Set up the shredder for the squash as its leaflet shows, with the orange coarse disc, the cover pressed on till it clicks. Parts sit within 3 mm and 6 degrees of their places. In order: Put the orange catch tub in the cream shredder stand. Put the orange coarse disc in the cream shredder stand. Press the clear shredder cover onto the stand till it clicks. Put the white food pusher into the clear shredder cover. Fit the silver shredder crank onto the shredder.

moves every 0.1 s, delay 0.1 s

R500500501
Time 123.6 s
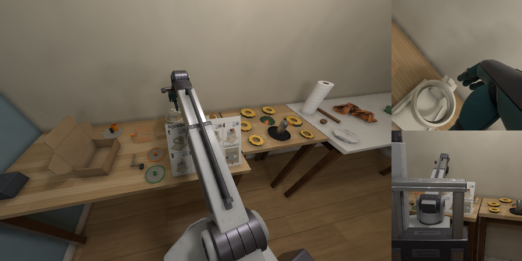C542 R462603433499600501457499590093t515490622i521603619m504605623r487605619l472601598e485563388

hold
Ri501500500r500493502l500498501
Ri502500500m501500500r500464501l501481507
Rm502500500r501442485l504457503
Rm502500500r503438464l509439482
Ri501500500r504461461l509451468
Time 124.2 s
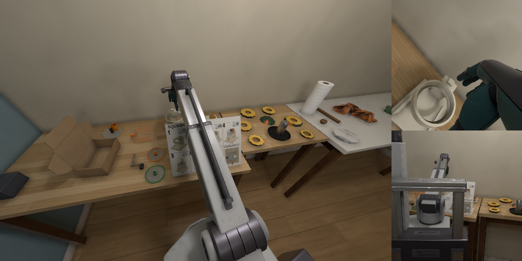C542 R462603433499600501457499590093t515490622i523603619m505605623r487559615l474571605e485563388

Rr503483471
Rr501496487l503492484
Rl502498494
R501498501r500499498
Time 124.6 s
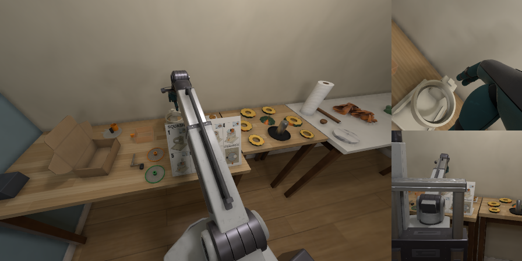C542 R462603433499600501457499590093t515490622i524603619m506605623r491532580l481533573e485563388

R501492501l501500498e500492500
R500485501r500500499e499484500
R500478501r500500499e500478500
R500476500e500477500
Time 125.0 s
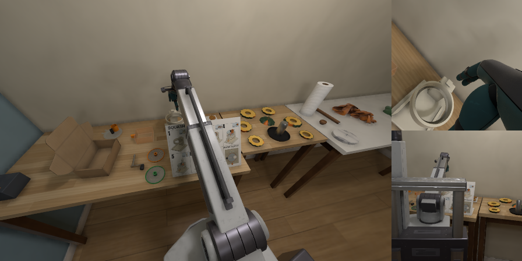C542 R462600433499600501457499590093t515490622i524603619m506605623r491531579l481532571e485559388

R500478500e500478500
R500478501e500478500
R500481501e500480500
R501479501e500479500
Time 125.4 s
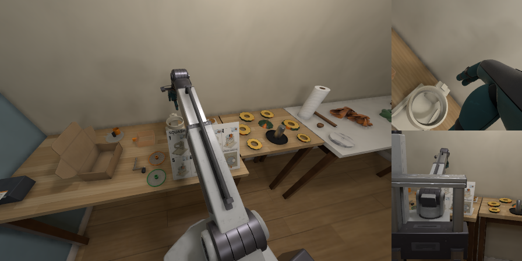C542 R465605431499600500457499590093t515490622i524603619m506605623r491531578l481532571e488564386

R501478501e500478500
R500477501e500477500
R500481501e499480500
R500483501e501482500
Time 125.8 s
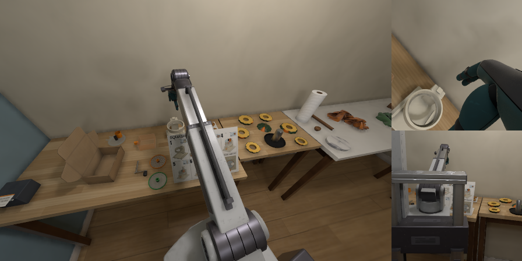C542 R464603431499600500456499590093t515490622i524603619m506605623r491531578l481532571e488562386

R501488501e500486500
R500494501
R500499501
hold
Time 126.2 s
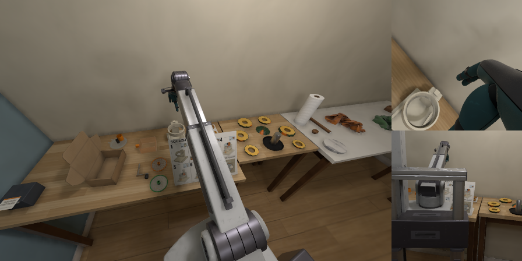C542 R465611430499600500456499590093t515490622i524603619m506605623r491531578l481532571e489570386

hold
hold
hold
B501505500
B502515500
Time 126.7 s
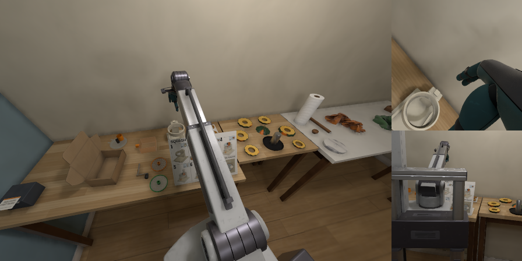C542 R465610430499600500456499590093t515490622i524603619m506605623r491531578l481532571e488570385

B503526500
B505535500
B506544500
B507552500
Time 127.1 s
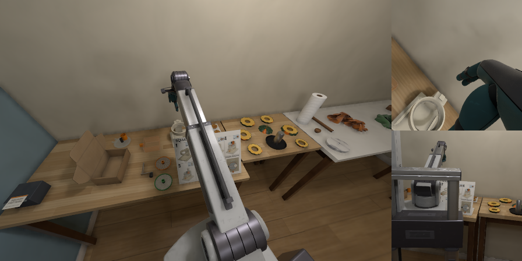C542 R464608428499600500457499590093t515490622i524603619m506605623r491531578l481532571e485568382

B508559501
B509564501
B509567500
B510569500
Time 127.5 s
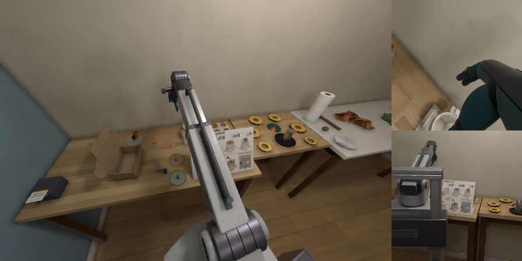C542 R460610431499600500457499590093t515490622i524603619m506605623r491531578l481532571e480570385

B510568500
B509566500
B508562500
B508557501
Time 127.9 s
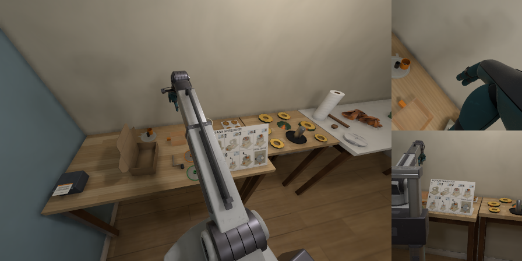C543 R455608429499600500457499590093t515490622i524603619m506605623r491531578l481532571e476568383

B507550501
B505542500
B504532500
B503521500
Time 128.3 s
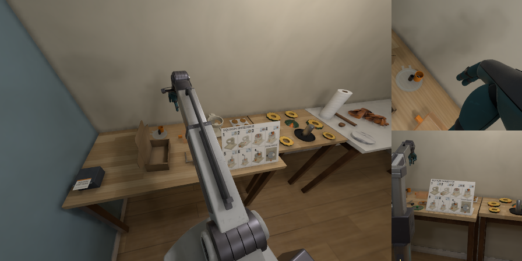C542 R461611429500600501456499590093t515490622i524603619m506605623r491531578l481532571e485570384

B502511500
hold
hold
hold
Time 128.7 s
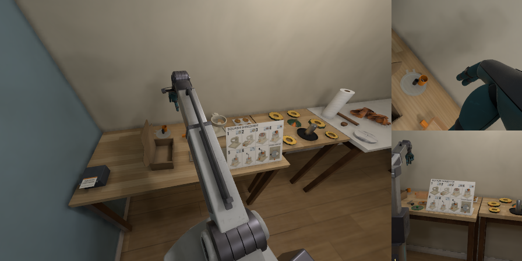C542 R465609433499600500456499590093t515490622i524603619m506605623r491531578l481532571e490568388

hold
R500512503501501497500t500503500i500498501m500498500
R501526506502502493500t500506500i500495502m500494500
R500540508503504490500t500509500i500492502m500491500
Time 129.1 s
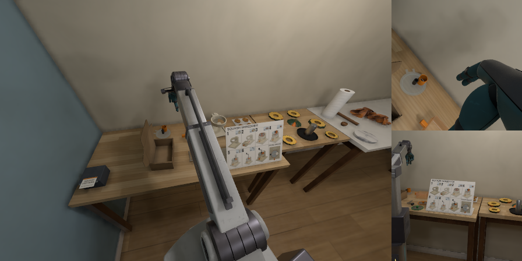C542 R463612430502600501457500591093t515492622i524602620m506604623r491531578l481532571e485573385

R500550510504505487500t500510500i500491503m500489500
R500557511505505485500t500511500i500491502m500489500
R500559511506506485500t500511500i500493502m500489500
R501560511506506485500t500511500i500492501m500489500
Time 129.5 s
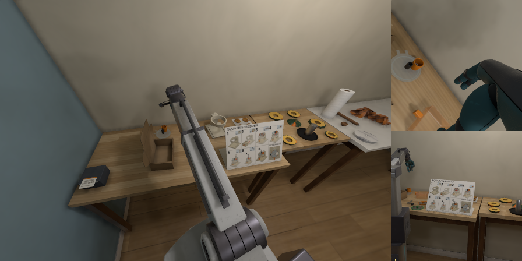C542 R464634435521597506464502593073t515504622i524592622m506591623r491531578l481532571e475592385

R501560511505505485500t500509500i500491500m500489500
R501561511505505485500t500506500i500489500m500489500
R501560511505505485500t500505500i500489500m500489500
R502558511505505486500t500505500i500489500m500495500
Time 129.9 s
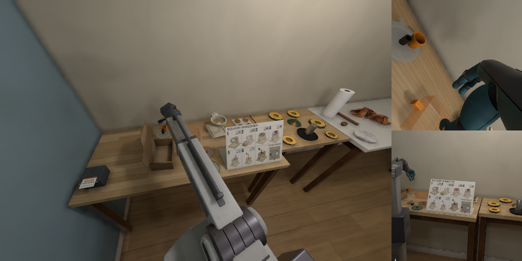C542 R465659439542590510472502596050t515514622i524580623m506577623r491531578l481532571e465616387

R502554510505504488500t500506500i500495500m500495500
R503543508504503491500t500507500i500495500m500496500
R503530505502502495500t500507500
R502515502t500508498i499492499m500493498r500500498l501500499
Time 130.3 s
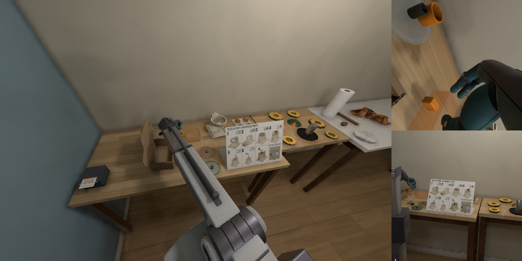C542 R467679443557581513478500598035t515521622i524571623m506571623r491531578l481532571e460635389

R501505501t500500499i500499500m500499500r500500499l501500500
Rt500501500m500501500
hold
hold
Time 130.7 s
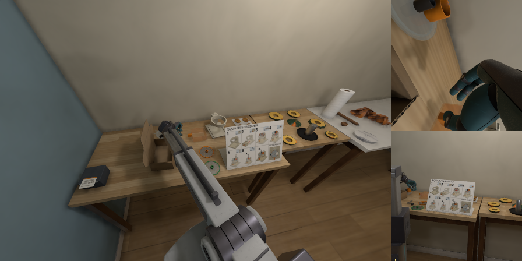C542 R467682443557581513478500598029t515525622i524569623m506569623r491531578l482532570e460636389

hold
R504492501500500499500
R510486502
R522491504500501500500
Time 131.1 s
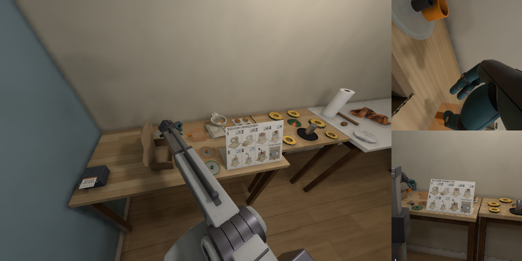C542 R469678443558581513478500598029t515526622i524570623m506570623r491531578l482532570e461634389

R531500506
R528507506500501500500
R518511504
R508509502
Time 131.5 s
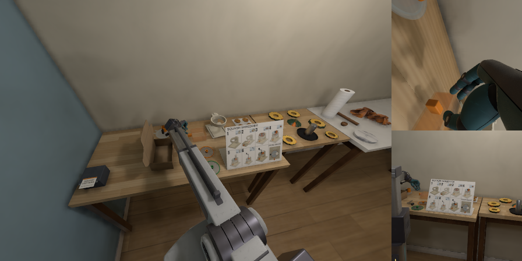C542 R479680445558581512480500598029t515526622i524570623m506570623r491531578l482532570e470635391

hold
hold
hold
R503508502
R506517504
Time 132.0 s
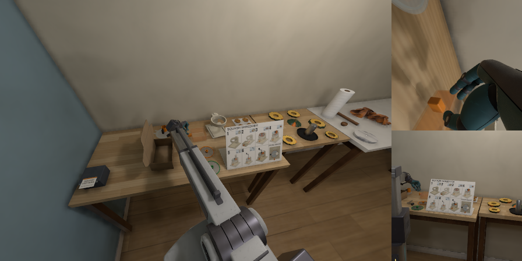C542 R480682445558581512480500598029t515526622i524570623m506570623r491531578l482532570e471637391

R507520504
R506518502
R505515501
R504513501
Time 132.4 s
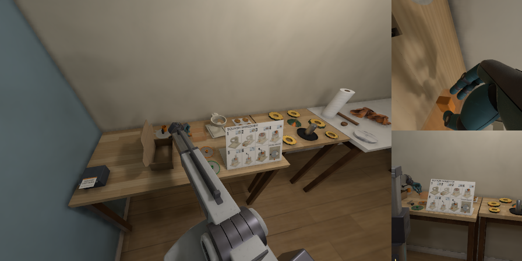C542 R483689446558581512480500598029t515526622i524570623m506570623r491531578l482532570e473643392

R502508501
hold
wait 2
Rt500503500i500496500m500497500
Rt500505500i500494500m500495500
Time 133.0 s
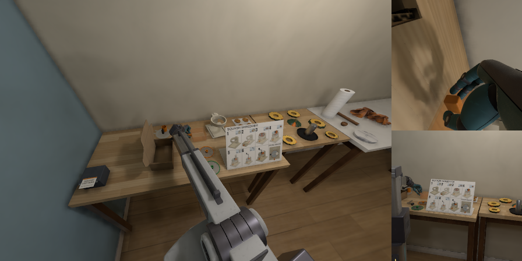C542 R483692446558581512480500598029t515526622i524569623m506570623r491531578l482532570e473645392

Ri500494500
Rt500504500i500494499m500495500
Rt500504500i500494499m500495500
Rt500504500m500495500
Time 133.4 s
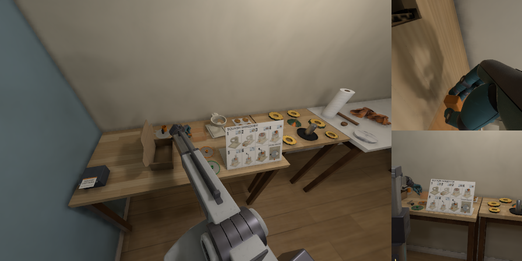C542 R483692446558581512480500598017t516531622i524562623m506564623r491531578l482532570e473645392

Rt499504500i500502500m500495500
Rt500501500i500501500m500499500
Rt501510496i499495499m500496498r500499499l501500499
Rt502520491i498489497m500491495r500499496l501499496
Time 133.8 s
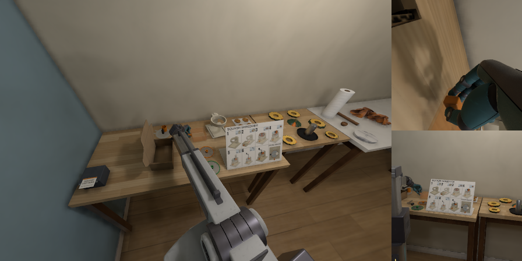C542 R483692446558581512480500598014t515532623i524562623m506561623r491531578l482532570e473645392

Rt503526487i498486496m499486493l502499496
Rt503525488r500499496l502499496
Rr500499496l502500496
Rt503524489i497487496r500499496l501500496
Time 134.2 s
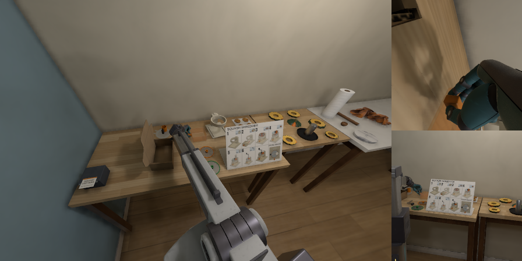C542 R483692446558581512480500598010t516535621i524560622m505560622r492530573l483531564e473645392

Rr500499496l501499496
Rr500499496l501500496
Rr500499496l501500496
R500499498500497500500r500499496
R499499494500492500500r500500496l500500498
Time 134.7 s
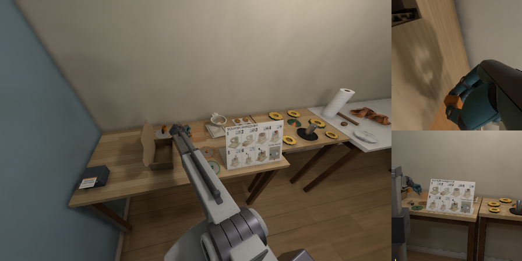C542 R483692446558581512479500598011t515535621i523560622m505560622r492529568l484531559e474645391

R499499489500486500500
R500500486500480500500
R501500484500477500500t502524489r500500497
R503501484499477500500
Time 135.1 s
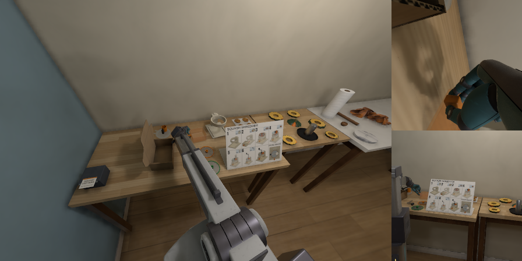C542 R483692442553581525457500590010t516535621i523560622m505560622r492529566l483531557e481644382

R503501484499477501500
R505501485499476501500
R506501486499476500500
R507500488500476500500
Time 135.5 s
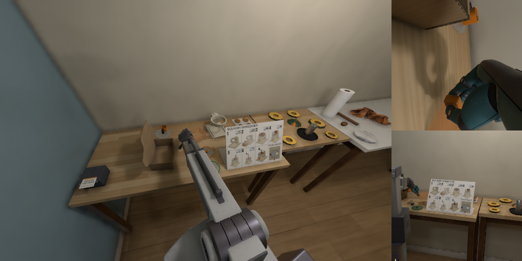C542 R484692435542581541429500571010t516535621i523560622m505560622r492528565l483531557e494644374

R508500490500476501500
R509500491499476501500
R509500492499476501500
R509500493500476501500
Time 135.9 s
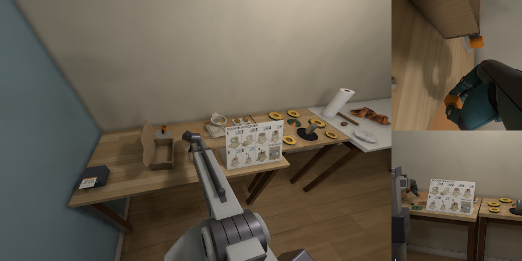C542 R486692431526581553410501543010t516535621i523560622m505560622r492528565l483531557e507644372

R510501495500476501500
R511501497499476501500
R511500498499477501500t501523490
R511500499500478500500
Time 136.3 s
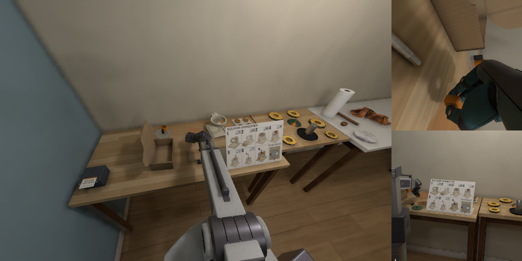C542 R490692429506581559401500510010t516535621i523560622m505560622r492528565l483531557e519644377

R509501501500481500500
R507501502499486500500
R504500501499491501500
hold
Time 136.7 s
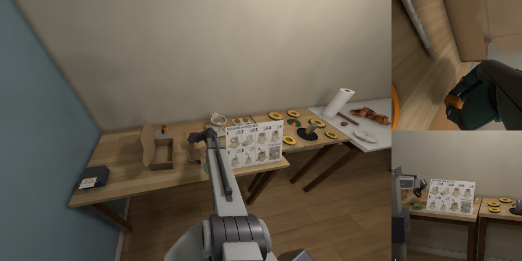C542 R493692429492581559401500486010t515535621i523560622m505560622r492528565l483531557e525644383

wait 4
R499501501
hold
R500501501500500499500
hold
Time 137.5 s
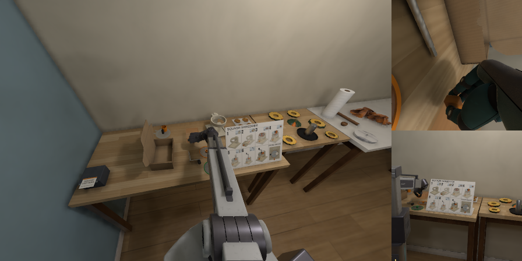C542 R493692429490581558401500484010t515535621i523560622m505560622r492528565l483531557e525644383

hold
Rt500518493i499490497m500490496
Rt500506498i500496499m500497499r500500499
Rt500499500i500501500m500501500r500501500
Rr499500500
Rt500499500i500501500m500501500r500500499
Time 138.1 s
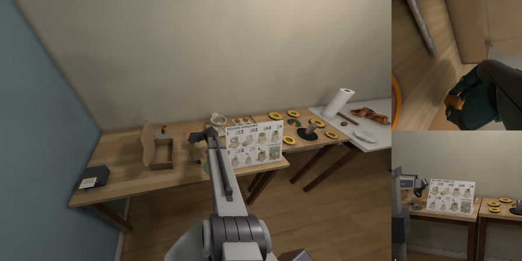C542 R493692429491581558401500484014t515533622i523562623m505562623r492529565l483531557e525644383

Ri500501500r500500499
Rt500497500i500503500m500503500
Rt500493500i500507500m500508500r500500503l500500502
Rt500493500r499501507l500500505
Rm501505500r499501505l499501510
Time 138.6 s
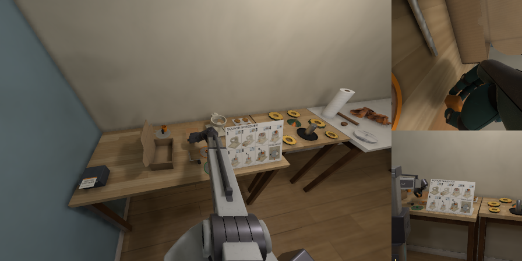C542 R493692429491581558401500484026t515527622i523568623m505568623r492529568l483530559e525644383

Rt500498500l499501507
Rr500501503l500501504
Rr500501503l500501502
Rr500501503l500501502
Rr500501503l500501502
Rr500501503l500501502
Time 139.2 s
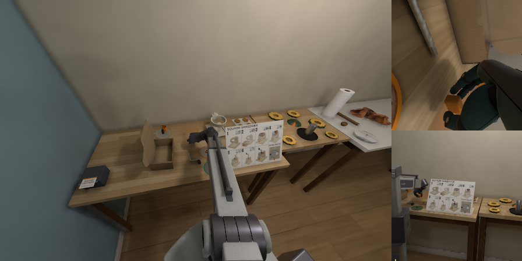C542 R493692429491581558401500484030t515525622i523570623m506570623r492531576l482532567e525644383

Rl501500504
R500498500
R500490497r500500501l500500502
R500480495500501501500t500501500m500498500
R500470496499506503500t500504500i500497500m500495500
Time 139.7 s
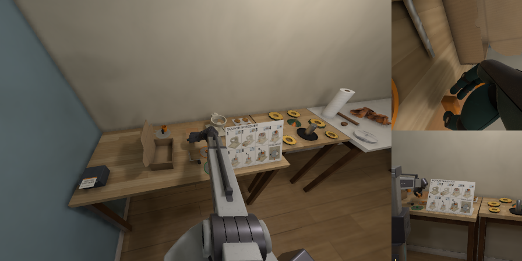C542 R493688427491581558401500485029t515525622i523570623m506569623r492532578l482532570e525641381

R499465499499512506500m500495500
R496468503499518509500t500504500m500495500
R495474508499523511500t500504500i500497500
R494478510499525511500
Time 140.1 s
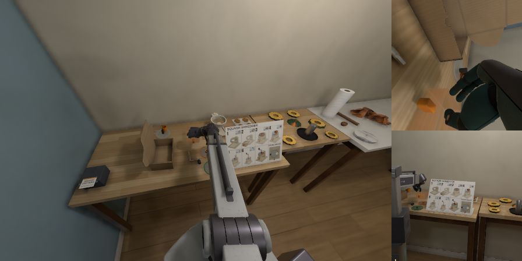C542 R492674428496581558401488509020t515530622i523566623m506563623r492532578l482532570e523632375

R494481510499526511500i500497500
R493483510499526512500t500503499i500499500m500498499r500500499
R493485510499526512500t501510497i500496499m500494498r500499496l501500498
R492486510499526511500t500500501i500499500m500501500r499500500l501500501
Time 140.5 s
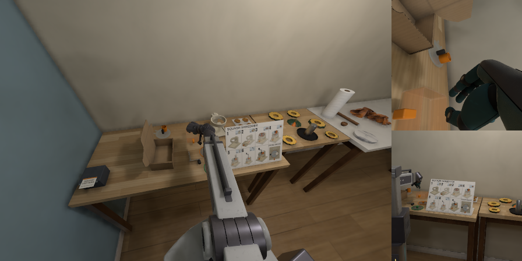C542 R490667432503583556415473545013t515534621i523563622m506561622r492531577l482532570e516629370

R492487510499526511500t500503500i500499500m500499500r500500499l501500500
R492488509499526512500t499495502i500501501m500504501r500500501l500500502
R492489508499525512500
R492490507499525511500
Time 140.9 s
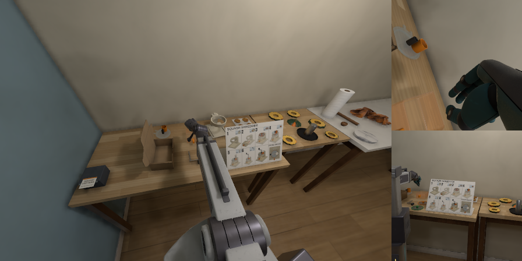C542 R487662435509585551443462573014t515534622i523563623m506563623r492531578l482532570e507627367

R491490506499526511500
R491490506500526511500
R492491506500526511500
R493492505499526511500
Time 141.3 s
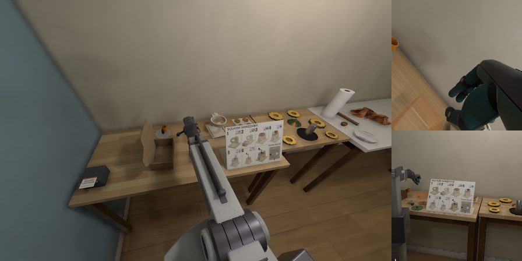C542 R483658437512588546479457588016t515532622i523563623m506563623r492531578l482532571e495624367

R494493505499527511500
R495494504499527511500
R495495503499526511500
R495496502499525511500
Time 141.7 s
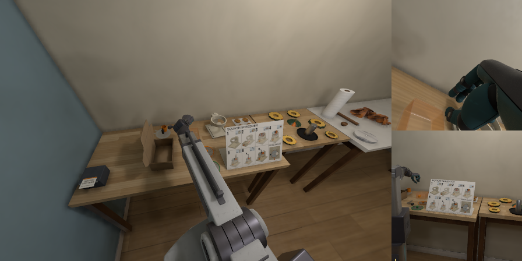C542 R481655438512591539521459589016t515532622i523563623m506563623r492531578l482532571e483621371

R495498502499526511500
R496499502498526511500
R497501501498526511500
R498503501498525511500
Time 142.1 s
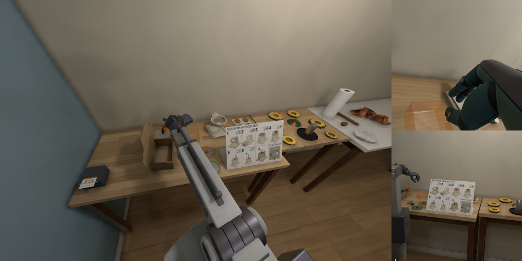C542 R479655438509594533558468575016t515532622i523563623m506563623r492531578l482532571e473618377

R498505500498525511500
R499508500497526511500
R499511499497526511500
R500516499498525511500
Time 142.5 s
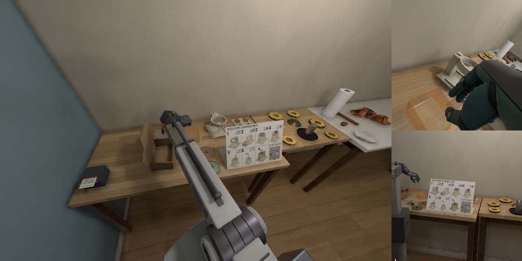C542 R479658437505596528586482548016t515532622i523563623m506563623r492531578l482532571e466616386

R500522499498525511500
R500533499498523511500
R500542500498520509500
R501540500498513506500
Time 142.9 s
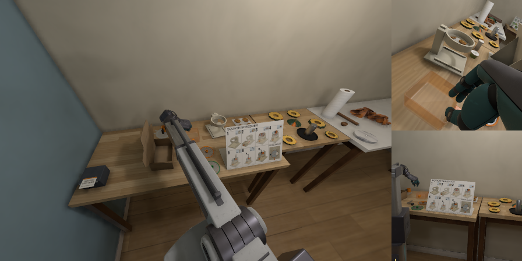C542 R478671436499597526599497517016t515532622i523563623m506563623r492531578l482532571e464624394

R501530501
R501516501499501501500
R500505501
hold
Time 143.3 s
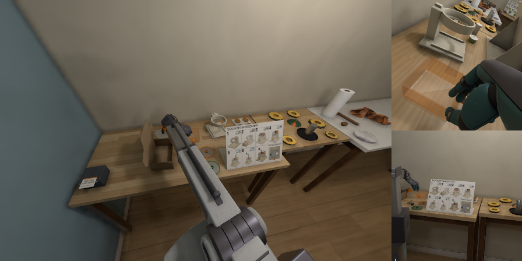C542 R478679437497597524599500512016t515532622i523563623m506563623r492531578l482532571e464630396

R500500501500500500500
R501502501
R501508503
R501515505
R501517505
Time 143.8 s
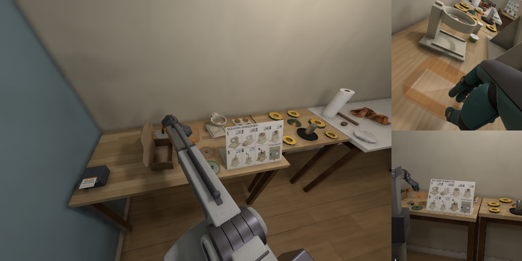C542 R478683438497597524599500512016t515532622i523563623m506563623r492531578l482532571e464633397

R501516503
R500514502
R500512502
R500507501
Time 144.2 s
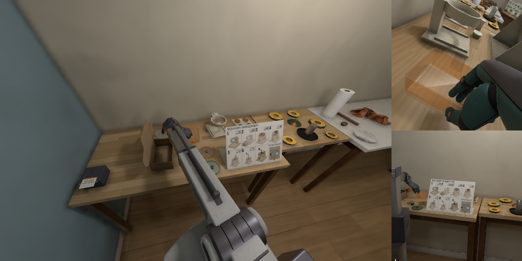C542 R478689438497597524599500512016t515532622i523563623m506563623r492531578l482532571e464638398

hold
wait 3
Rt500503500i500497500m500499500
Rt500506500i500494499m500495500
hold
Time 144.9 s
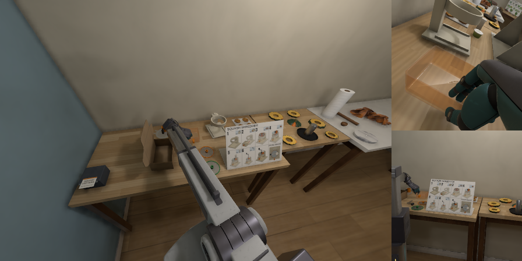C542 R478689438497597524599500512014t515533622i523562623m506563623r492531578l482532571e464639398

Rt500505500i500496499m500495500
Rt500505500i500496499m500495500
Rm500495500
Rt500500499m500495500
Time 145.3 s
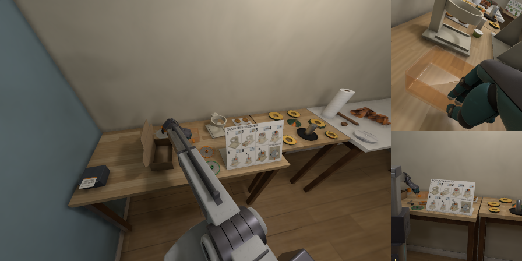C542 R478689438497597524599500512002t515539622i524556621m506556623r492531578l482532571e464639398

Rt500502499i500501500m500499500
Rt502513495i499496499m499495497r500499498l501500499
Rt503525489i498490497m499490494r500499496l502499497
Rt504530484i497486495m499486492l502499496
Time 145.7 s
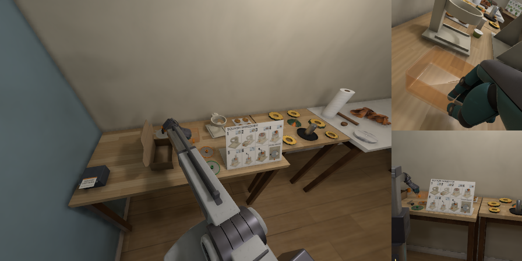C542 R478689438497597524599500512000t515542622i523555621m506555623r492531577l482531569e464639398

Rt504527485r500499496l502499496
Rt504528485m498485492r500499496l502499496
Rr500499496l501499496
Rr500499496l501499496
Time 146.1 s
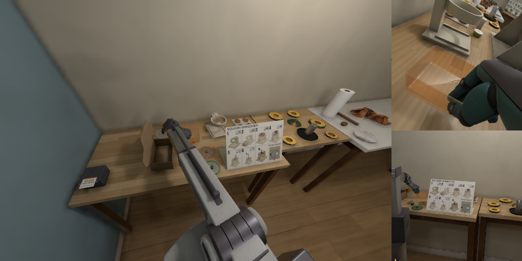C542 R478689438497597524599500512000t515542622i523554621m509554622r492530573l483530564e464639398

Rt504528484r500499496l501500497
Rr500499496l501500497
R501500501r500499496
hold
Rr500500496l500501499
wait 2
R501489500499499501500r500500497l500501499
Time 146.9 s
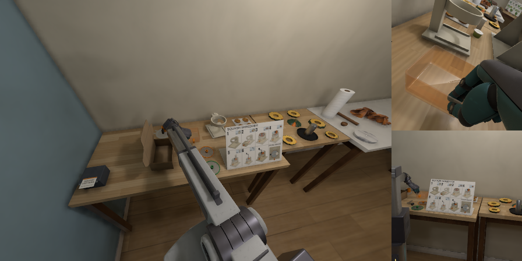C542 R479689438497597524599500512000t515542622i523554621m509554622r492528566l483530558e464639398

R503478499
R514471491
R526471482500500499500m496485491
R539474475501501497500
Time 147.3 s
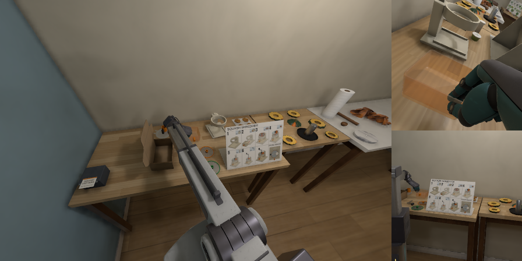C542 R482680436496597523599501513000t515542622i523554621m509554623r492528564l483531557e470629393

R547482473502503496500
R551494472503503495500
R552505473503502494500
R553510476502498492500
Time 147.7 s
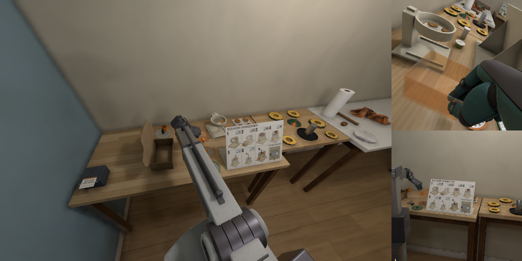C542 R502675424502596527599495510000t515542622i523554621m506554622r492528564l483531557e485628380

R555510481502494490500
R556507489501490490500
R554504497500489492500
R542502503500491495500
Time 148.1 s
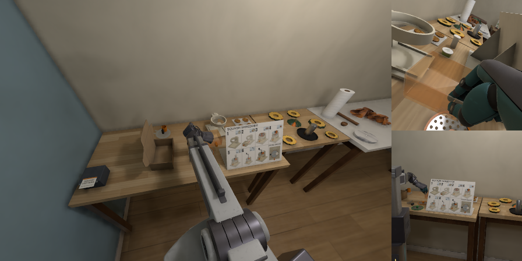C542 R526678417511595530596483520000t514542622i523554621m506554622r492528564l483531557e503634370

R529501506500493497500
R515501505
hold
hold
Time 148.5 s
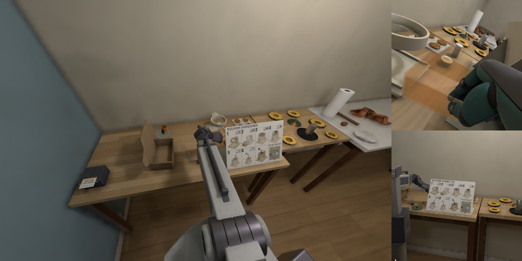C542 R537678419511595530594480528000t514542622i523554621m506554622r492528564l483531557e510634369

hold
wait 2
R499500501
hold
hold
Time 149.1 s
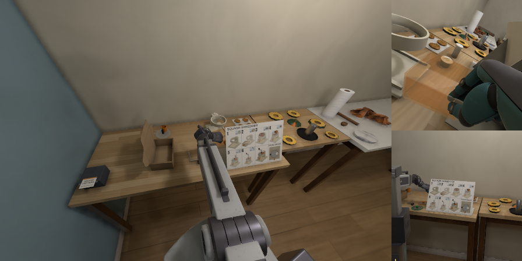C542 R536678419512595530594480528000t514542622i523554621m506554622r492528564l483531557e510635369

R500500501
Rt505527485
R502501503
R510506510502501503500
R518510517503502506500
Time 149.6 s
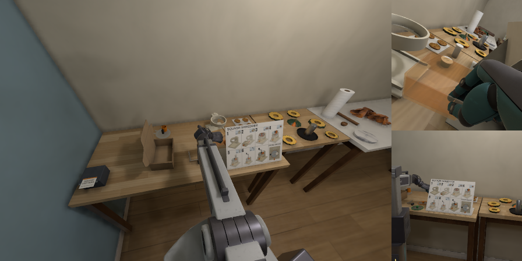C542 R537679420511595531594480528000t515542622i523554621m506554622r492528564l483531557e512635370

R518509515502502505500
R513504510
R509502507
R508502506
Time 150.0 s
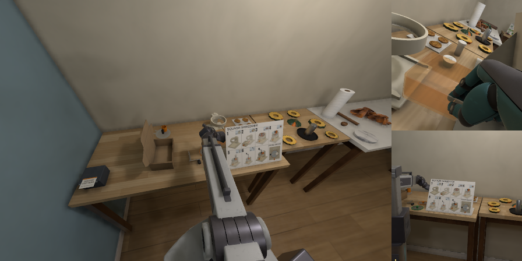C542 R543682425506594533596485525000t515542622i523554621m506554622r492528564l483531557e517637375

R506501504
hold
hold
hold
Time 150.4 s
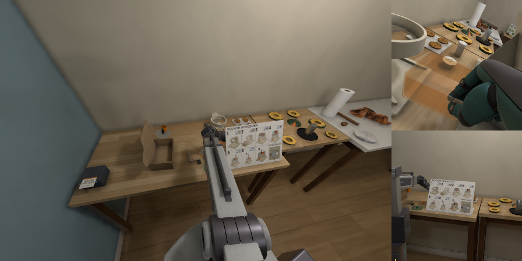C542 R545683426506594533596485525000t515542622i523554621m506554622r492528564l483531557e519637376

hold
R498504503
R497507506501500500500
R497506510
R497504511
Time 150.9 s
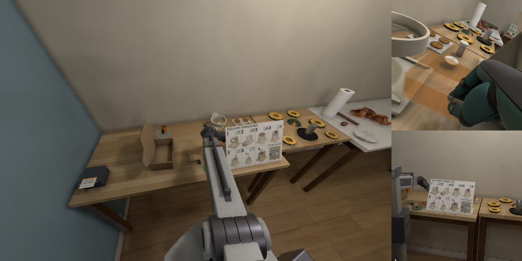C542 R544685429506594533596485525000t515542622i523554621m506554622r492528564l483531557e518639378

R496502513
R495501516
R493500521
R492500524
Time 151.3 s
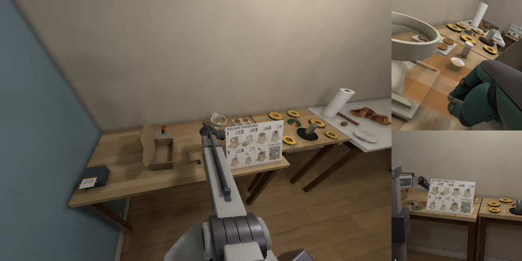C542 R542685435506594533596485525000t515542622i523554621m506554622r492528564l483531557e516640384

R491500526
R491500526
R493500520
R496501513
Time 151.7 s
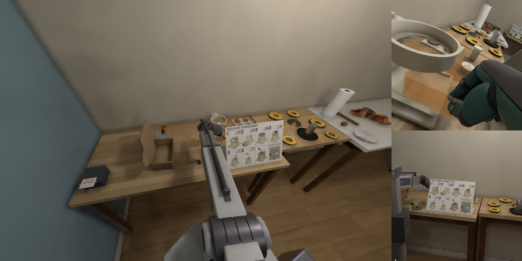C542 R539685445506594533596485525000t515542622i523554621m506554622r492528564l483531557e514640392

R498501506
hold
hold
hold
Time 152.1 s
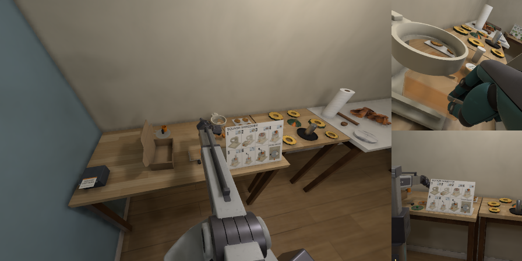C542 R538686447506594533596485525000t515542622i523554621m506554622r492528564l483531557e513640396

hold
Rt504520491i498490497m499488494
Rt501507497i500497499m499496498
Rt500499500i500501500m499500500r500500499
Rm499501500r499500500
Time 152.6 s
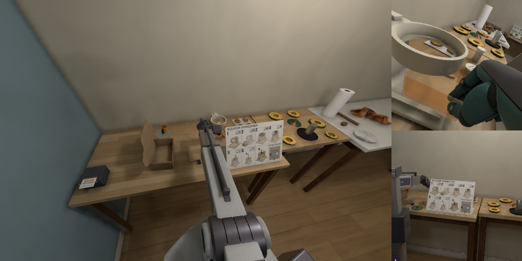C542 R538686447506594533596485525000t515541622i523555621m506555623r492528564l483531557e513640396

Rr499500500
Rt500500499i500501500m500501499r501500500
Rt500498499i500503500m500503499r501500500
Rt500493500i500507502m500507500r500500503l500500504
Rt500492500r499499505l500500505
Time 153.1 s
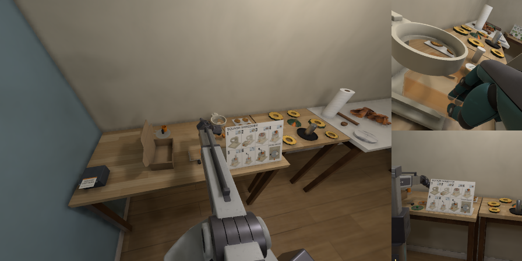C542 R538686447506594534596484525006t514537621i523559622m506559622r493528565l483531557e513640396

Rt500495501i500504501m500503501r499502509l500501509
Rm500501500r499502507l500501506
Rt501500500i501500500
Rr500501503l500500502
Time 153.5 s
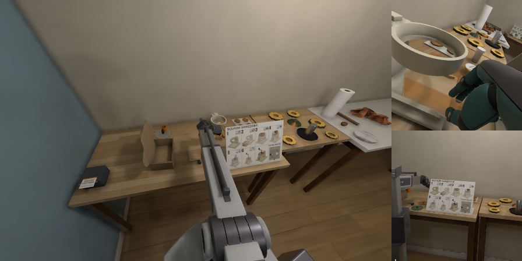C542 R538686447506594534596484525015t515533622i524563623m506563623r492530575l482532566e513640396

Rr500501503l500501502
Rr500501503l500501502
R500499501l500501504
R500490501
R501481498500499499500l500500503
R507477486500498494500
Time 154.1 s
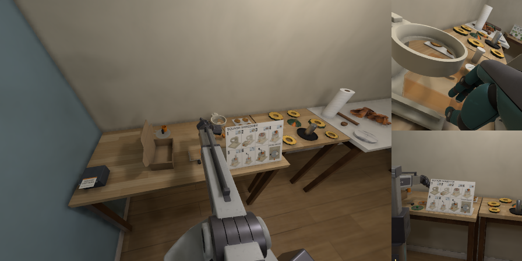C542 R538683447507594534595484525015t515532622i524563623m506563623r492531578l482532569e513637395

R514482474500498488500
R519499464501500483500
R523518461502502481500
R524530473502501484500
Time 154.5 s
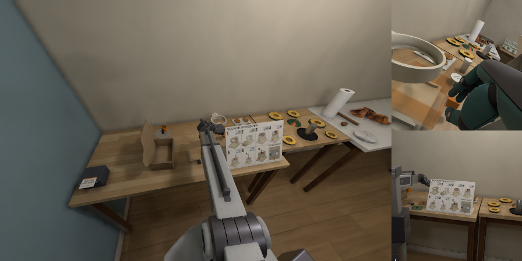C542 R546679435523591535591467526015t515532622i524563623m506563623r492531578l482532570e513642381

R521533489502498488500
R513524504501497493500
R504512512
R498503516
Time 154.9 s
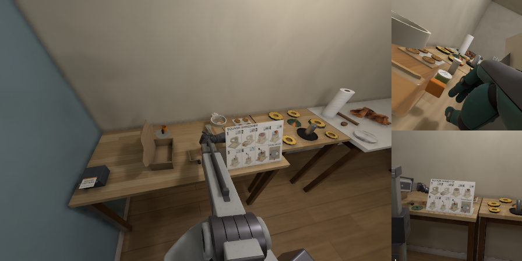C542 R553689431535586538584453527015t515532622i524563623m506563623r492531578l482532570e516654379

R495501517499500501500
R495500517
R495500517
R495500516
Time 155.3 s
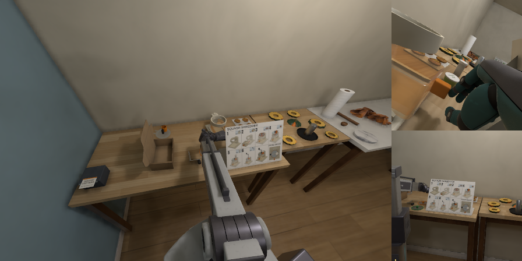C542 R552690438535586537584454528015t515532622i524563623m506563623r492531578l482532570e515654386

R495500515
R497500510
hold
hold
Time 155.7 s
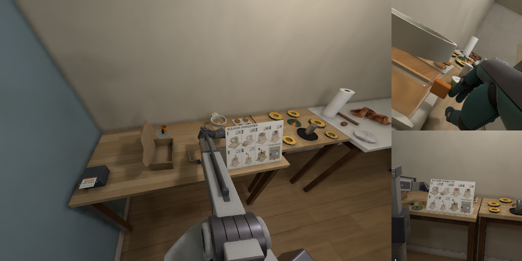C542 R550690443535586537584454528015t515532622i524563623m506563623r492531578l482532570e514654390

hold
hold
R495494492
R490488483t500498500i500502500m500502500
R480485473496499503500t500495500i500505500m500505500
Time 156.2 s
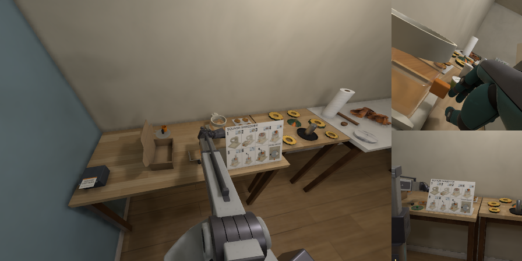C542 R549688441535586537584454528015t515532622i524563623m506563623r492531578l482532570e512651386

R471488466492498508500t500491500i500508500m500508500
R463493461486497512500i500507500m500507500
R459500459482497515500m500505500
R456506460481497517500
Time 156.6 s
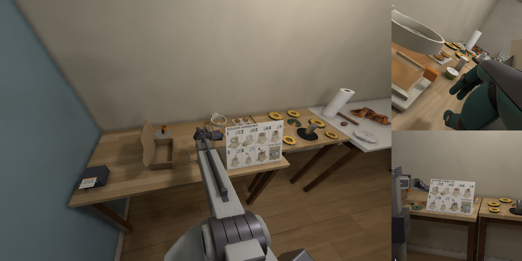C542 R538684427525593528587466534030t515525622i524570623m506570623r492531578l482532570e507643377

R458510464481497516500
R469514473485497513500
R480515484490498509500
R491510493494499505500
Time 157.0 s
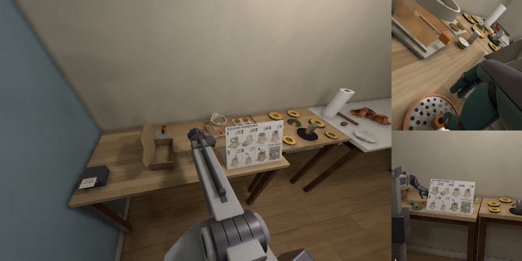C542 R521688411504600506590494543034t515523622i524571623m506572623r492531578l482532570e502637370

hold
hold
R500500501
R499501501
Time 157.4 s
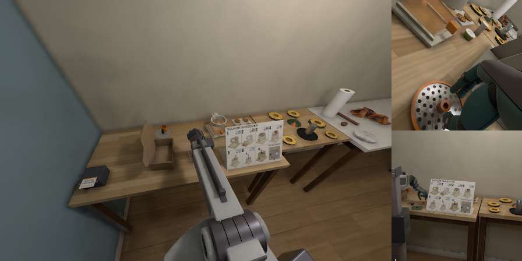C542 R518691409500600500590500544034t515523622i524571623m506572623r492531578l482532570e501637370

R499507502
R499513502499501500500
R499516502
R499514501
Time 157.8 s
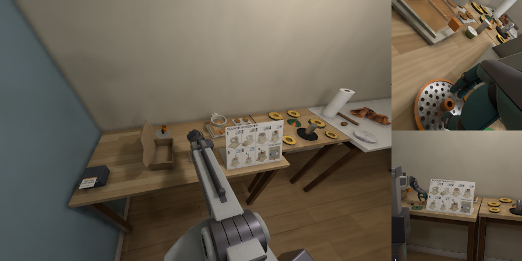C542 R518695410500600500590500543034t515523622i524571623m506572623r492531578l482532570e501641371

R500508501
hold
hold
R500501500
Rt500502500i500497500m500499500
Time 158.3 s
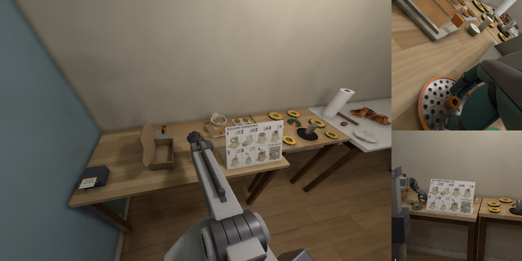C542 R518697410500600500590500543034t515523622i524571623m506572623r492531578l482532570e501642371

R500500501t500505500i500493500m500496500
hold
Rt500504500i500493499m500496500
Rt500504500i500493499m500496500
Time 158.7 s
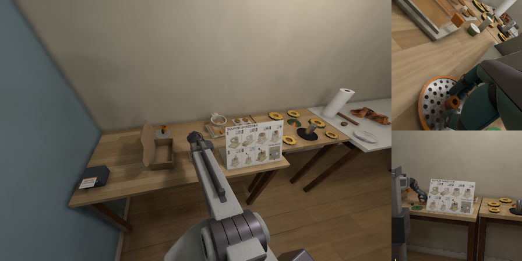C542 R518697410500600500590500543025t515528622i524565623m506569623r492531578l482532570e501642371

Rm500496500
Rt500504500m500496500
Rt500499500i499502500m500496500
Rm500496500
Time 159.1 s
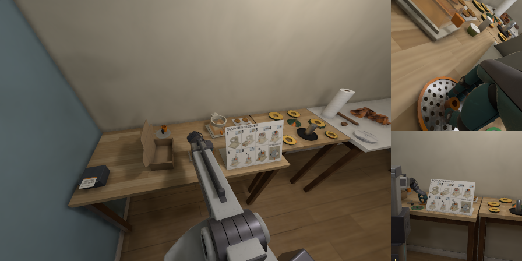C542 R518697410500600500590500543017t515530622i524561623m506564623r492531578l482532570e501642371

Rm500495500
Rt500504499i500497499m500499499
Rt500507499i500496499m500499499r500499496l501500498
Rm500500499l501499496
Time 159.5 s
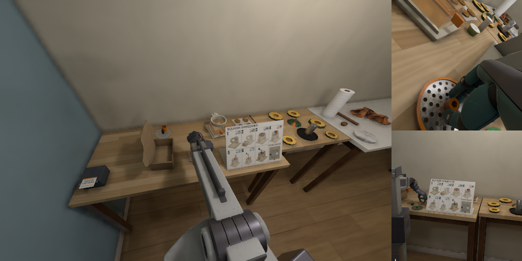C542 R518697410500600500590500543017t515529622i523561622m506562623r492531578l482532570e501642371

Rt500505499r500499496
Ri500497500m500497499r500499496l501499496
Rt501505498r500499496l501500497
Rt501506498i499496499r500499496l501500497
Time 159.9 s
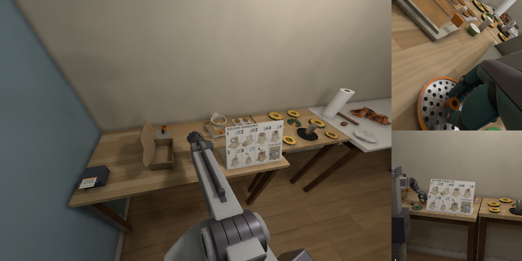C542 R518697410500600500590500543016t515531622i524561622m507562623r492530574l483531565e501642371

R500498501t501507498i499496499m499496499r500499496l501500497
R500488501i499496499r500499496l501500497
R501474503r500500496
R504460510
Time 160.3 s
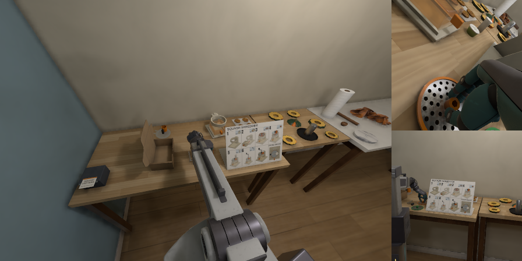C542 R518694410500600500590500543015t515531622i524560622m506562623r492529569l483531561e501638371

R508451518500499501500t501508498i499495499r500500497l500500499
R513449529500498500500t501509497m500496498r500500496l500500498
R517452537500498500500
R520458545500498500500r500500497l501500498
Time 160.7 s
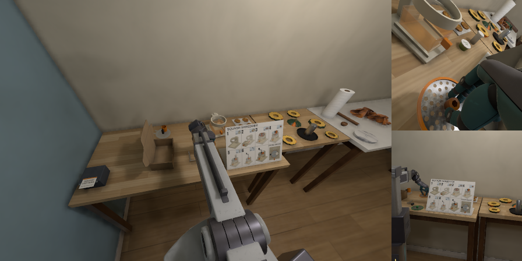C542 R522673419500600500589501545015t515531622i524560622m506561623r492529566l483531559e505621381

R522464549500497500500
R524470551500497499500
R524474553501497499500r499500498
R525479556501497499500
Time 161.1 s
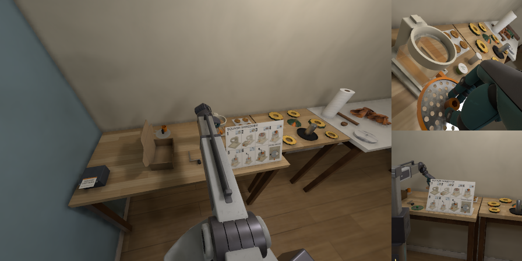C542 R530660436499600499588501548015t515531622i524560622m506561622r492529565l483531557e511611396

R525485557501497500500
R525495556501497500500
R523504551501497499500
R517514536
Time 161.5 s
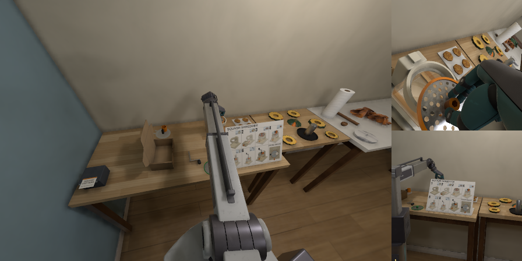C542 R542654462500600499585501552015t515531622i524560622m506561622r492529564l483531557e523606423

R509519520501499500500
R503514507501499500500
R500505502
R499501500
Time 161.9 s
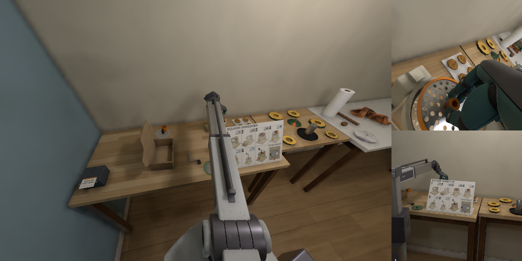C542 R546659470500600499584500554015t515531622i524560622m506561622r492529564l483531557e525611428

hold
hold
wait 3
R499500499
hold
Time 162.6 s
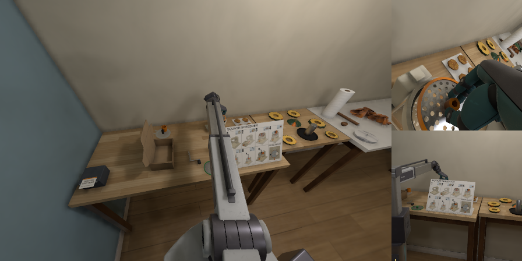C542 R545659470500600500584500554015t515531622i524560622m506561622r492529564l483531557e525611428

Rt500509498i499495499m500497499
R500499501
R500504501501500500500
R501512502502499501500
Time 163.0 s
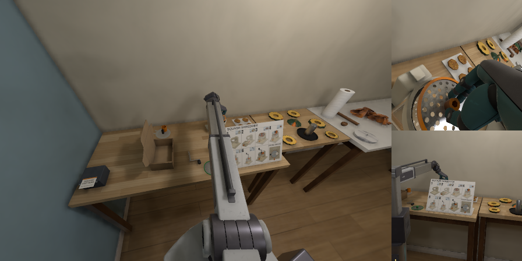C542 R545660470500600500584500554015t514531622i523559622m506562622r492529564l483531557e525611427

R501517502
R500518501501499500500
R500516500
R500513500
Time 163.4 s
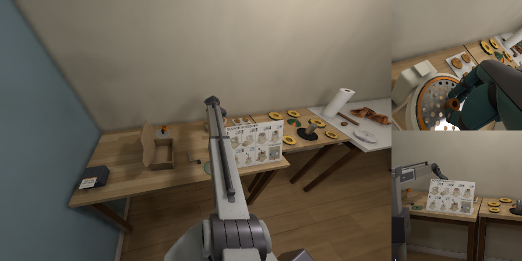C542 R546667470500600502584499555015t514531622i523559622m506562622r492529564l483531557e525618427

R500508501
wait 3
Rt501505499i500498500m500498500r500500499
Rt500499500i500499500m500499500r500500499l500500499
Ri500501500m500501500r499500500l499500500
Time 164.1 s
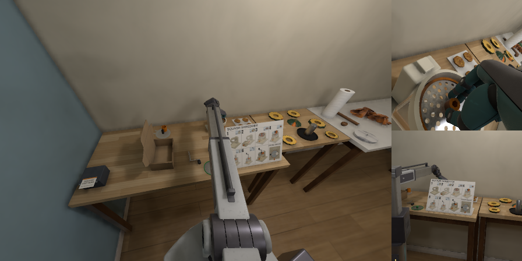C542 R546669471500600502584499555018t514529622i524560622m506563623r492528564l482531557e525620427

R499500500r499500500l500500501
Rt500499500i500502501m500502500r500500501l501500501
Rr501500500l501500500
Rt500495500i500506501m500505500r500500501l501500501
Rt501495500i500509501m500506500r500500504l500501504
Rt501497500i500507500r499502509l500501506
Rl500501510
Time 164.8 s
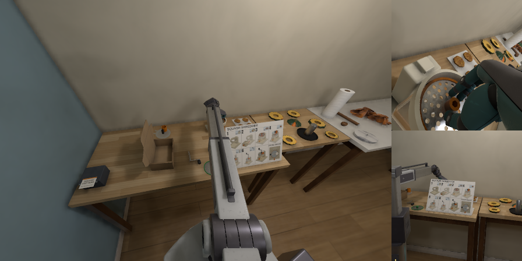C542 R546669470500600502584499555028t514525622i524568624m506568623r492528567l482531559e525620427

Rr499501506l500501507
Ri500501500r500501503
Rr500501503l500501502
Rl500501502
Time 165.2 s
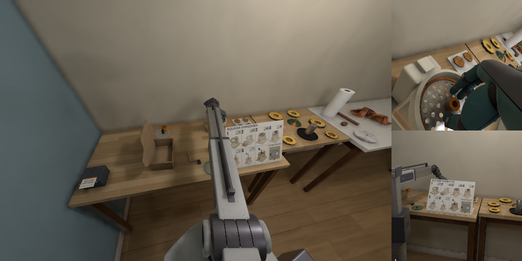C542 R546669470500600502584499555030t515525622i524570623m506570623r491531577l482533568e525620427

Rl500500502
Rr500500501l500500503
Rl500500501
R500493500t500498500i500502500m500503500l500500501
R500482500t500497500i500503500l500500501
R490476499500495500500
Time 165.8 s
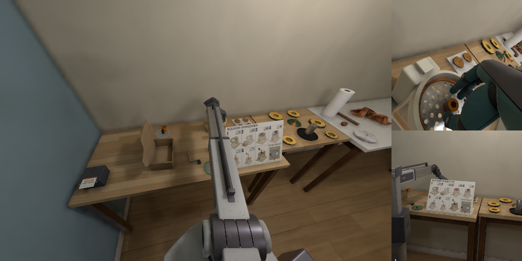C542 R546666470500600502584499555033t515523622i524572623m506572623r491531578l482532569e525617426

R473476498500485499500
R458483497500477498500l500500501
R452492496500474497500
R449499495500472497500
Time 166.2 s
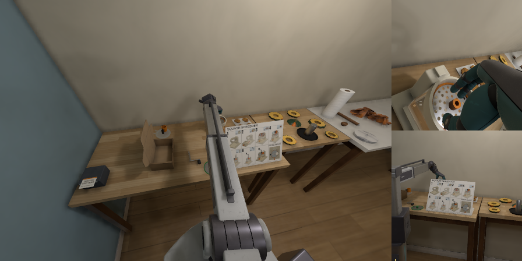C542 R531659469502600502565497576036t515522622i524573623m506573623r491531578l482532570e517611420

R449503495501471498500
R449505495501471498500
R448507495500471498500
R449508495500472498500
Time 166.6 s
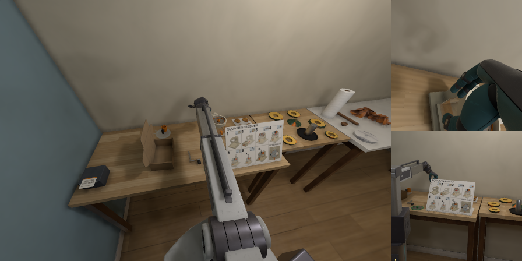C542 R509660467505600504527494596036t515522622i524573623m506573623r491531578l482532570e506613413

R449509495500472498500
R449510496500471498500
R448511496500471498500
R449511495500471498500
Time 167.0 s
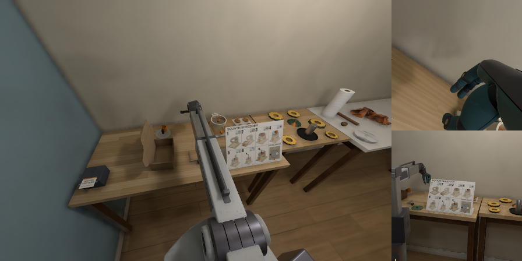C542 R487664465508599507486494599036t515522622i524573623m506573623r491531578l482532570e497616410

R449511495500471498500
R449512495500471499500
R449513496500471499500
R449513496500471498500
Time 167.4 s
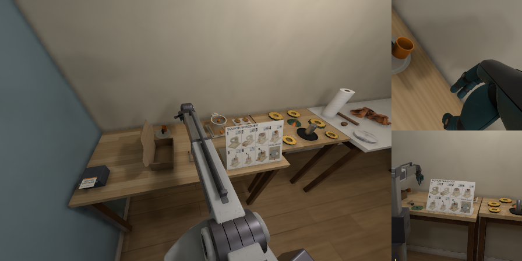C542 R466669462508599511446495584036t515522622i524573623m506573623r491531578l482532570e487620412

R449514496500472498500
R449515495500472498500
R450516495500471498500
R450516496500471499500
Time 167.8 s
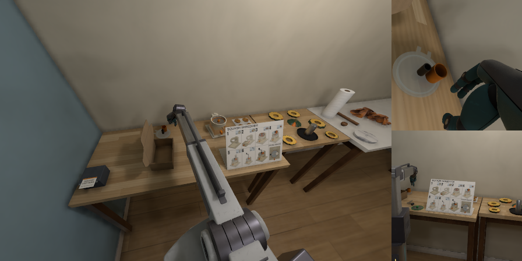C542 R444674460507599515417498555036t515522622i524573623m506573623r491531578l482532570e475624417

R452517497500472499500
R458517497499476499500
R469516498499483499500
R482512499500490499500
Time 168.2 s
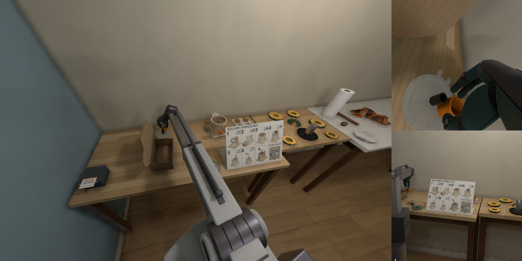C542 R427681459504598517403500524036t515522622i524573623m506573623r491531578l482532570e462630425

R493506500500495500500
hold
hold
hold
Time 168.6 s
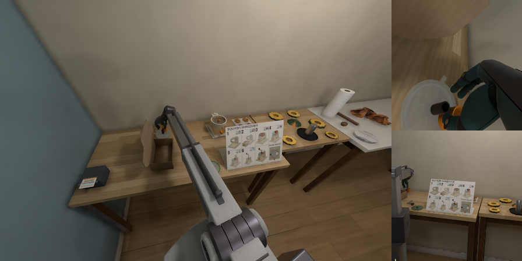C542 R425683459504598517402500520036t515522622i524573623m506573623r491531578l482532570e461631426

hold
hold
R502500501
hold
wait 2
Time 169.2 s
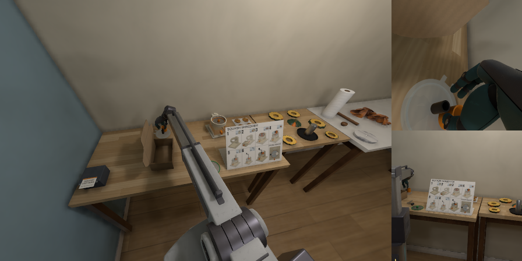C542 R425683459504598517402500520036t515522622i524573623m506573623r491531578l482532570e461631426

R501508500
R501516501500501500500
R501518502
R500515502
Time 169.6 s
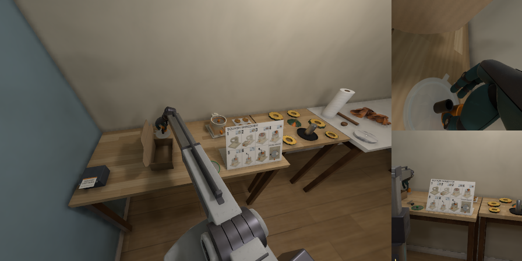C542 R425687459504598517402500521036t515522622i524573623m506573623r491531578l482532570e461636426

R500509501
hold
hold
R501500500
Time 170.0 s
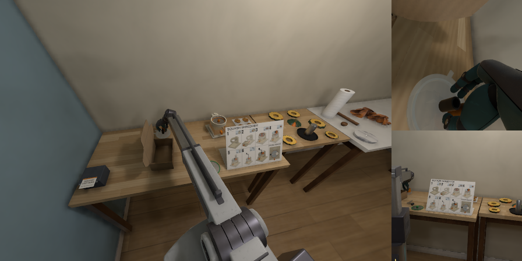C542 R425690459504598517402500521036t515522622i524573623m506573623r491531578l482532570e461638426

Rt500503500i500496500m500498500
Rt500506500i500493500m500495500
Ri500493500
Rt500505500i500493500m500495500
Rt500505500i500493499m500495500
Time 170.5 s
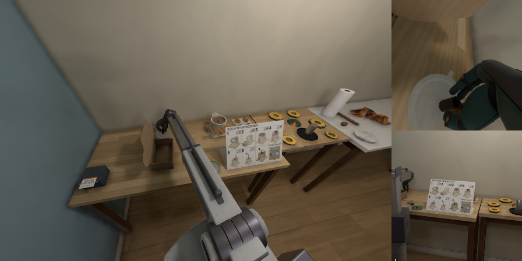C542 R425690459504598517402500521025t515527622i524566623m506568623r491531578l482532570e461638426

Rt500505500i500494499m500495500
Rt500505500i500495499m500495500
Rt500503500m500494500
Rt501504498i500501500m500498499r500500499
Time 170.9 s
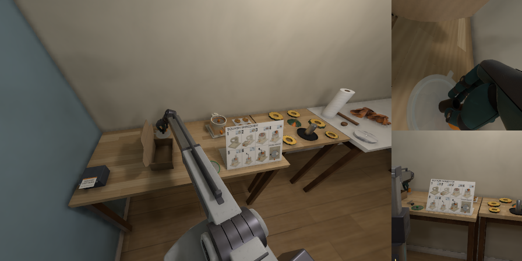C542 R425690459504598517402500521016t515531623i524560622m506563624r491531578l482532570e461638426

Rt501509497i499499500m500496498r500499496l501500497
Rt501511496l502499496
Rt500507498r500499496
Rr500499496l501499496
Ri500497499r500499496l501499496
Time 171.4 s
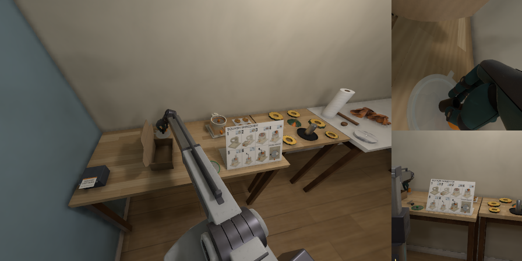C542 R425690459504598517402500521015t515532622i523561623m506564623r492530574l483531566e461638426

Rr500499496
R501498500m500495498r500499496l501500497
R503487501r500499496
R508475501500502500500t500507498r500500496
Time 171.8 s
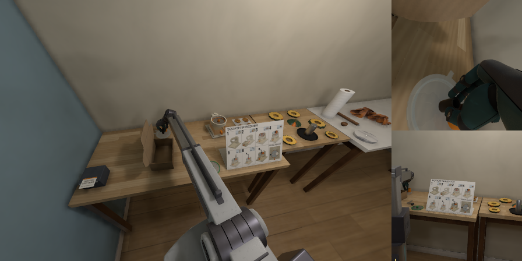C542 R426689459504598517402500521015t515532622i524561622m506564623r492529570l483531561e462636426

R524466502500506500500l500500499
R540462504500510501500t500508498r500500497
R552465505500513501500m500494498r500500497l501500499
R557469505500514500500t500509497i499497500r500500496l501500498
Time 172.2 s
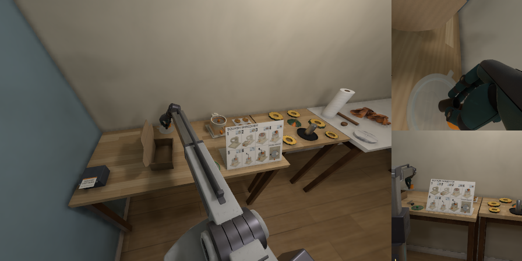C542 R441674461505598517406499534015t515532622i524561622m506564623r492529568l483531560e474624423

R559472505499514499500
R560474506499515499500r500500497
R561476506500515500500
R561478506500515500500
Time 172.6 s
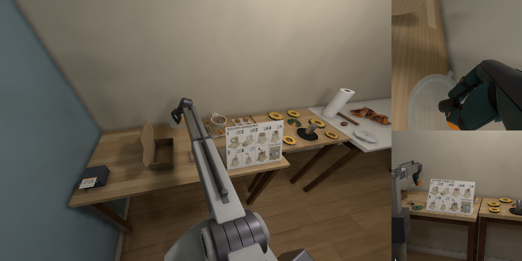C542 R466663463508599514415499553015t515532622i524561623m506564623r492529565l483531557e493614420

R561479506500515499500
R562480506500516499500
R563482506500516500500
R563483506500516500500
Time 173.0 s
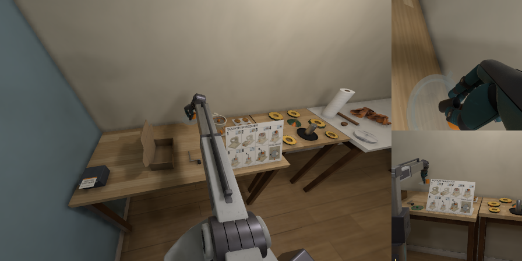C542 R492654465511599512429499571015t515532622i524561623m506564623r492529565l483531557e512607418

R563485506500516499500
R563486506500516499500
R564488507500516499500
R564491507500516499500
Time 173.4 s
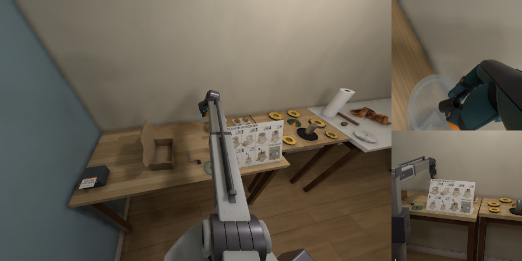C542 R519648467513599509448499585015t515532622i524561623m506564623r492529565l483531557e530602417

R562495506500515499500
R558501506500514499500
R542509505500511499500
R525514503500507499500
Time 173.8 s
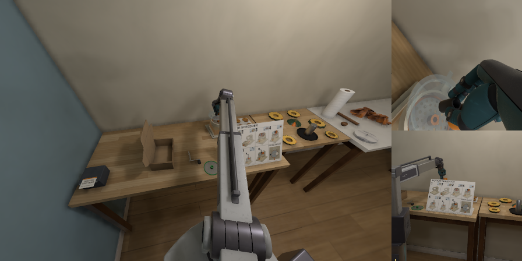C542 R541648469515599506464499593015t515532622i524561623m506564623r492529565l483531557e543601417

R510510501
hold
R499500501
hold
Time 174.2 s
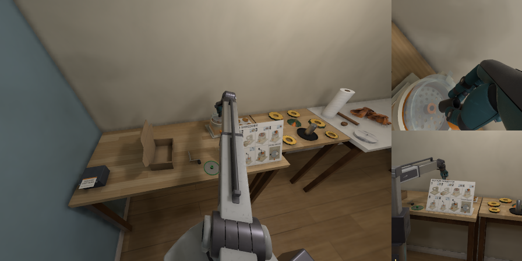C542 R546651470515599506468499595015t515532622i524561623m506564623r492529565l483531557e547604417

hold
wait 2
R498500500m500493497r499500497l500501500
hold
hold
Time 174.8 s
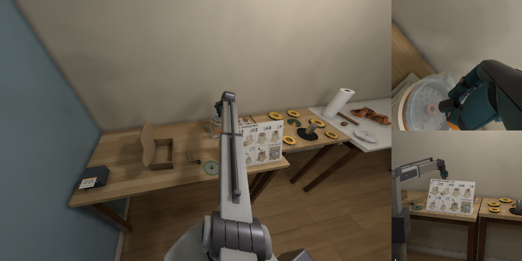C542 R545652470515599506468499595015t515532622i524561622m507563623r492529564l483531557e547604417

hold
R499506500501501499500
R498513499502502498500
R498510499502502499500
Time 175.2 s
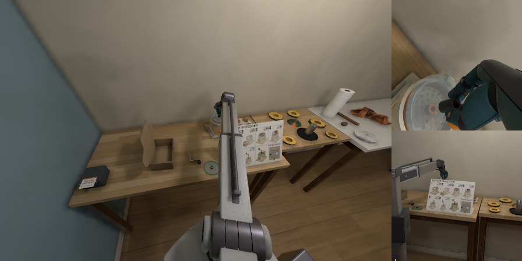C542 R545654470517598507469499595015t515532622i523560622m507563623r492529564l483531557e546607416

hold
hold
R499504501
R499508501499501500500
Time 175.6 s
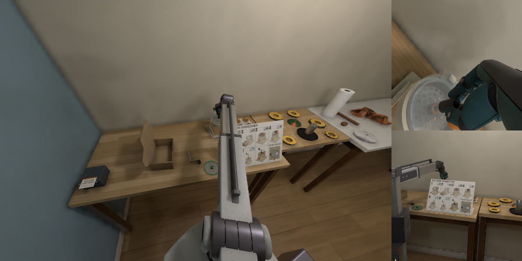C542 R545656469517598508470498595015t515532622i523560622m507563623r492529564l483531557e545608416

R499509501
R499507501
R499504501
hold
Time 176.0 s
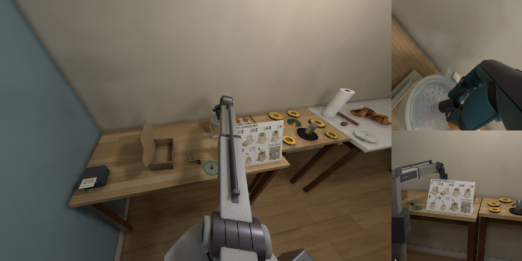C542 R545659470517598507471498596015t515532622i523560622m507563623r492529564l483531557e545611416

hold
R500506500t502516495i499494499m499490496r500501500l501500502
R500510500t504525489i498489497m499485493
R499514500t504528487i498488496m499484492
R500517501r500500498l501500500
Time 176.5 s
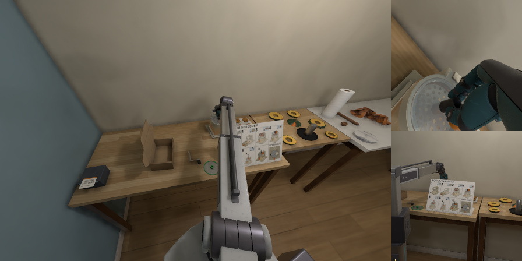C542 R545659470517598507471498596013t514533621i523559622m506563622r492529565l483531557e545612417

R500516501t504528487i498488496m499485494
hold
hold
hold
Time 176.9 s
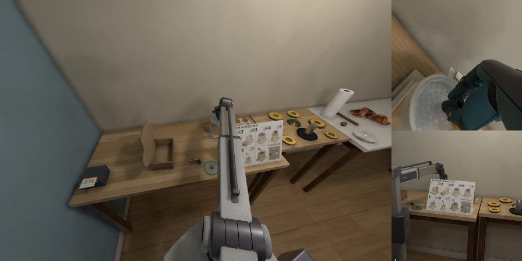C542 R544661470517598508471498596011t513534621i523557622m505563622r492529564l483531557e545613417

R501503502
R501496502
R501496502
hold
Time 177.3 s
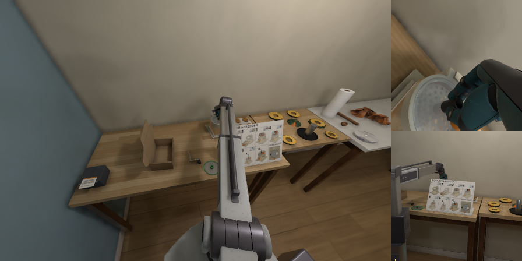C542 R544660470517598507471499596012t514533621i523557622m505563623r492529564l483531557e545612417

R501497501
hold
Rt503522491i499492498m500488495
Rt501508497i499497499m500496498r500500499
Rt500499500i499500500m500501500r499500500
Ri500501500r499500500
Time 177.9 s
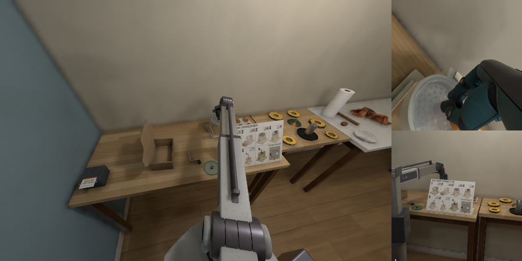C542 R544660469517598507471499596014t515532622i523558622m505564623r492529564l483531557e545612416

Rt500500499i500501500m500501500r500500499
Rt500500499i500501500m500501500r500500499
Rt500498499i500505500m500503499
Rt500493500i500512500m500506500r500500503l500499504
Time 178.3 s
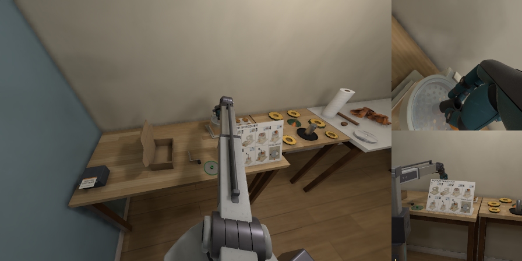C542 R545659470517598507471498596018t515530621i524561622m505566623r492529565l483531557e545611416

Rt500490500i500515499m500508500r500501506l499500505
Rt500493500i500510500m501506500l500500506
Rt500497501i500503501m501503500l500500506
Rr499502507l500501509
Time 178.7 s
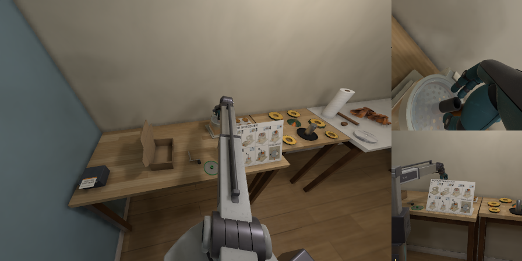C542 R545659470517598507471498596037t514522621i524574622m506573623r492530571l482531563e545611416

Rr499501507
Rr499500504
Rr500500502
hold
Rl500501501
R500499501
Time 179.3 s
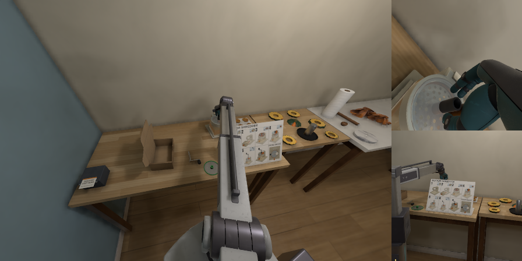C542 R545659470517598507471498596036t515522622i524573623m506573623r492531578l482532570e545611416

R500490501
R498478500t500499500i500501500
R491466496500498500500t500496500i500505500m500504500
R482461491499495500500t500492500i500508500m500507500
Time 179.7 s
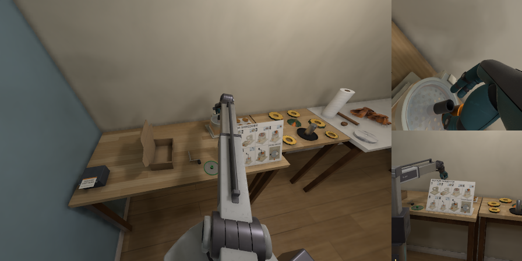C542 R543651469517598507470498595038t514521622i524574623m506574623r492531578l482532570e544604416

R466468483498491501500t500491500i500509500m500509500
R451481476498487501500m500507500
R444493472498484502500
R443501472497484502500
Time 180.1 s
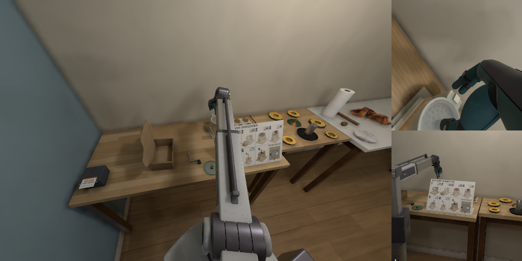C542 R525641460515599508454500589056t514512622i524583623m506583623r492531578l482532570e533596409

R444506473497484502500
R447509474497485502500
R458509479498488502500
R471507486499492501500
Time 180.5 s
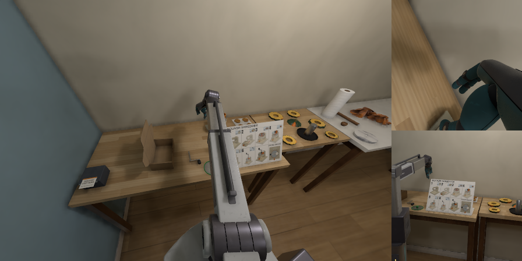C542 R504644449511599507437502577056t514512622i524583623m506584623r492531578l482532570e520598402

R485504493499496501500
hold
R499501501
hold
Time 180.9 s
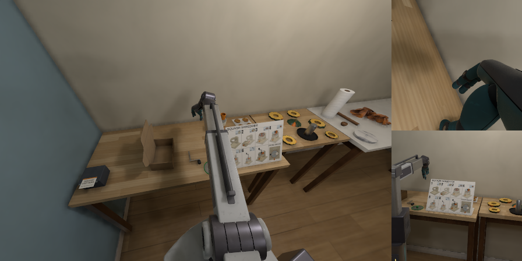C542 R500645447511599507434502575056t514512622i524583623m506584623r492531578l482532570e518599401

hold
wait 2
B499496500
B498491500
R502500501 B497486500
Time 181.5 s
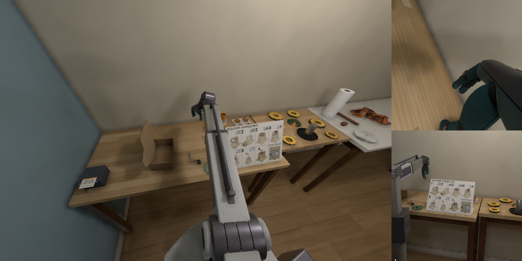C542 R501645447511599507434502575056t514512622i524583623m506584623r492531578l482532570e520599401

B497481500
B496476500
B495472500
B493467500
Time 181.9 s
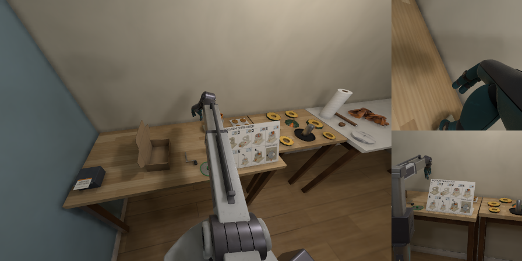C542 R507646445510599507434502575056t514512622i524583623m506584623r492531578l482532570e527600400

B492463500
B492459500
B492455500
B491451501
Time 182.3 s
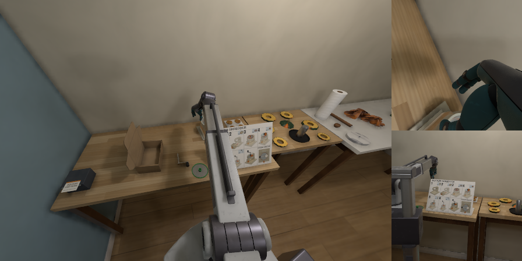C543 R504648444510599507434502575056t514512622i524583623m506584623r492531578l482532570e525602399

B490448501
B489445500
B489441500
B489439500
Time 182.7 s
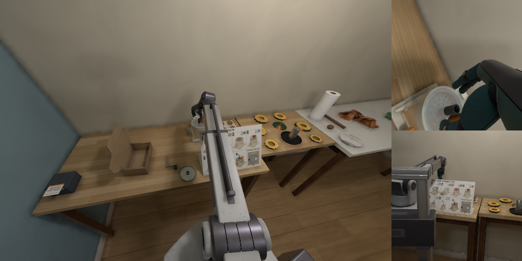C543 R517648448510599507433502575056t514512622i524583623m506584623r492531578l482532570e538601403

B488437500
B488436500
B487434500
B487433500
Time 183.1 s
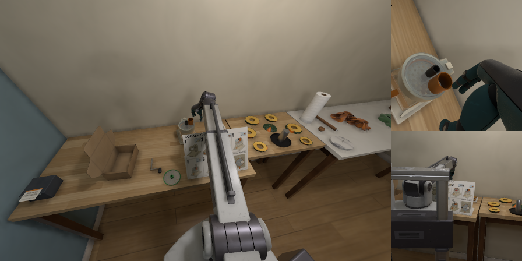C542 R504648452510599507434502575056t514512622i524583623m506584623r492531578l482532570e526601407

B487432501
B487431501
B487431500
B487432500
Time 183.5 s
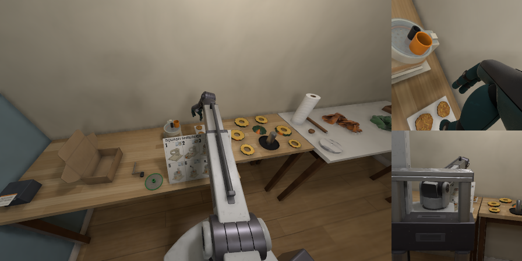C543 R509647447510599507434502575056t514512622i524583623m506584623r492531578l482532570e531600402

B487433500
B487434500
B488435500
B488437501
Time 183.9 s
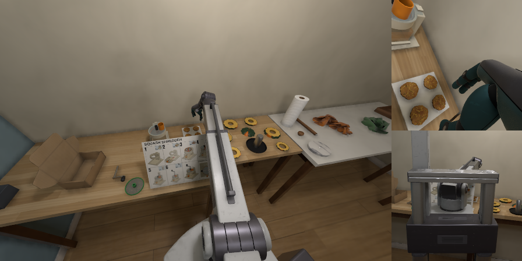C542 R509646450510599507434502575056t514512622i524583623m506584623r492531578l482532570e530599405

B488438501
B489441500
B489444500
B490447500
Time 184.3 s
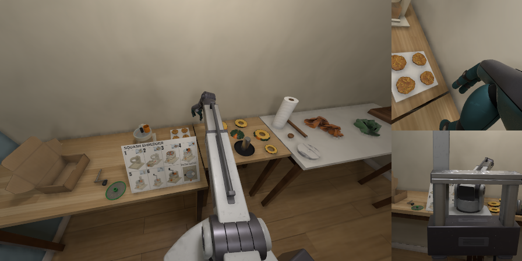C543 R506648445510599507434502575056t514512622i524583623m506584623r492531578l482532570e526602400

B491450500
B491454500
B492458500
B493462500
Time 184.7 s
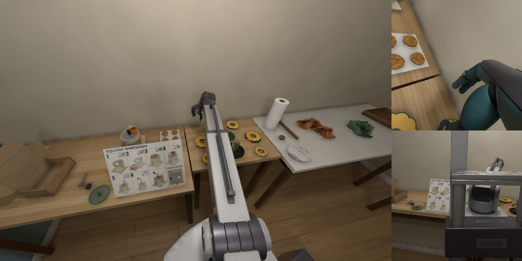C542 R501645447510599507434502575056t514512622i524583623m506584623r492531578l482532570e521598401

B493465500
B494470500
B495475500
B496480501
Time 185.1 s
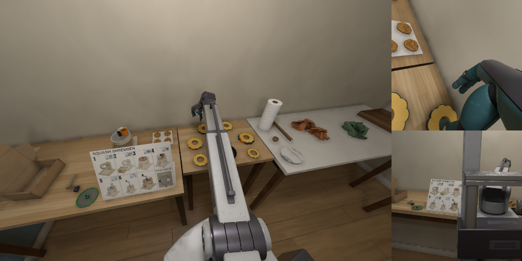C542 R508643449510599507435502576056t514512622i524583623m506584623r492531578l482532570e526596403

B497484501
B498489500
B499494500
hold
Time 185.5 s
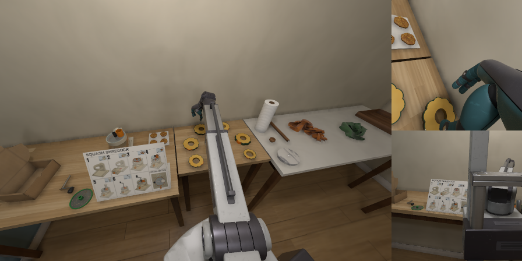C542 R508647448510599507434502575056t514512622i524583623m506584623r492531578l482532570e526600402

hold
hold
hold
hold
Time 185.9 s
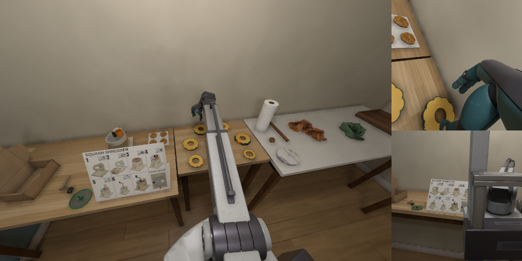C542 R507647448510599507434502575056t514512622i524583623m506584623r492531578l482532570e525600402

R489504495499497500500
R476508488499493501500
R462513481499489501500
R453517477498487501500
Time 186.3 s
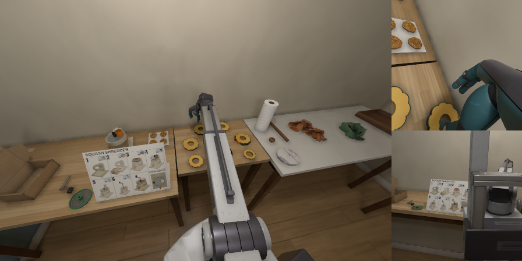C542 R498650443509599507427502568056t514512622i524583623m506584623r492531578l482532570e519603400

R447519474497485502500
R445519473497485502500
R445520473498485502500
R445520473498484502500
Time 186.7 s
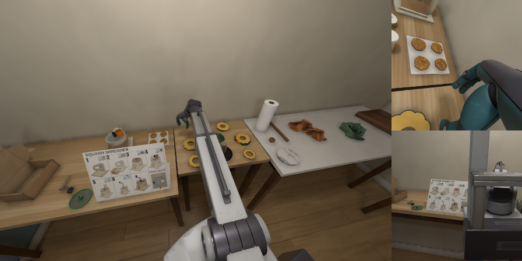C542 R475658431506600505414503551056t514512622i524583623m506584623r492531578l482532570e504609394

R446520473497484502500
R446521473497485502500
R446521473497485503500
R446522474497485503500
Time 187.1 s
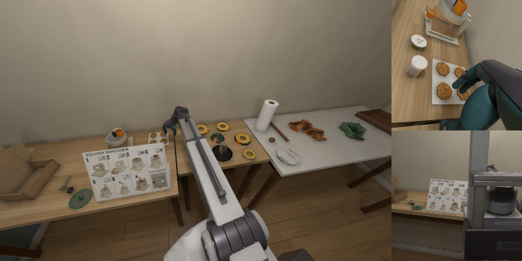C542 R452667419503600503405502530056t514512622i524583623m506584623r492531578l482532570e488617391

R448523475498485502500
R453523477498486502500
R465521482498490502500
R477517489498494501500
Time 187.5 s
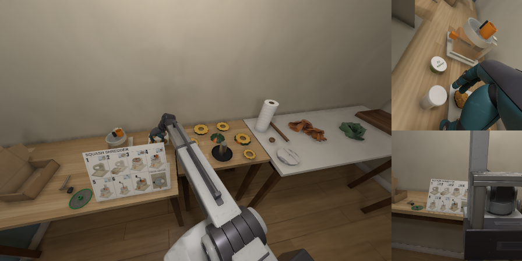C542 R433676409501600501401501512056t514512622i524583623m506584623r492531578l482532570e473625388

R488510495499497501500
hold
hold
hold
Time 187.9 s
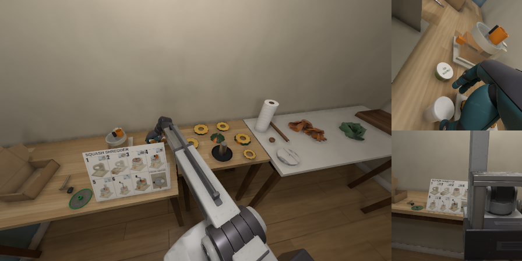C542 R430679408500600500400500509056t514512622i524583623m506584623r492531578l482532570e470628388

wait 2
R502500502
hold
R502500501
hold
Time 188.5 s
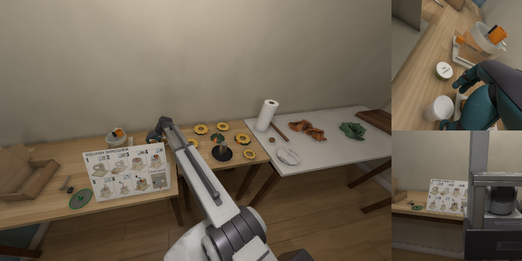C542 R430679408500600500400500509056t514512622i524583623m506584623r492531578l482532570e471628388

hold
R501504498
R501509496500499500500
R500513497
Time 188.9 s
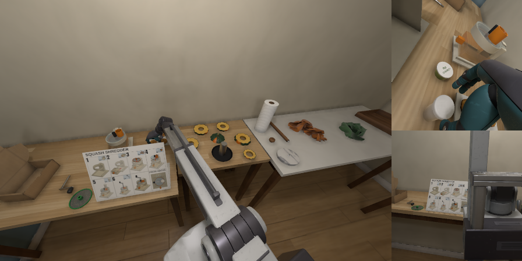C542 R430680407500600500400500509056t514512622i524583623m506584623r492531578l482532570e471629387

R500513499
R501508500
R501503501
hold
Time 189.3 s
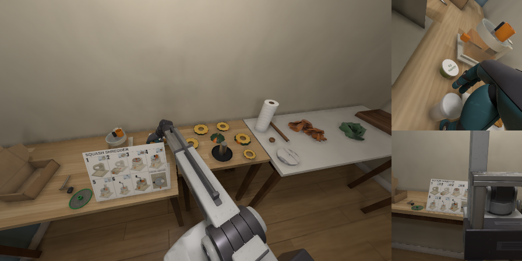C542 R430684407500600500400500508056t514512622i524583623m506584623r492531578l482532570e471632387

hold
Rt501503500i500501500m500498500
Rt501506500i500498500m500495500
Rt500509500i500494500m500491500
Rt500510500i500491500m500489500
Ri500492500m500489500
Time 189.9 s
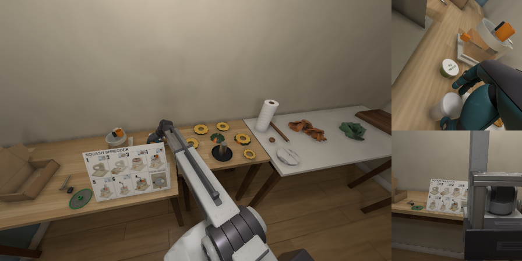C542 R430684407500600500400500508045t515519622i524580623m506577623r492531578l482532570e471632387

Rt500496500i500493500m500498500
Rt500492499i500492499m500501499
Rt500499499i500496500m500497499r500500499
Rt501507498i499495499m500493498r500499497l501499497
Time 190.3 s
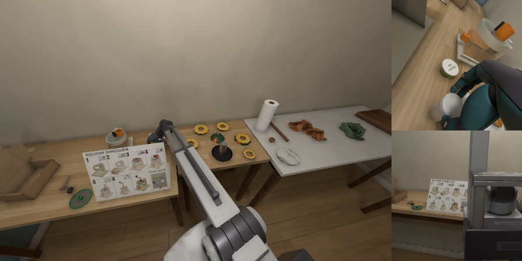C542 R430684407500600500400500508042t515515622i524570623m506574623r492531578l482532570e471632387

Rt501510499i499496500m500492499r500499496l502499496
Ri499495499r500499496
Rt500505499i500496499r500499496l502500496
Rm500496499r500499496l501499496
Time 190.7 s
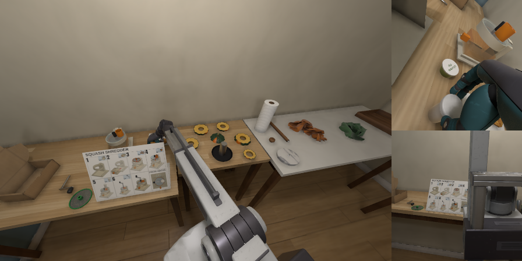C542 R430684407500600500400500508037t516517622i523569623m506570623r492530575l483531567e471632387

Rr500499496l501499496
Rt500507499i500498500m500497499r500499496l500500497
R500498500
R500488501r500500497
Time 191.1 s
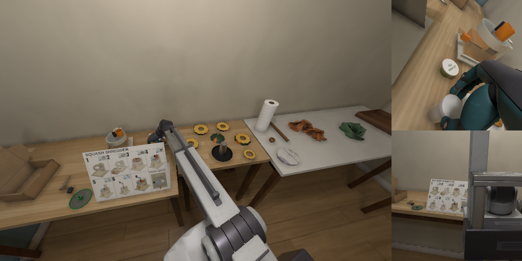C542 R430684407500600500400500508038t515517622i524568623m507570623r492529570l483531561e471632387

R500475501500501500500
R497462504500502500500
R493455506500504500500r500500498
R491460507500505500500
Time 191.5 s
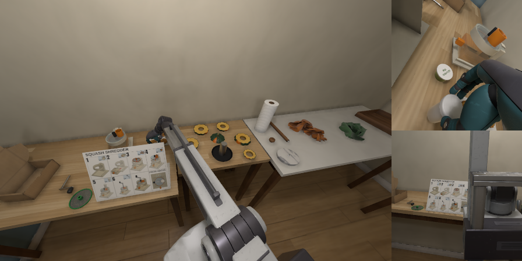C542 R429672407500600500401500510038t515517622i524569623m507570623r492529569l483531561e469620387

R492471506500504500500t500508499i499497499m500496499r500500497l501500500
R495485504t500509499i499496499m500495499l501500499
R499496502500501500500t500506499i500497499m500496499
hold
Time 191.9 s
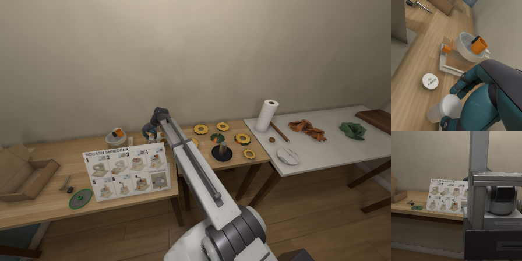C542 R426662409501600500401501515037t515517622i523568623m507570623r492529567l483531559e467613388

Ri500498500l500500501
B500501500
B502509500
R500500500 B505523500
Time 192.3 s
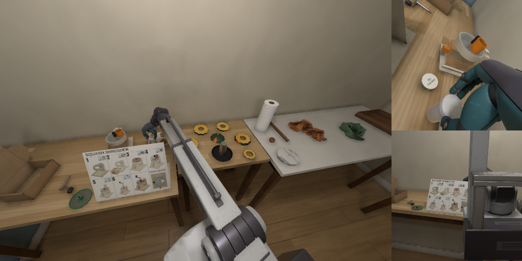C542 R426662409500600500401500515038t515517622i524569623m507570623r492529567l483531559e466613387

R497501500500500500500 B508538500
B509548500
B510551500
B509546500
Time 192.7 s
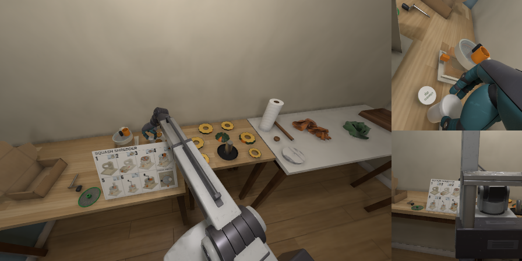C542 R414662406500600500401500516038t515517622i524569623m507570623r492529567l483531559e453614384

B507535500
B504520500
hold
hold
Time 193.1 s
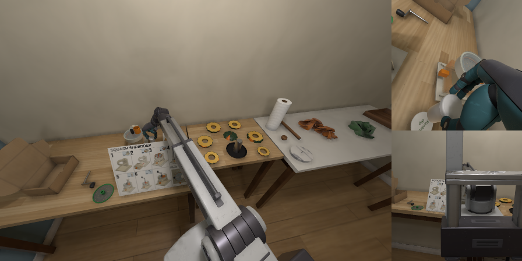C543 R419664407500600500401500515038t515517622i524569623m507570623r492529567l483531559e461615386

hold
hold
hold
hold
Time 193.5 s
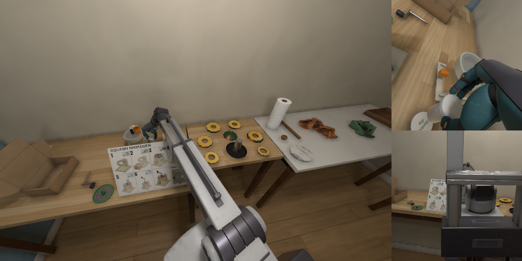C542 R417660409500600500401500515038t515517622i524569623m507570623r492529567l483531559e458612387

hold
R499489502500501500500
R496476504500503500500
R488464509500506500500
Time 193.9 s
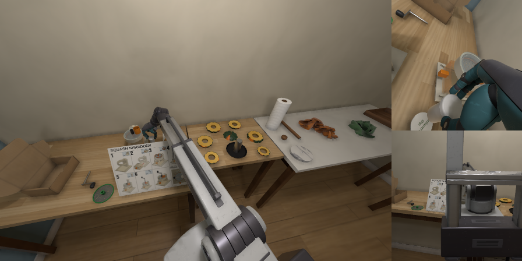C542 R417657409500600500401500516038t515517622i524569623m507570623r492529567l483531559e458608388

R480458514500510500500
R473457520500514500500
R467459523500517500500t500507499i499497500
R463463526501520500500t500508499m499495499l501500501
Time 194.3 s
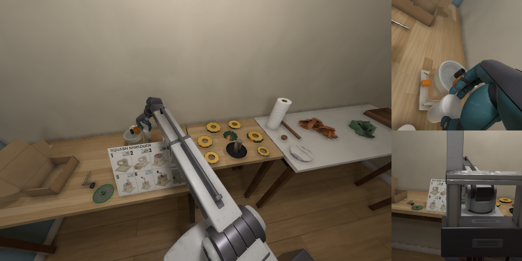C542 R410642414501600500404501529038t515517622i524569623m507570623r492529567l483531559e451596390

R461469527501521500500r500500497l501500500
R460480528501521500500t500509498i500496499l501500499
R462493526501520501500t500509499m500495498
R474507518501514501500r499500497l501500499
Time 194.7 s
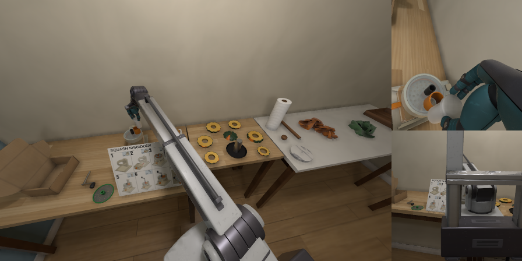C542 R393629425501600500417501556037t515517622i523568623m506570623r492529566l483531559e433584395

R488515510501507500500
R497513503501503500500
R500505501t500506499i500498500m500496499
Rr500501500l500500502
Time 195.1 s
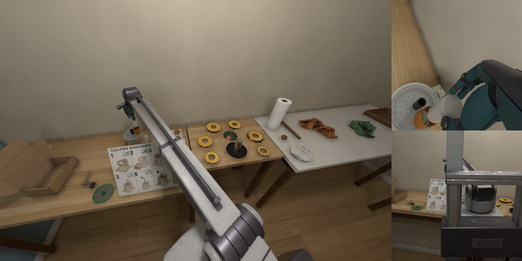C542 R385633430501600500425501567037t515517622i524568623m506570623r492529565l483531557e424588396

Rl501500503
R501501500r500501501
R502507499
R502513497500500501500
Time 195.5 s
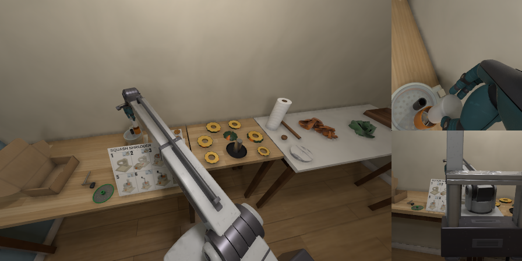C542 R385634430501600500426500567037t515517622i524568623m506570623r492529566l483531559e424588396

R502520498
R501526500
R501530501
R501531501
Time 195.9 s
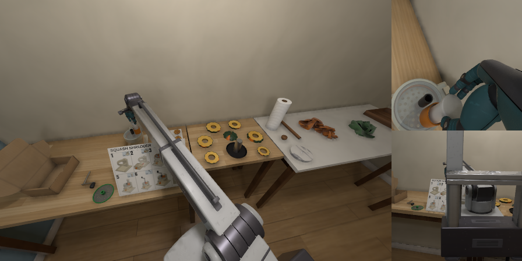C542 R386643429500600501426500567037t515517622i524568623m506570623r492529567l483531559e425598395

R501524501
R501516500
R501507500
hold
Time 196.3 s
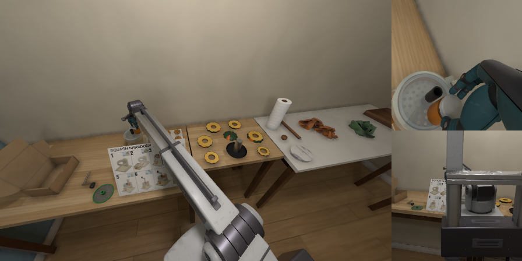C542 R386653429500600500426500567037t515517622i524568623m506570623r492529567l483531559e425605394

hold
R501500501499500500500t501505499m500497499l500500501
Rt500502500i500499500m500499500r499500500
Rt500499500i500501500m500501500r501500500l501500500
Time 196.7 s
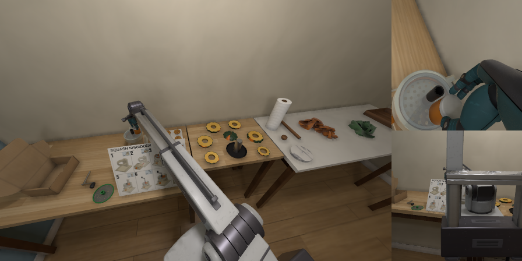C542 R386653429500600500426500567038t515516622i524568623m506570623r492529567l483531559e425605395

Rr501500500l501500500
Rt500499500i500501500m500501500r500500499
Rt500499500i500502500m500501500r499500500
Rt500497500i500503500m500503500
Rt500494500i500508500m500509500r499500503l500500502
Ri500512500m500510500l500499505
Rt500498500r500500503l499501508
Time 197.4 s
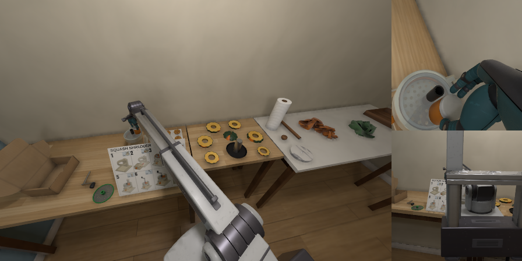C542 R386653429500600500426500567050t515511622i524575623m506577623r492529569l483530560e425605395

Rt500501500i499505500r500501503
Rt500503500r500501503l500501504
Rt500503500r499501503l501501504
Rr499501503l501501502
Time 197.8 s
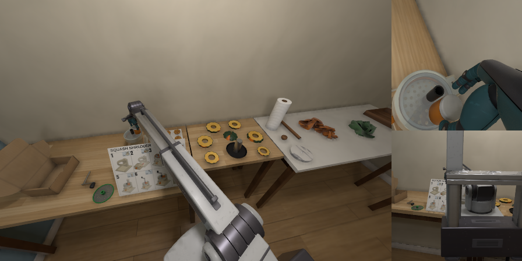C542 R386653429500600500426500567055t515512622i523582623m506582623r491531575l482531568e425605395

Rr499501503l501501502
Rr500501502l500501502
Rr500500502
R500498500t500501500i500502500m500498500
R499489498t500505500i500498500m500495500
R495482492500502501500t500508500i500494500m500491500
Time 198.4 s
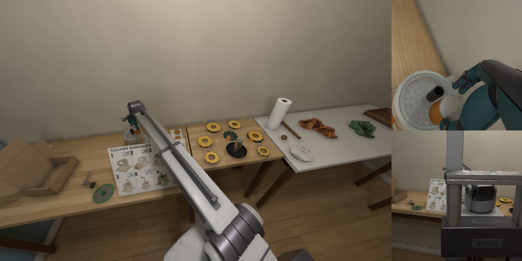C542 R385651428500600500426500567053t515514622i523583623m506580623r491531578l481532570e425603394

R485486475498506503500t500511500i500491500m500489500
R474496459497509504500i500492500m500489500
R468504450497511505500i500493500m500495500
R466508448496512505500t500503500i500492500m500495500
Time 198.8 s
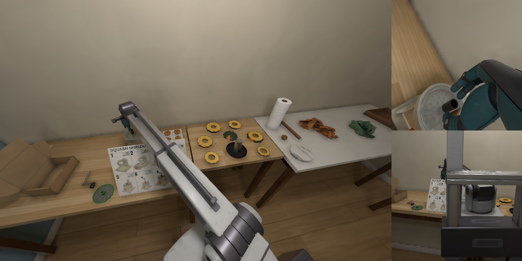C542 R375648413494600497434499575031t515524622i523573623m506568623r491531578l481532570e417602380

R466510448496512506500t500502500i500492500m500496500
R467512448496511506500t500504500i500494500
R467514448496511505500t500505500
R467516449496512505500t500502500i500498500m500499500
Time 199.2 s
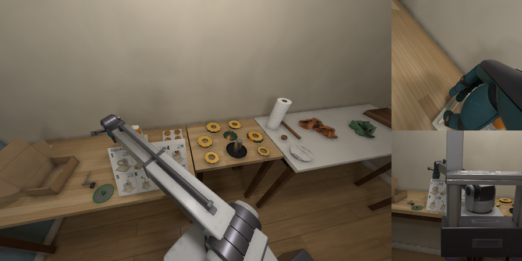C542 R361654390486599493448499585022t515528622i523565623m506564623r491531578l481532570e406607358

R467518450496512505500t500506498i500496499m500497499r500499498l501500499
R468520451496511505500t500502500i500499500m500500499r500500499l501500501
R468523451497510505500i500501500m500501500r500501500
R468526452497510505500r500500501
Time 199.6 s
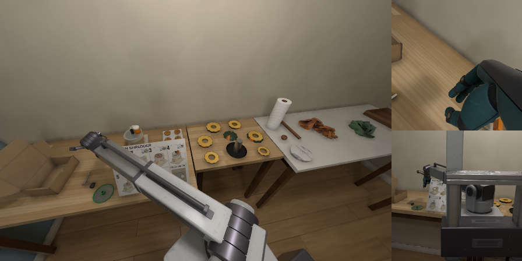C542 R347662368477597491463500593017t515531622i523563623m506563622r491531578l482532570e394615338

R469529454496510505500
R471534457496510505500
R474540463497508504500r500500499
R478542471498506503500
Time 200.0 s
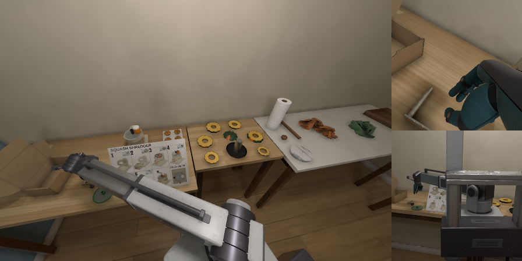C542 R334677350470595490476503597019t515531622i523564623m506564623r491531579l482532571e383628321

R486537482499504502500
R493528491499502501500
R498515497499501501500
R500505500
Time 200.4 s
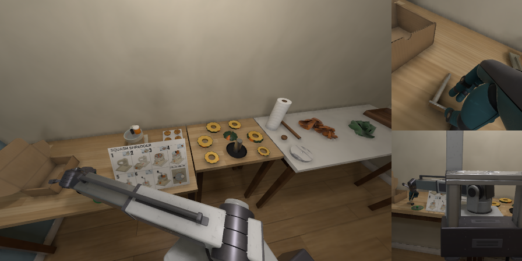C542 R330689344467594490480504598019t515531622i523564623m506564623r491531578l482532571e379639316

hold
hold
R499508502
R497516502500499500500
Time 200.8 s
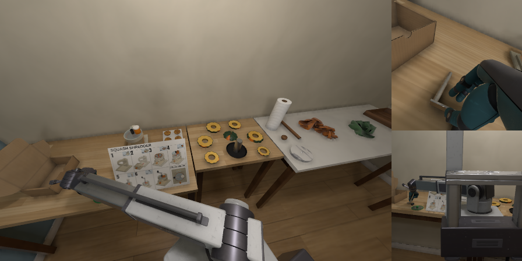C542 R330690344467594490480504598019t515531622i523564623m506564623r491531578l482532571e379640316

R497519501
R498516501
R499509501
hold
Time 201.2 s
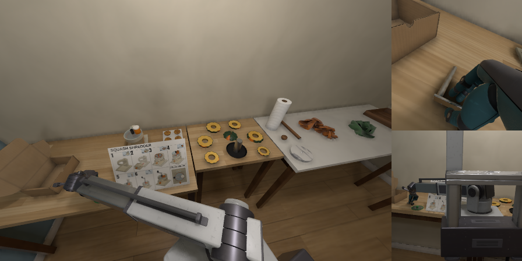C542 R329697344467594490480504598019t515531622i523564623m506564623r491531578l482532571e378646317

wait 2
Rt500504500i500495499m500497500
Rt500506500i500494499m500495500
Rm500495500
Rt500505500m500495500
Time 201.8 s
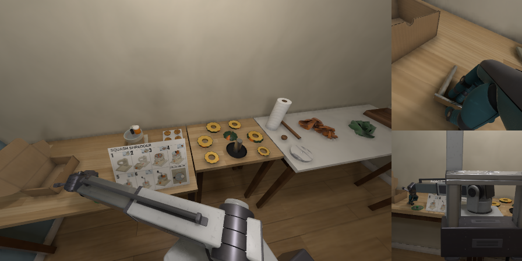C542 R328697344467594490480504598010t515535622i523560622m506561623r491531578l482532571e378646317

Rt500505500i500497499m500495500
Rt500505500i500496499m500495500
Rt500505499m500495500
Rt500502499i500506501m500499499
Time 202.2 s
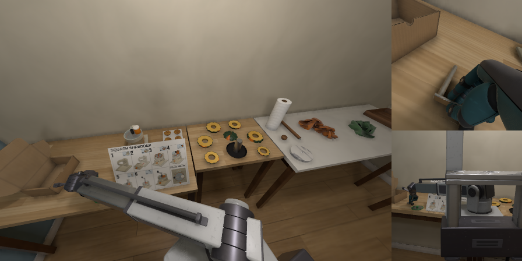C542 R328697344467594490480504598003t515539623i524557622m506556623r491531578l482532571e378646317

Rt500507497i500504501m500497498r500499498l501500499
Rt501509496i499502500m499496497r500499496l501499496
Rl502499496
Rt500506498m499495498r500499496l502499496
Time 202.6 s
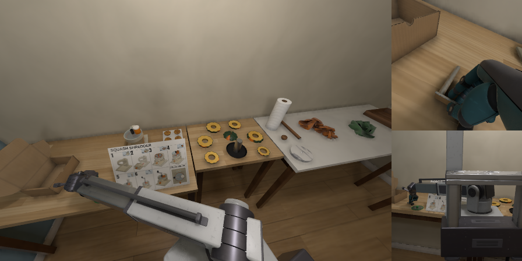C542 R328697344467594490480504598002t516541622i523560622m506556623r492531576l482531568e378646317

Ri500498500r500499496l502499496
Rr500499496l501499496
Rr500499496l501500497
R502494501500499499500r500499496
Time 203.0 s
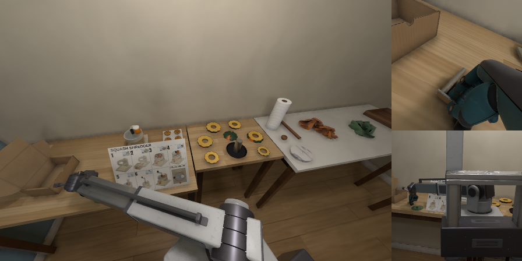C542 R328697344467594490480504598002t516541622i523560622m506556623r492530572l484530563e378646317

R504483503500497497500
R510474507500493493500r500499496l500501498
R518470512501487488500
R523471515502483484500
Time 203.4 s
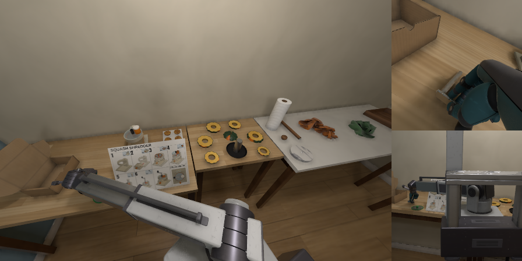C542 R332690346475596488473505596002t516541622i523560622m506555623r492529569l484530560e380636320

R524472517502481481500r500500497l500500499
R523474517502480481500
R523475517502480481500
R521476517502480481500
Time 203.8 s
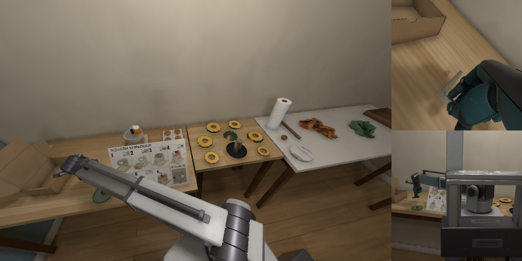C542 R342678352504599489449511585002t516541622i523560622m506556623r492528567l483531559e381623329

R520477517502480480500
R519478517502480480500
R518478517502480480500
R517479518502480481500t499505498r500501498
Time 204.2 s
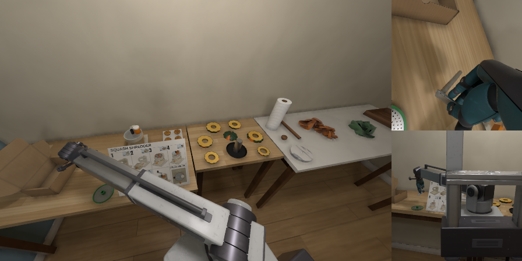C542 R352669360534594499431526568002t516541622i523560622m506556623r492528567l483531558e379613336

R517479519502480481500
R516480518502480480500
R515480518502480480500
R513480519502480481500
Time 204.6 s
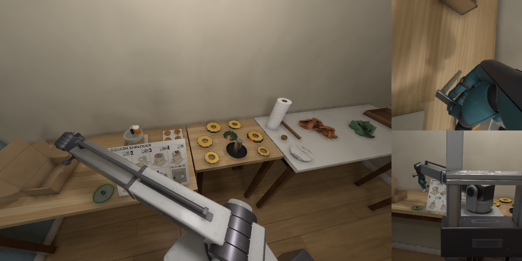C542 R359661367555583513424542550002t515541622i523560622m506556623r492529566l483531558e377608340

R512481521502480481500
R510482522503479482500
R508482523504478483500
R506482524505478483500
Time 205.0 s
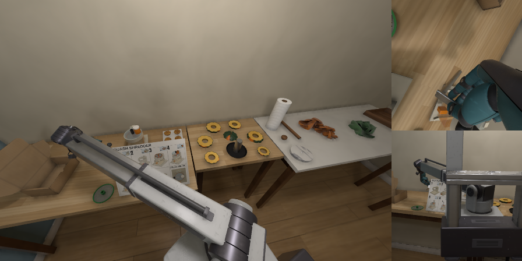C542 R364651377568562539427563527002t515541622i523560622m506556623r492529566l483531558e373603344

R504482525505478483500
R503482525505478484500
R504483525506479484500
R505483524506479483500
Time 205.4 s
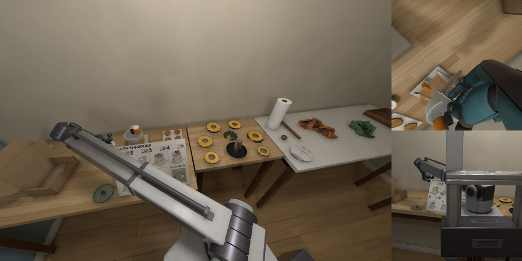C542 R366643388564542564438578510002t515541622i523560622m506556623r492529566l483531558e372601347

R505484524505480482500
R505484524505480481500
R505484524505481480500
R507484523504482479500
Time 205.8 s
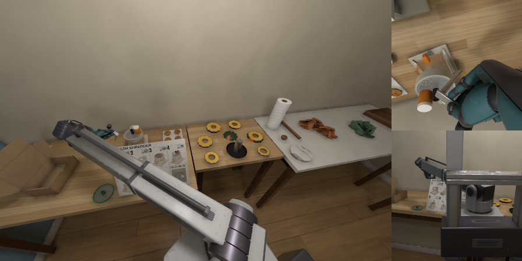C542 R367636399550521584460591501002t515541622i523560622m506556623r492529566l483531558e373601349

R509485523503483478500
R510486523502483478500
R512486523502484477500
R511488524502485478500
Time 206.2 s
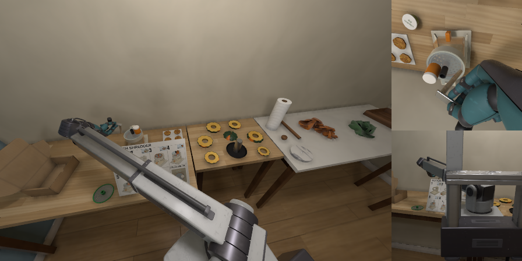C542 R370629409530504595491600499002t515541622i523560622m506556623r492529566l483531558e376602353

R509490525501484480500
R506494523501485483500
R503499518501489488500
R501502512501493493500
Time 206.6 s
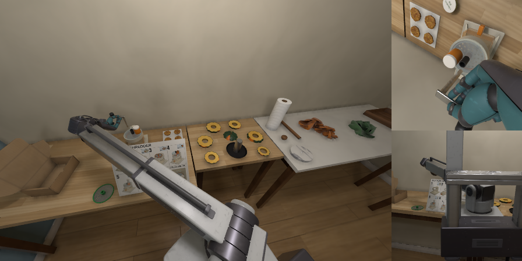C542 R372625418511496599516599502002t515541622i523560622m506556623r492529566l483531558e380603357

R501501506
hold
R501500501500500500500
hold
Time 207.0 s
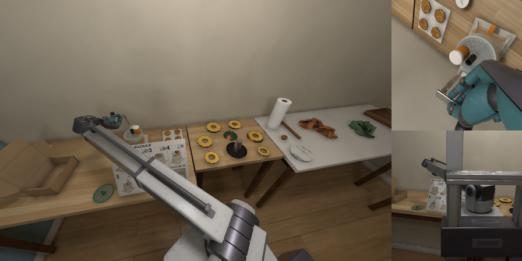C542 R371626421504495600522597504002t515541622i523560622m506556623r492529566l483531558e381604359

R502502501498500501500
R504506501493499502500
R504512501492499502500
R503518501495499501500
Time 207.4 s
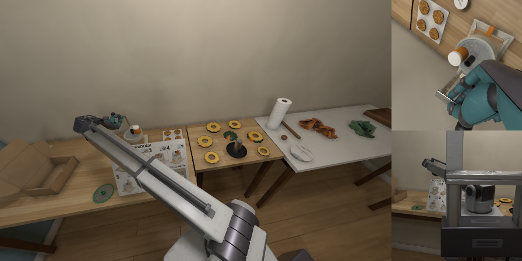C542 R372628421504501600521598499002t515541622i523560622m506556623r492529566l483531558e383604360

R501517501
R501509501499500500500
hold
hold
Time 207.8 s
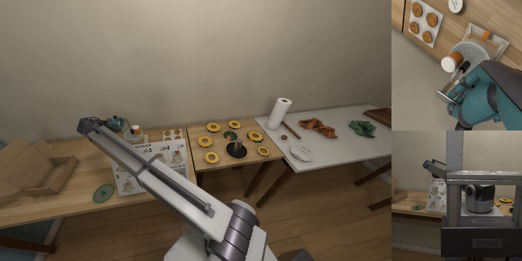C542 R372633421503504600520598496002t515541622i523560622m506556623r492529566l483531558e383607360

hold
R501504501499500501500
R501508501
R501512501
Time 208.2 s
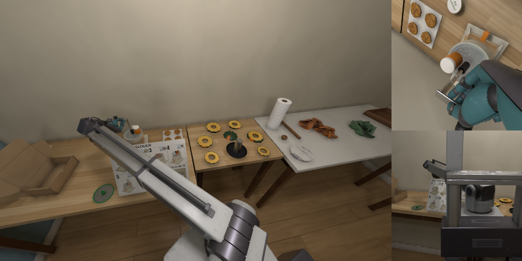C542 R372635421503505600520598495002t515541622i523560622m506556623r492529566l483531558e383608361

R501516501
R501520501
R501521501
R501513501
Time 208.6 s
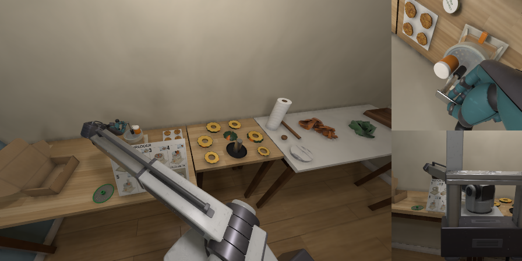C542 R373643422503504600520598495002t515541622i523560622m506556623r492529566l483531558e383615361

hold
hold
hold
R501502500500498500500
R501505500500497500500
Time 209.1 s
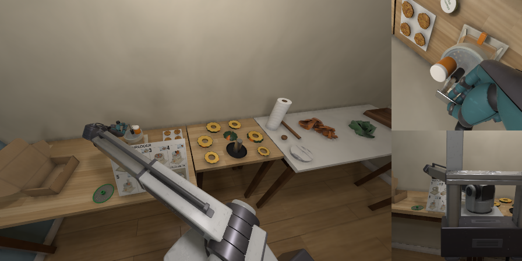C542 R373644421503504600520598495002t515541622i523560622m506556623r492529566l483531558e384616361

R501507500500499500500
R500509501500501500500
R500509501500502500500
R500508502500503500500
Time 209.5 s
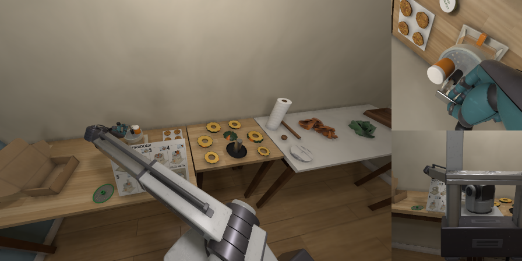C542 R372648421502504600520598495002t515541622i523560622m506556623r492529566l483531558e384620360

R500505501
R500502501500501500500
hold
hold
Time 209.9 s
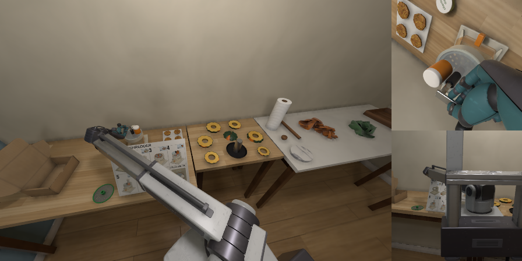C542 R372650421505504600520598495002t515541622i523560622m506556623r492529566l483531558e382621361

Rt499502499m500497499
Rt499500500i500499500m500501500r500500499
Rt500499500i500501500r500500499
Rm500501500r499500500
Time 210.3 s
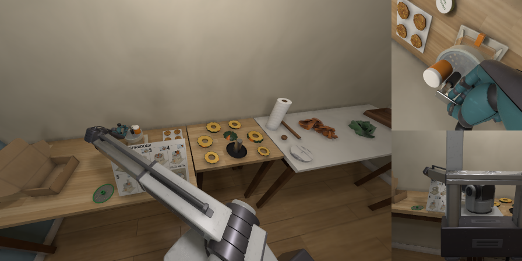C542 R372650421505504600520598495004t515540622i523560622m506557623r492529566l483531558e382621361

Rt500499500i500502501m500501500r499500500
Rt500499500m500501500r500500499
Rt500495500i500505501m500505500r501500500l500500501
Rt500492500i500505500m500507499r500500504l500500506
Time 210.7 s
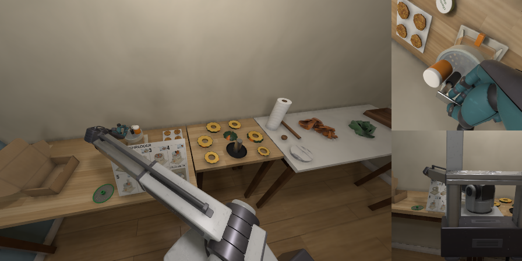C542 R372650421505504600520598495006t515539622i523562623m506558623r492529566l483531558e382621361

Rm500505500r499501507l500500505
Ri500501500
Ri500499500r499502505l500502507
Ri500498500r500501503
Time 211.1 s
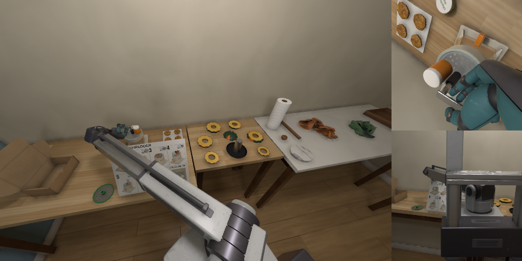C542 R372650421505504600520598495018t515532622i523566623m506564623r491530573l482531564e382621361

Rr500501503
Rr500500502
Rr500500502l500501502
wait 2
R501499489l500500501
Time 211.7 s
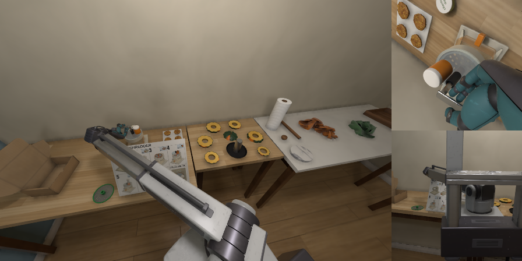C542 R372650421505504600520598495018t515531622i523564623m506564623r492531578l482533570e382621361

R502496477
R509485467
R518474464
R525464466
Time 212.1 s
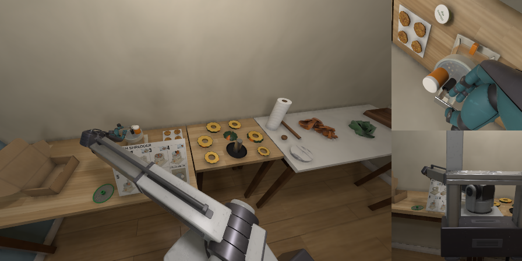C542 R376644409504504600520598495018t515531622i523564623m506564623r492531578l482532570e387616349

R529461470
R525466478
R518476486
R509487494
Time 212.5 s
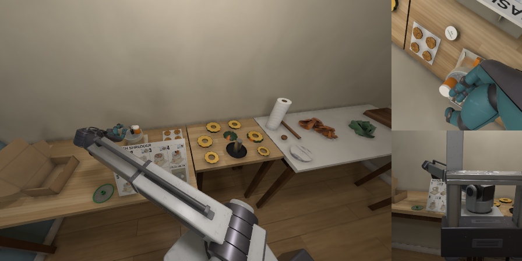C542 R386630399504504600520598495018t515531622i523564623m506564623r492531578l482532570e397604340

R503495499
hold
hold
hold
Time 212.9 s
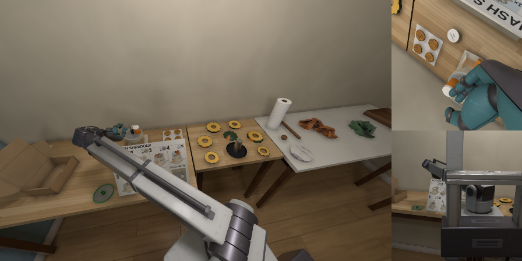C542 R386629398504504600520598495018t515531622i523564623m506564623r492531578l482532570e397603339

hold
R501500501
hold
hold
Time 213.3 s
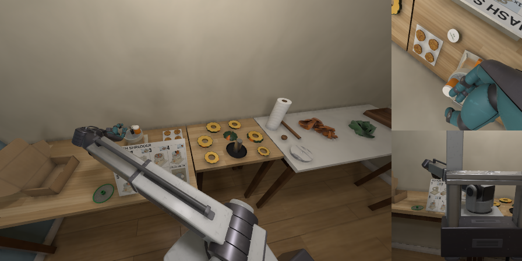C542 R386629398505504600520598495018t515531622i523564623m506564623r492531578l482532570e397603339

hold
hold
hold
hold
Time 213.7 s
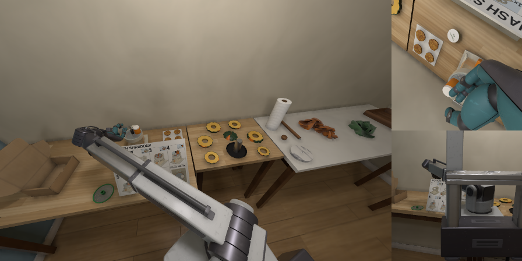C542 R386629398505504600520598495018t515531622i523564623m506564623r492531578l482532570e397603339

done
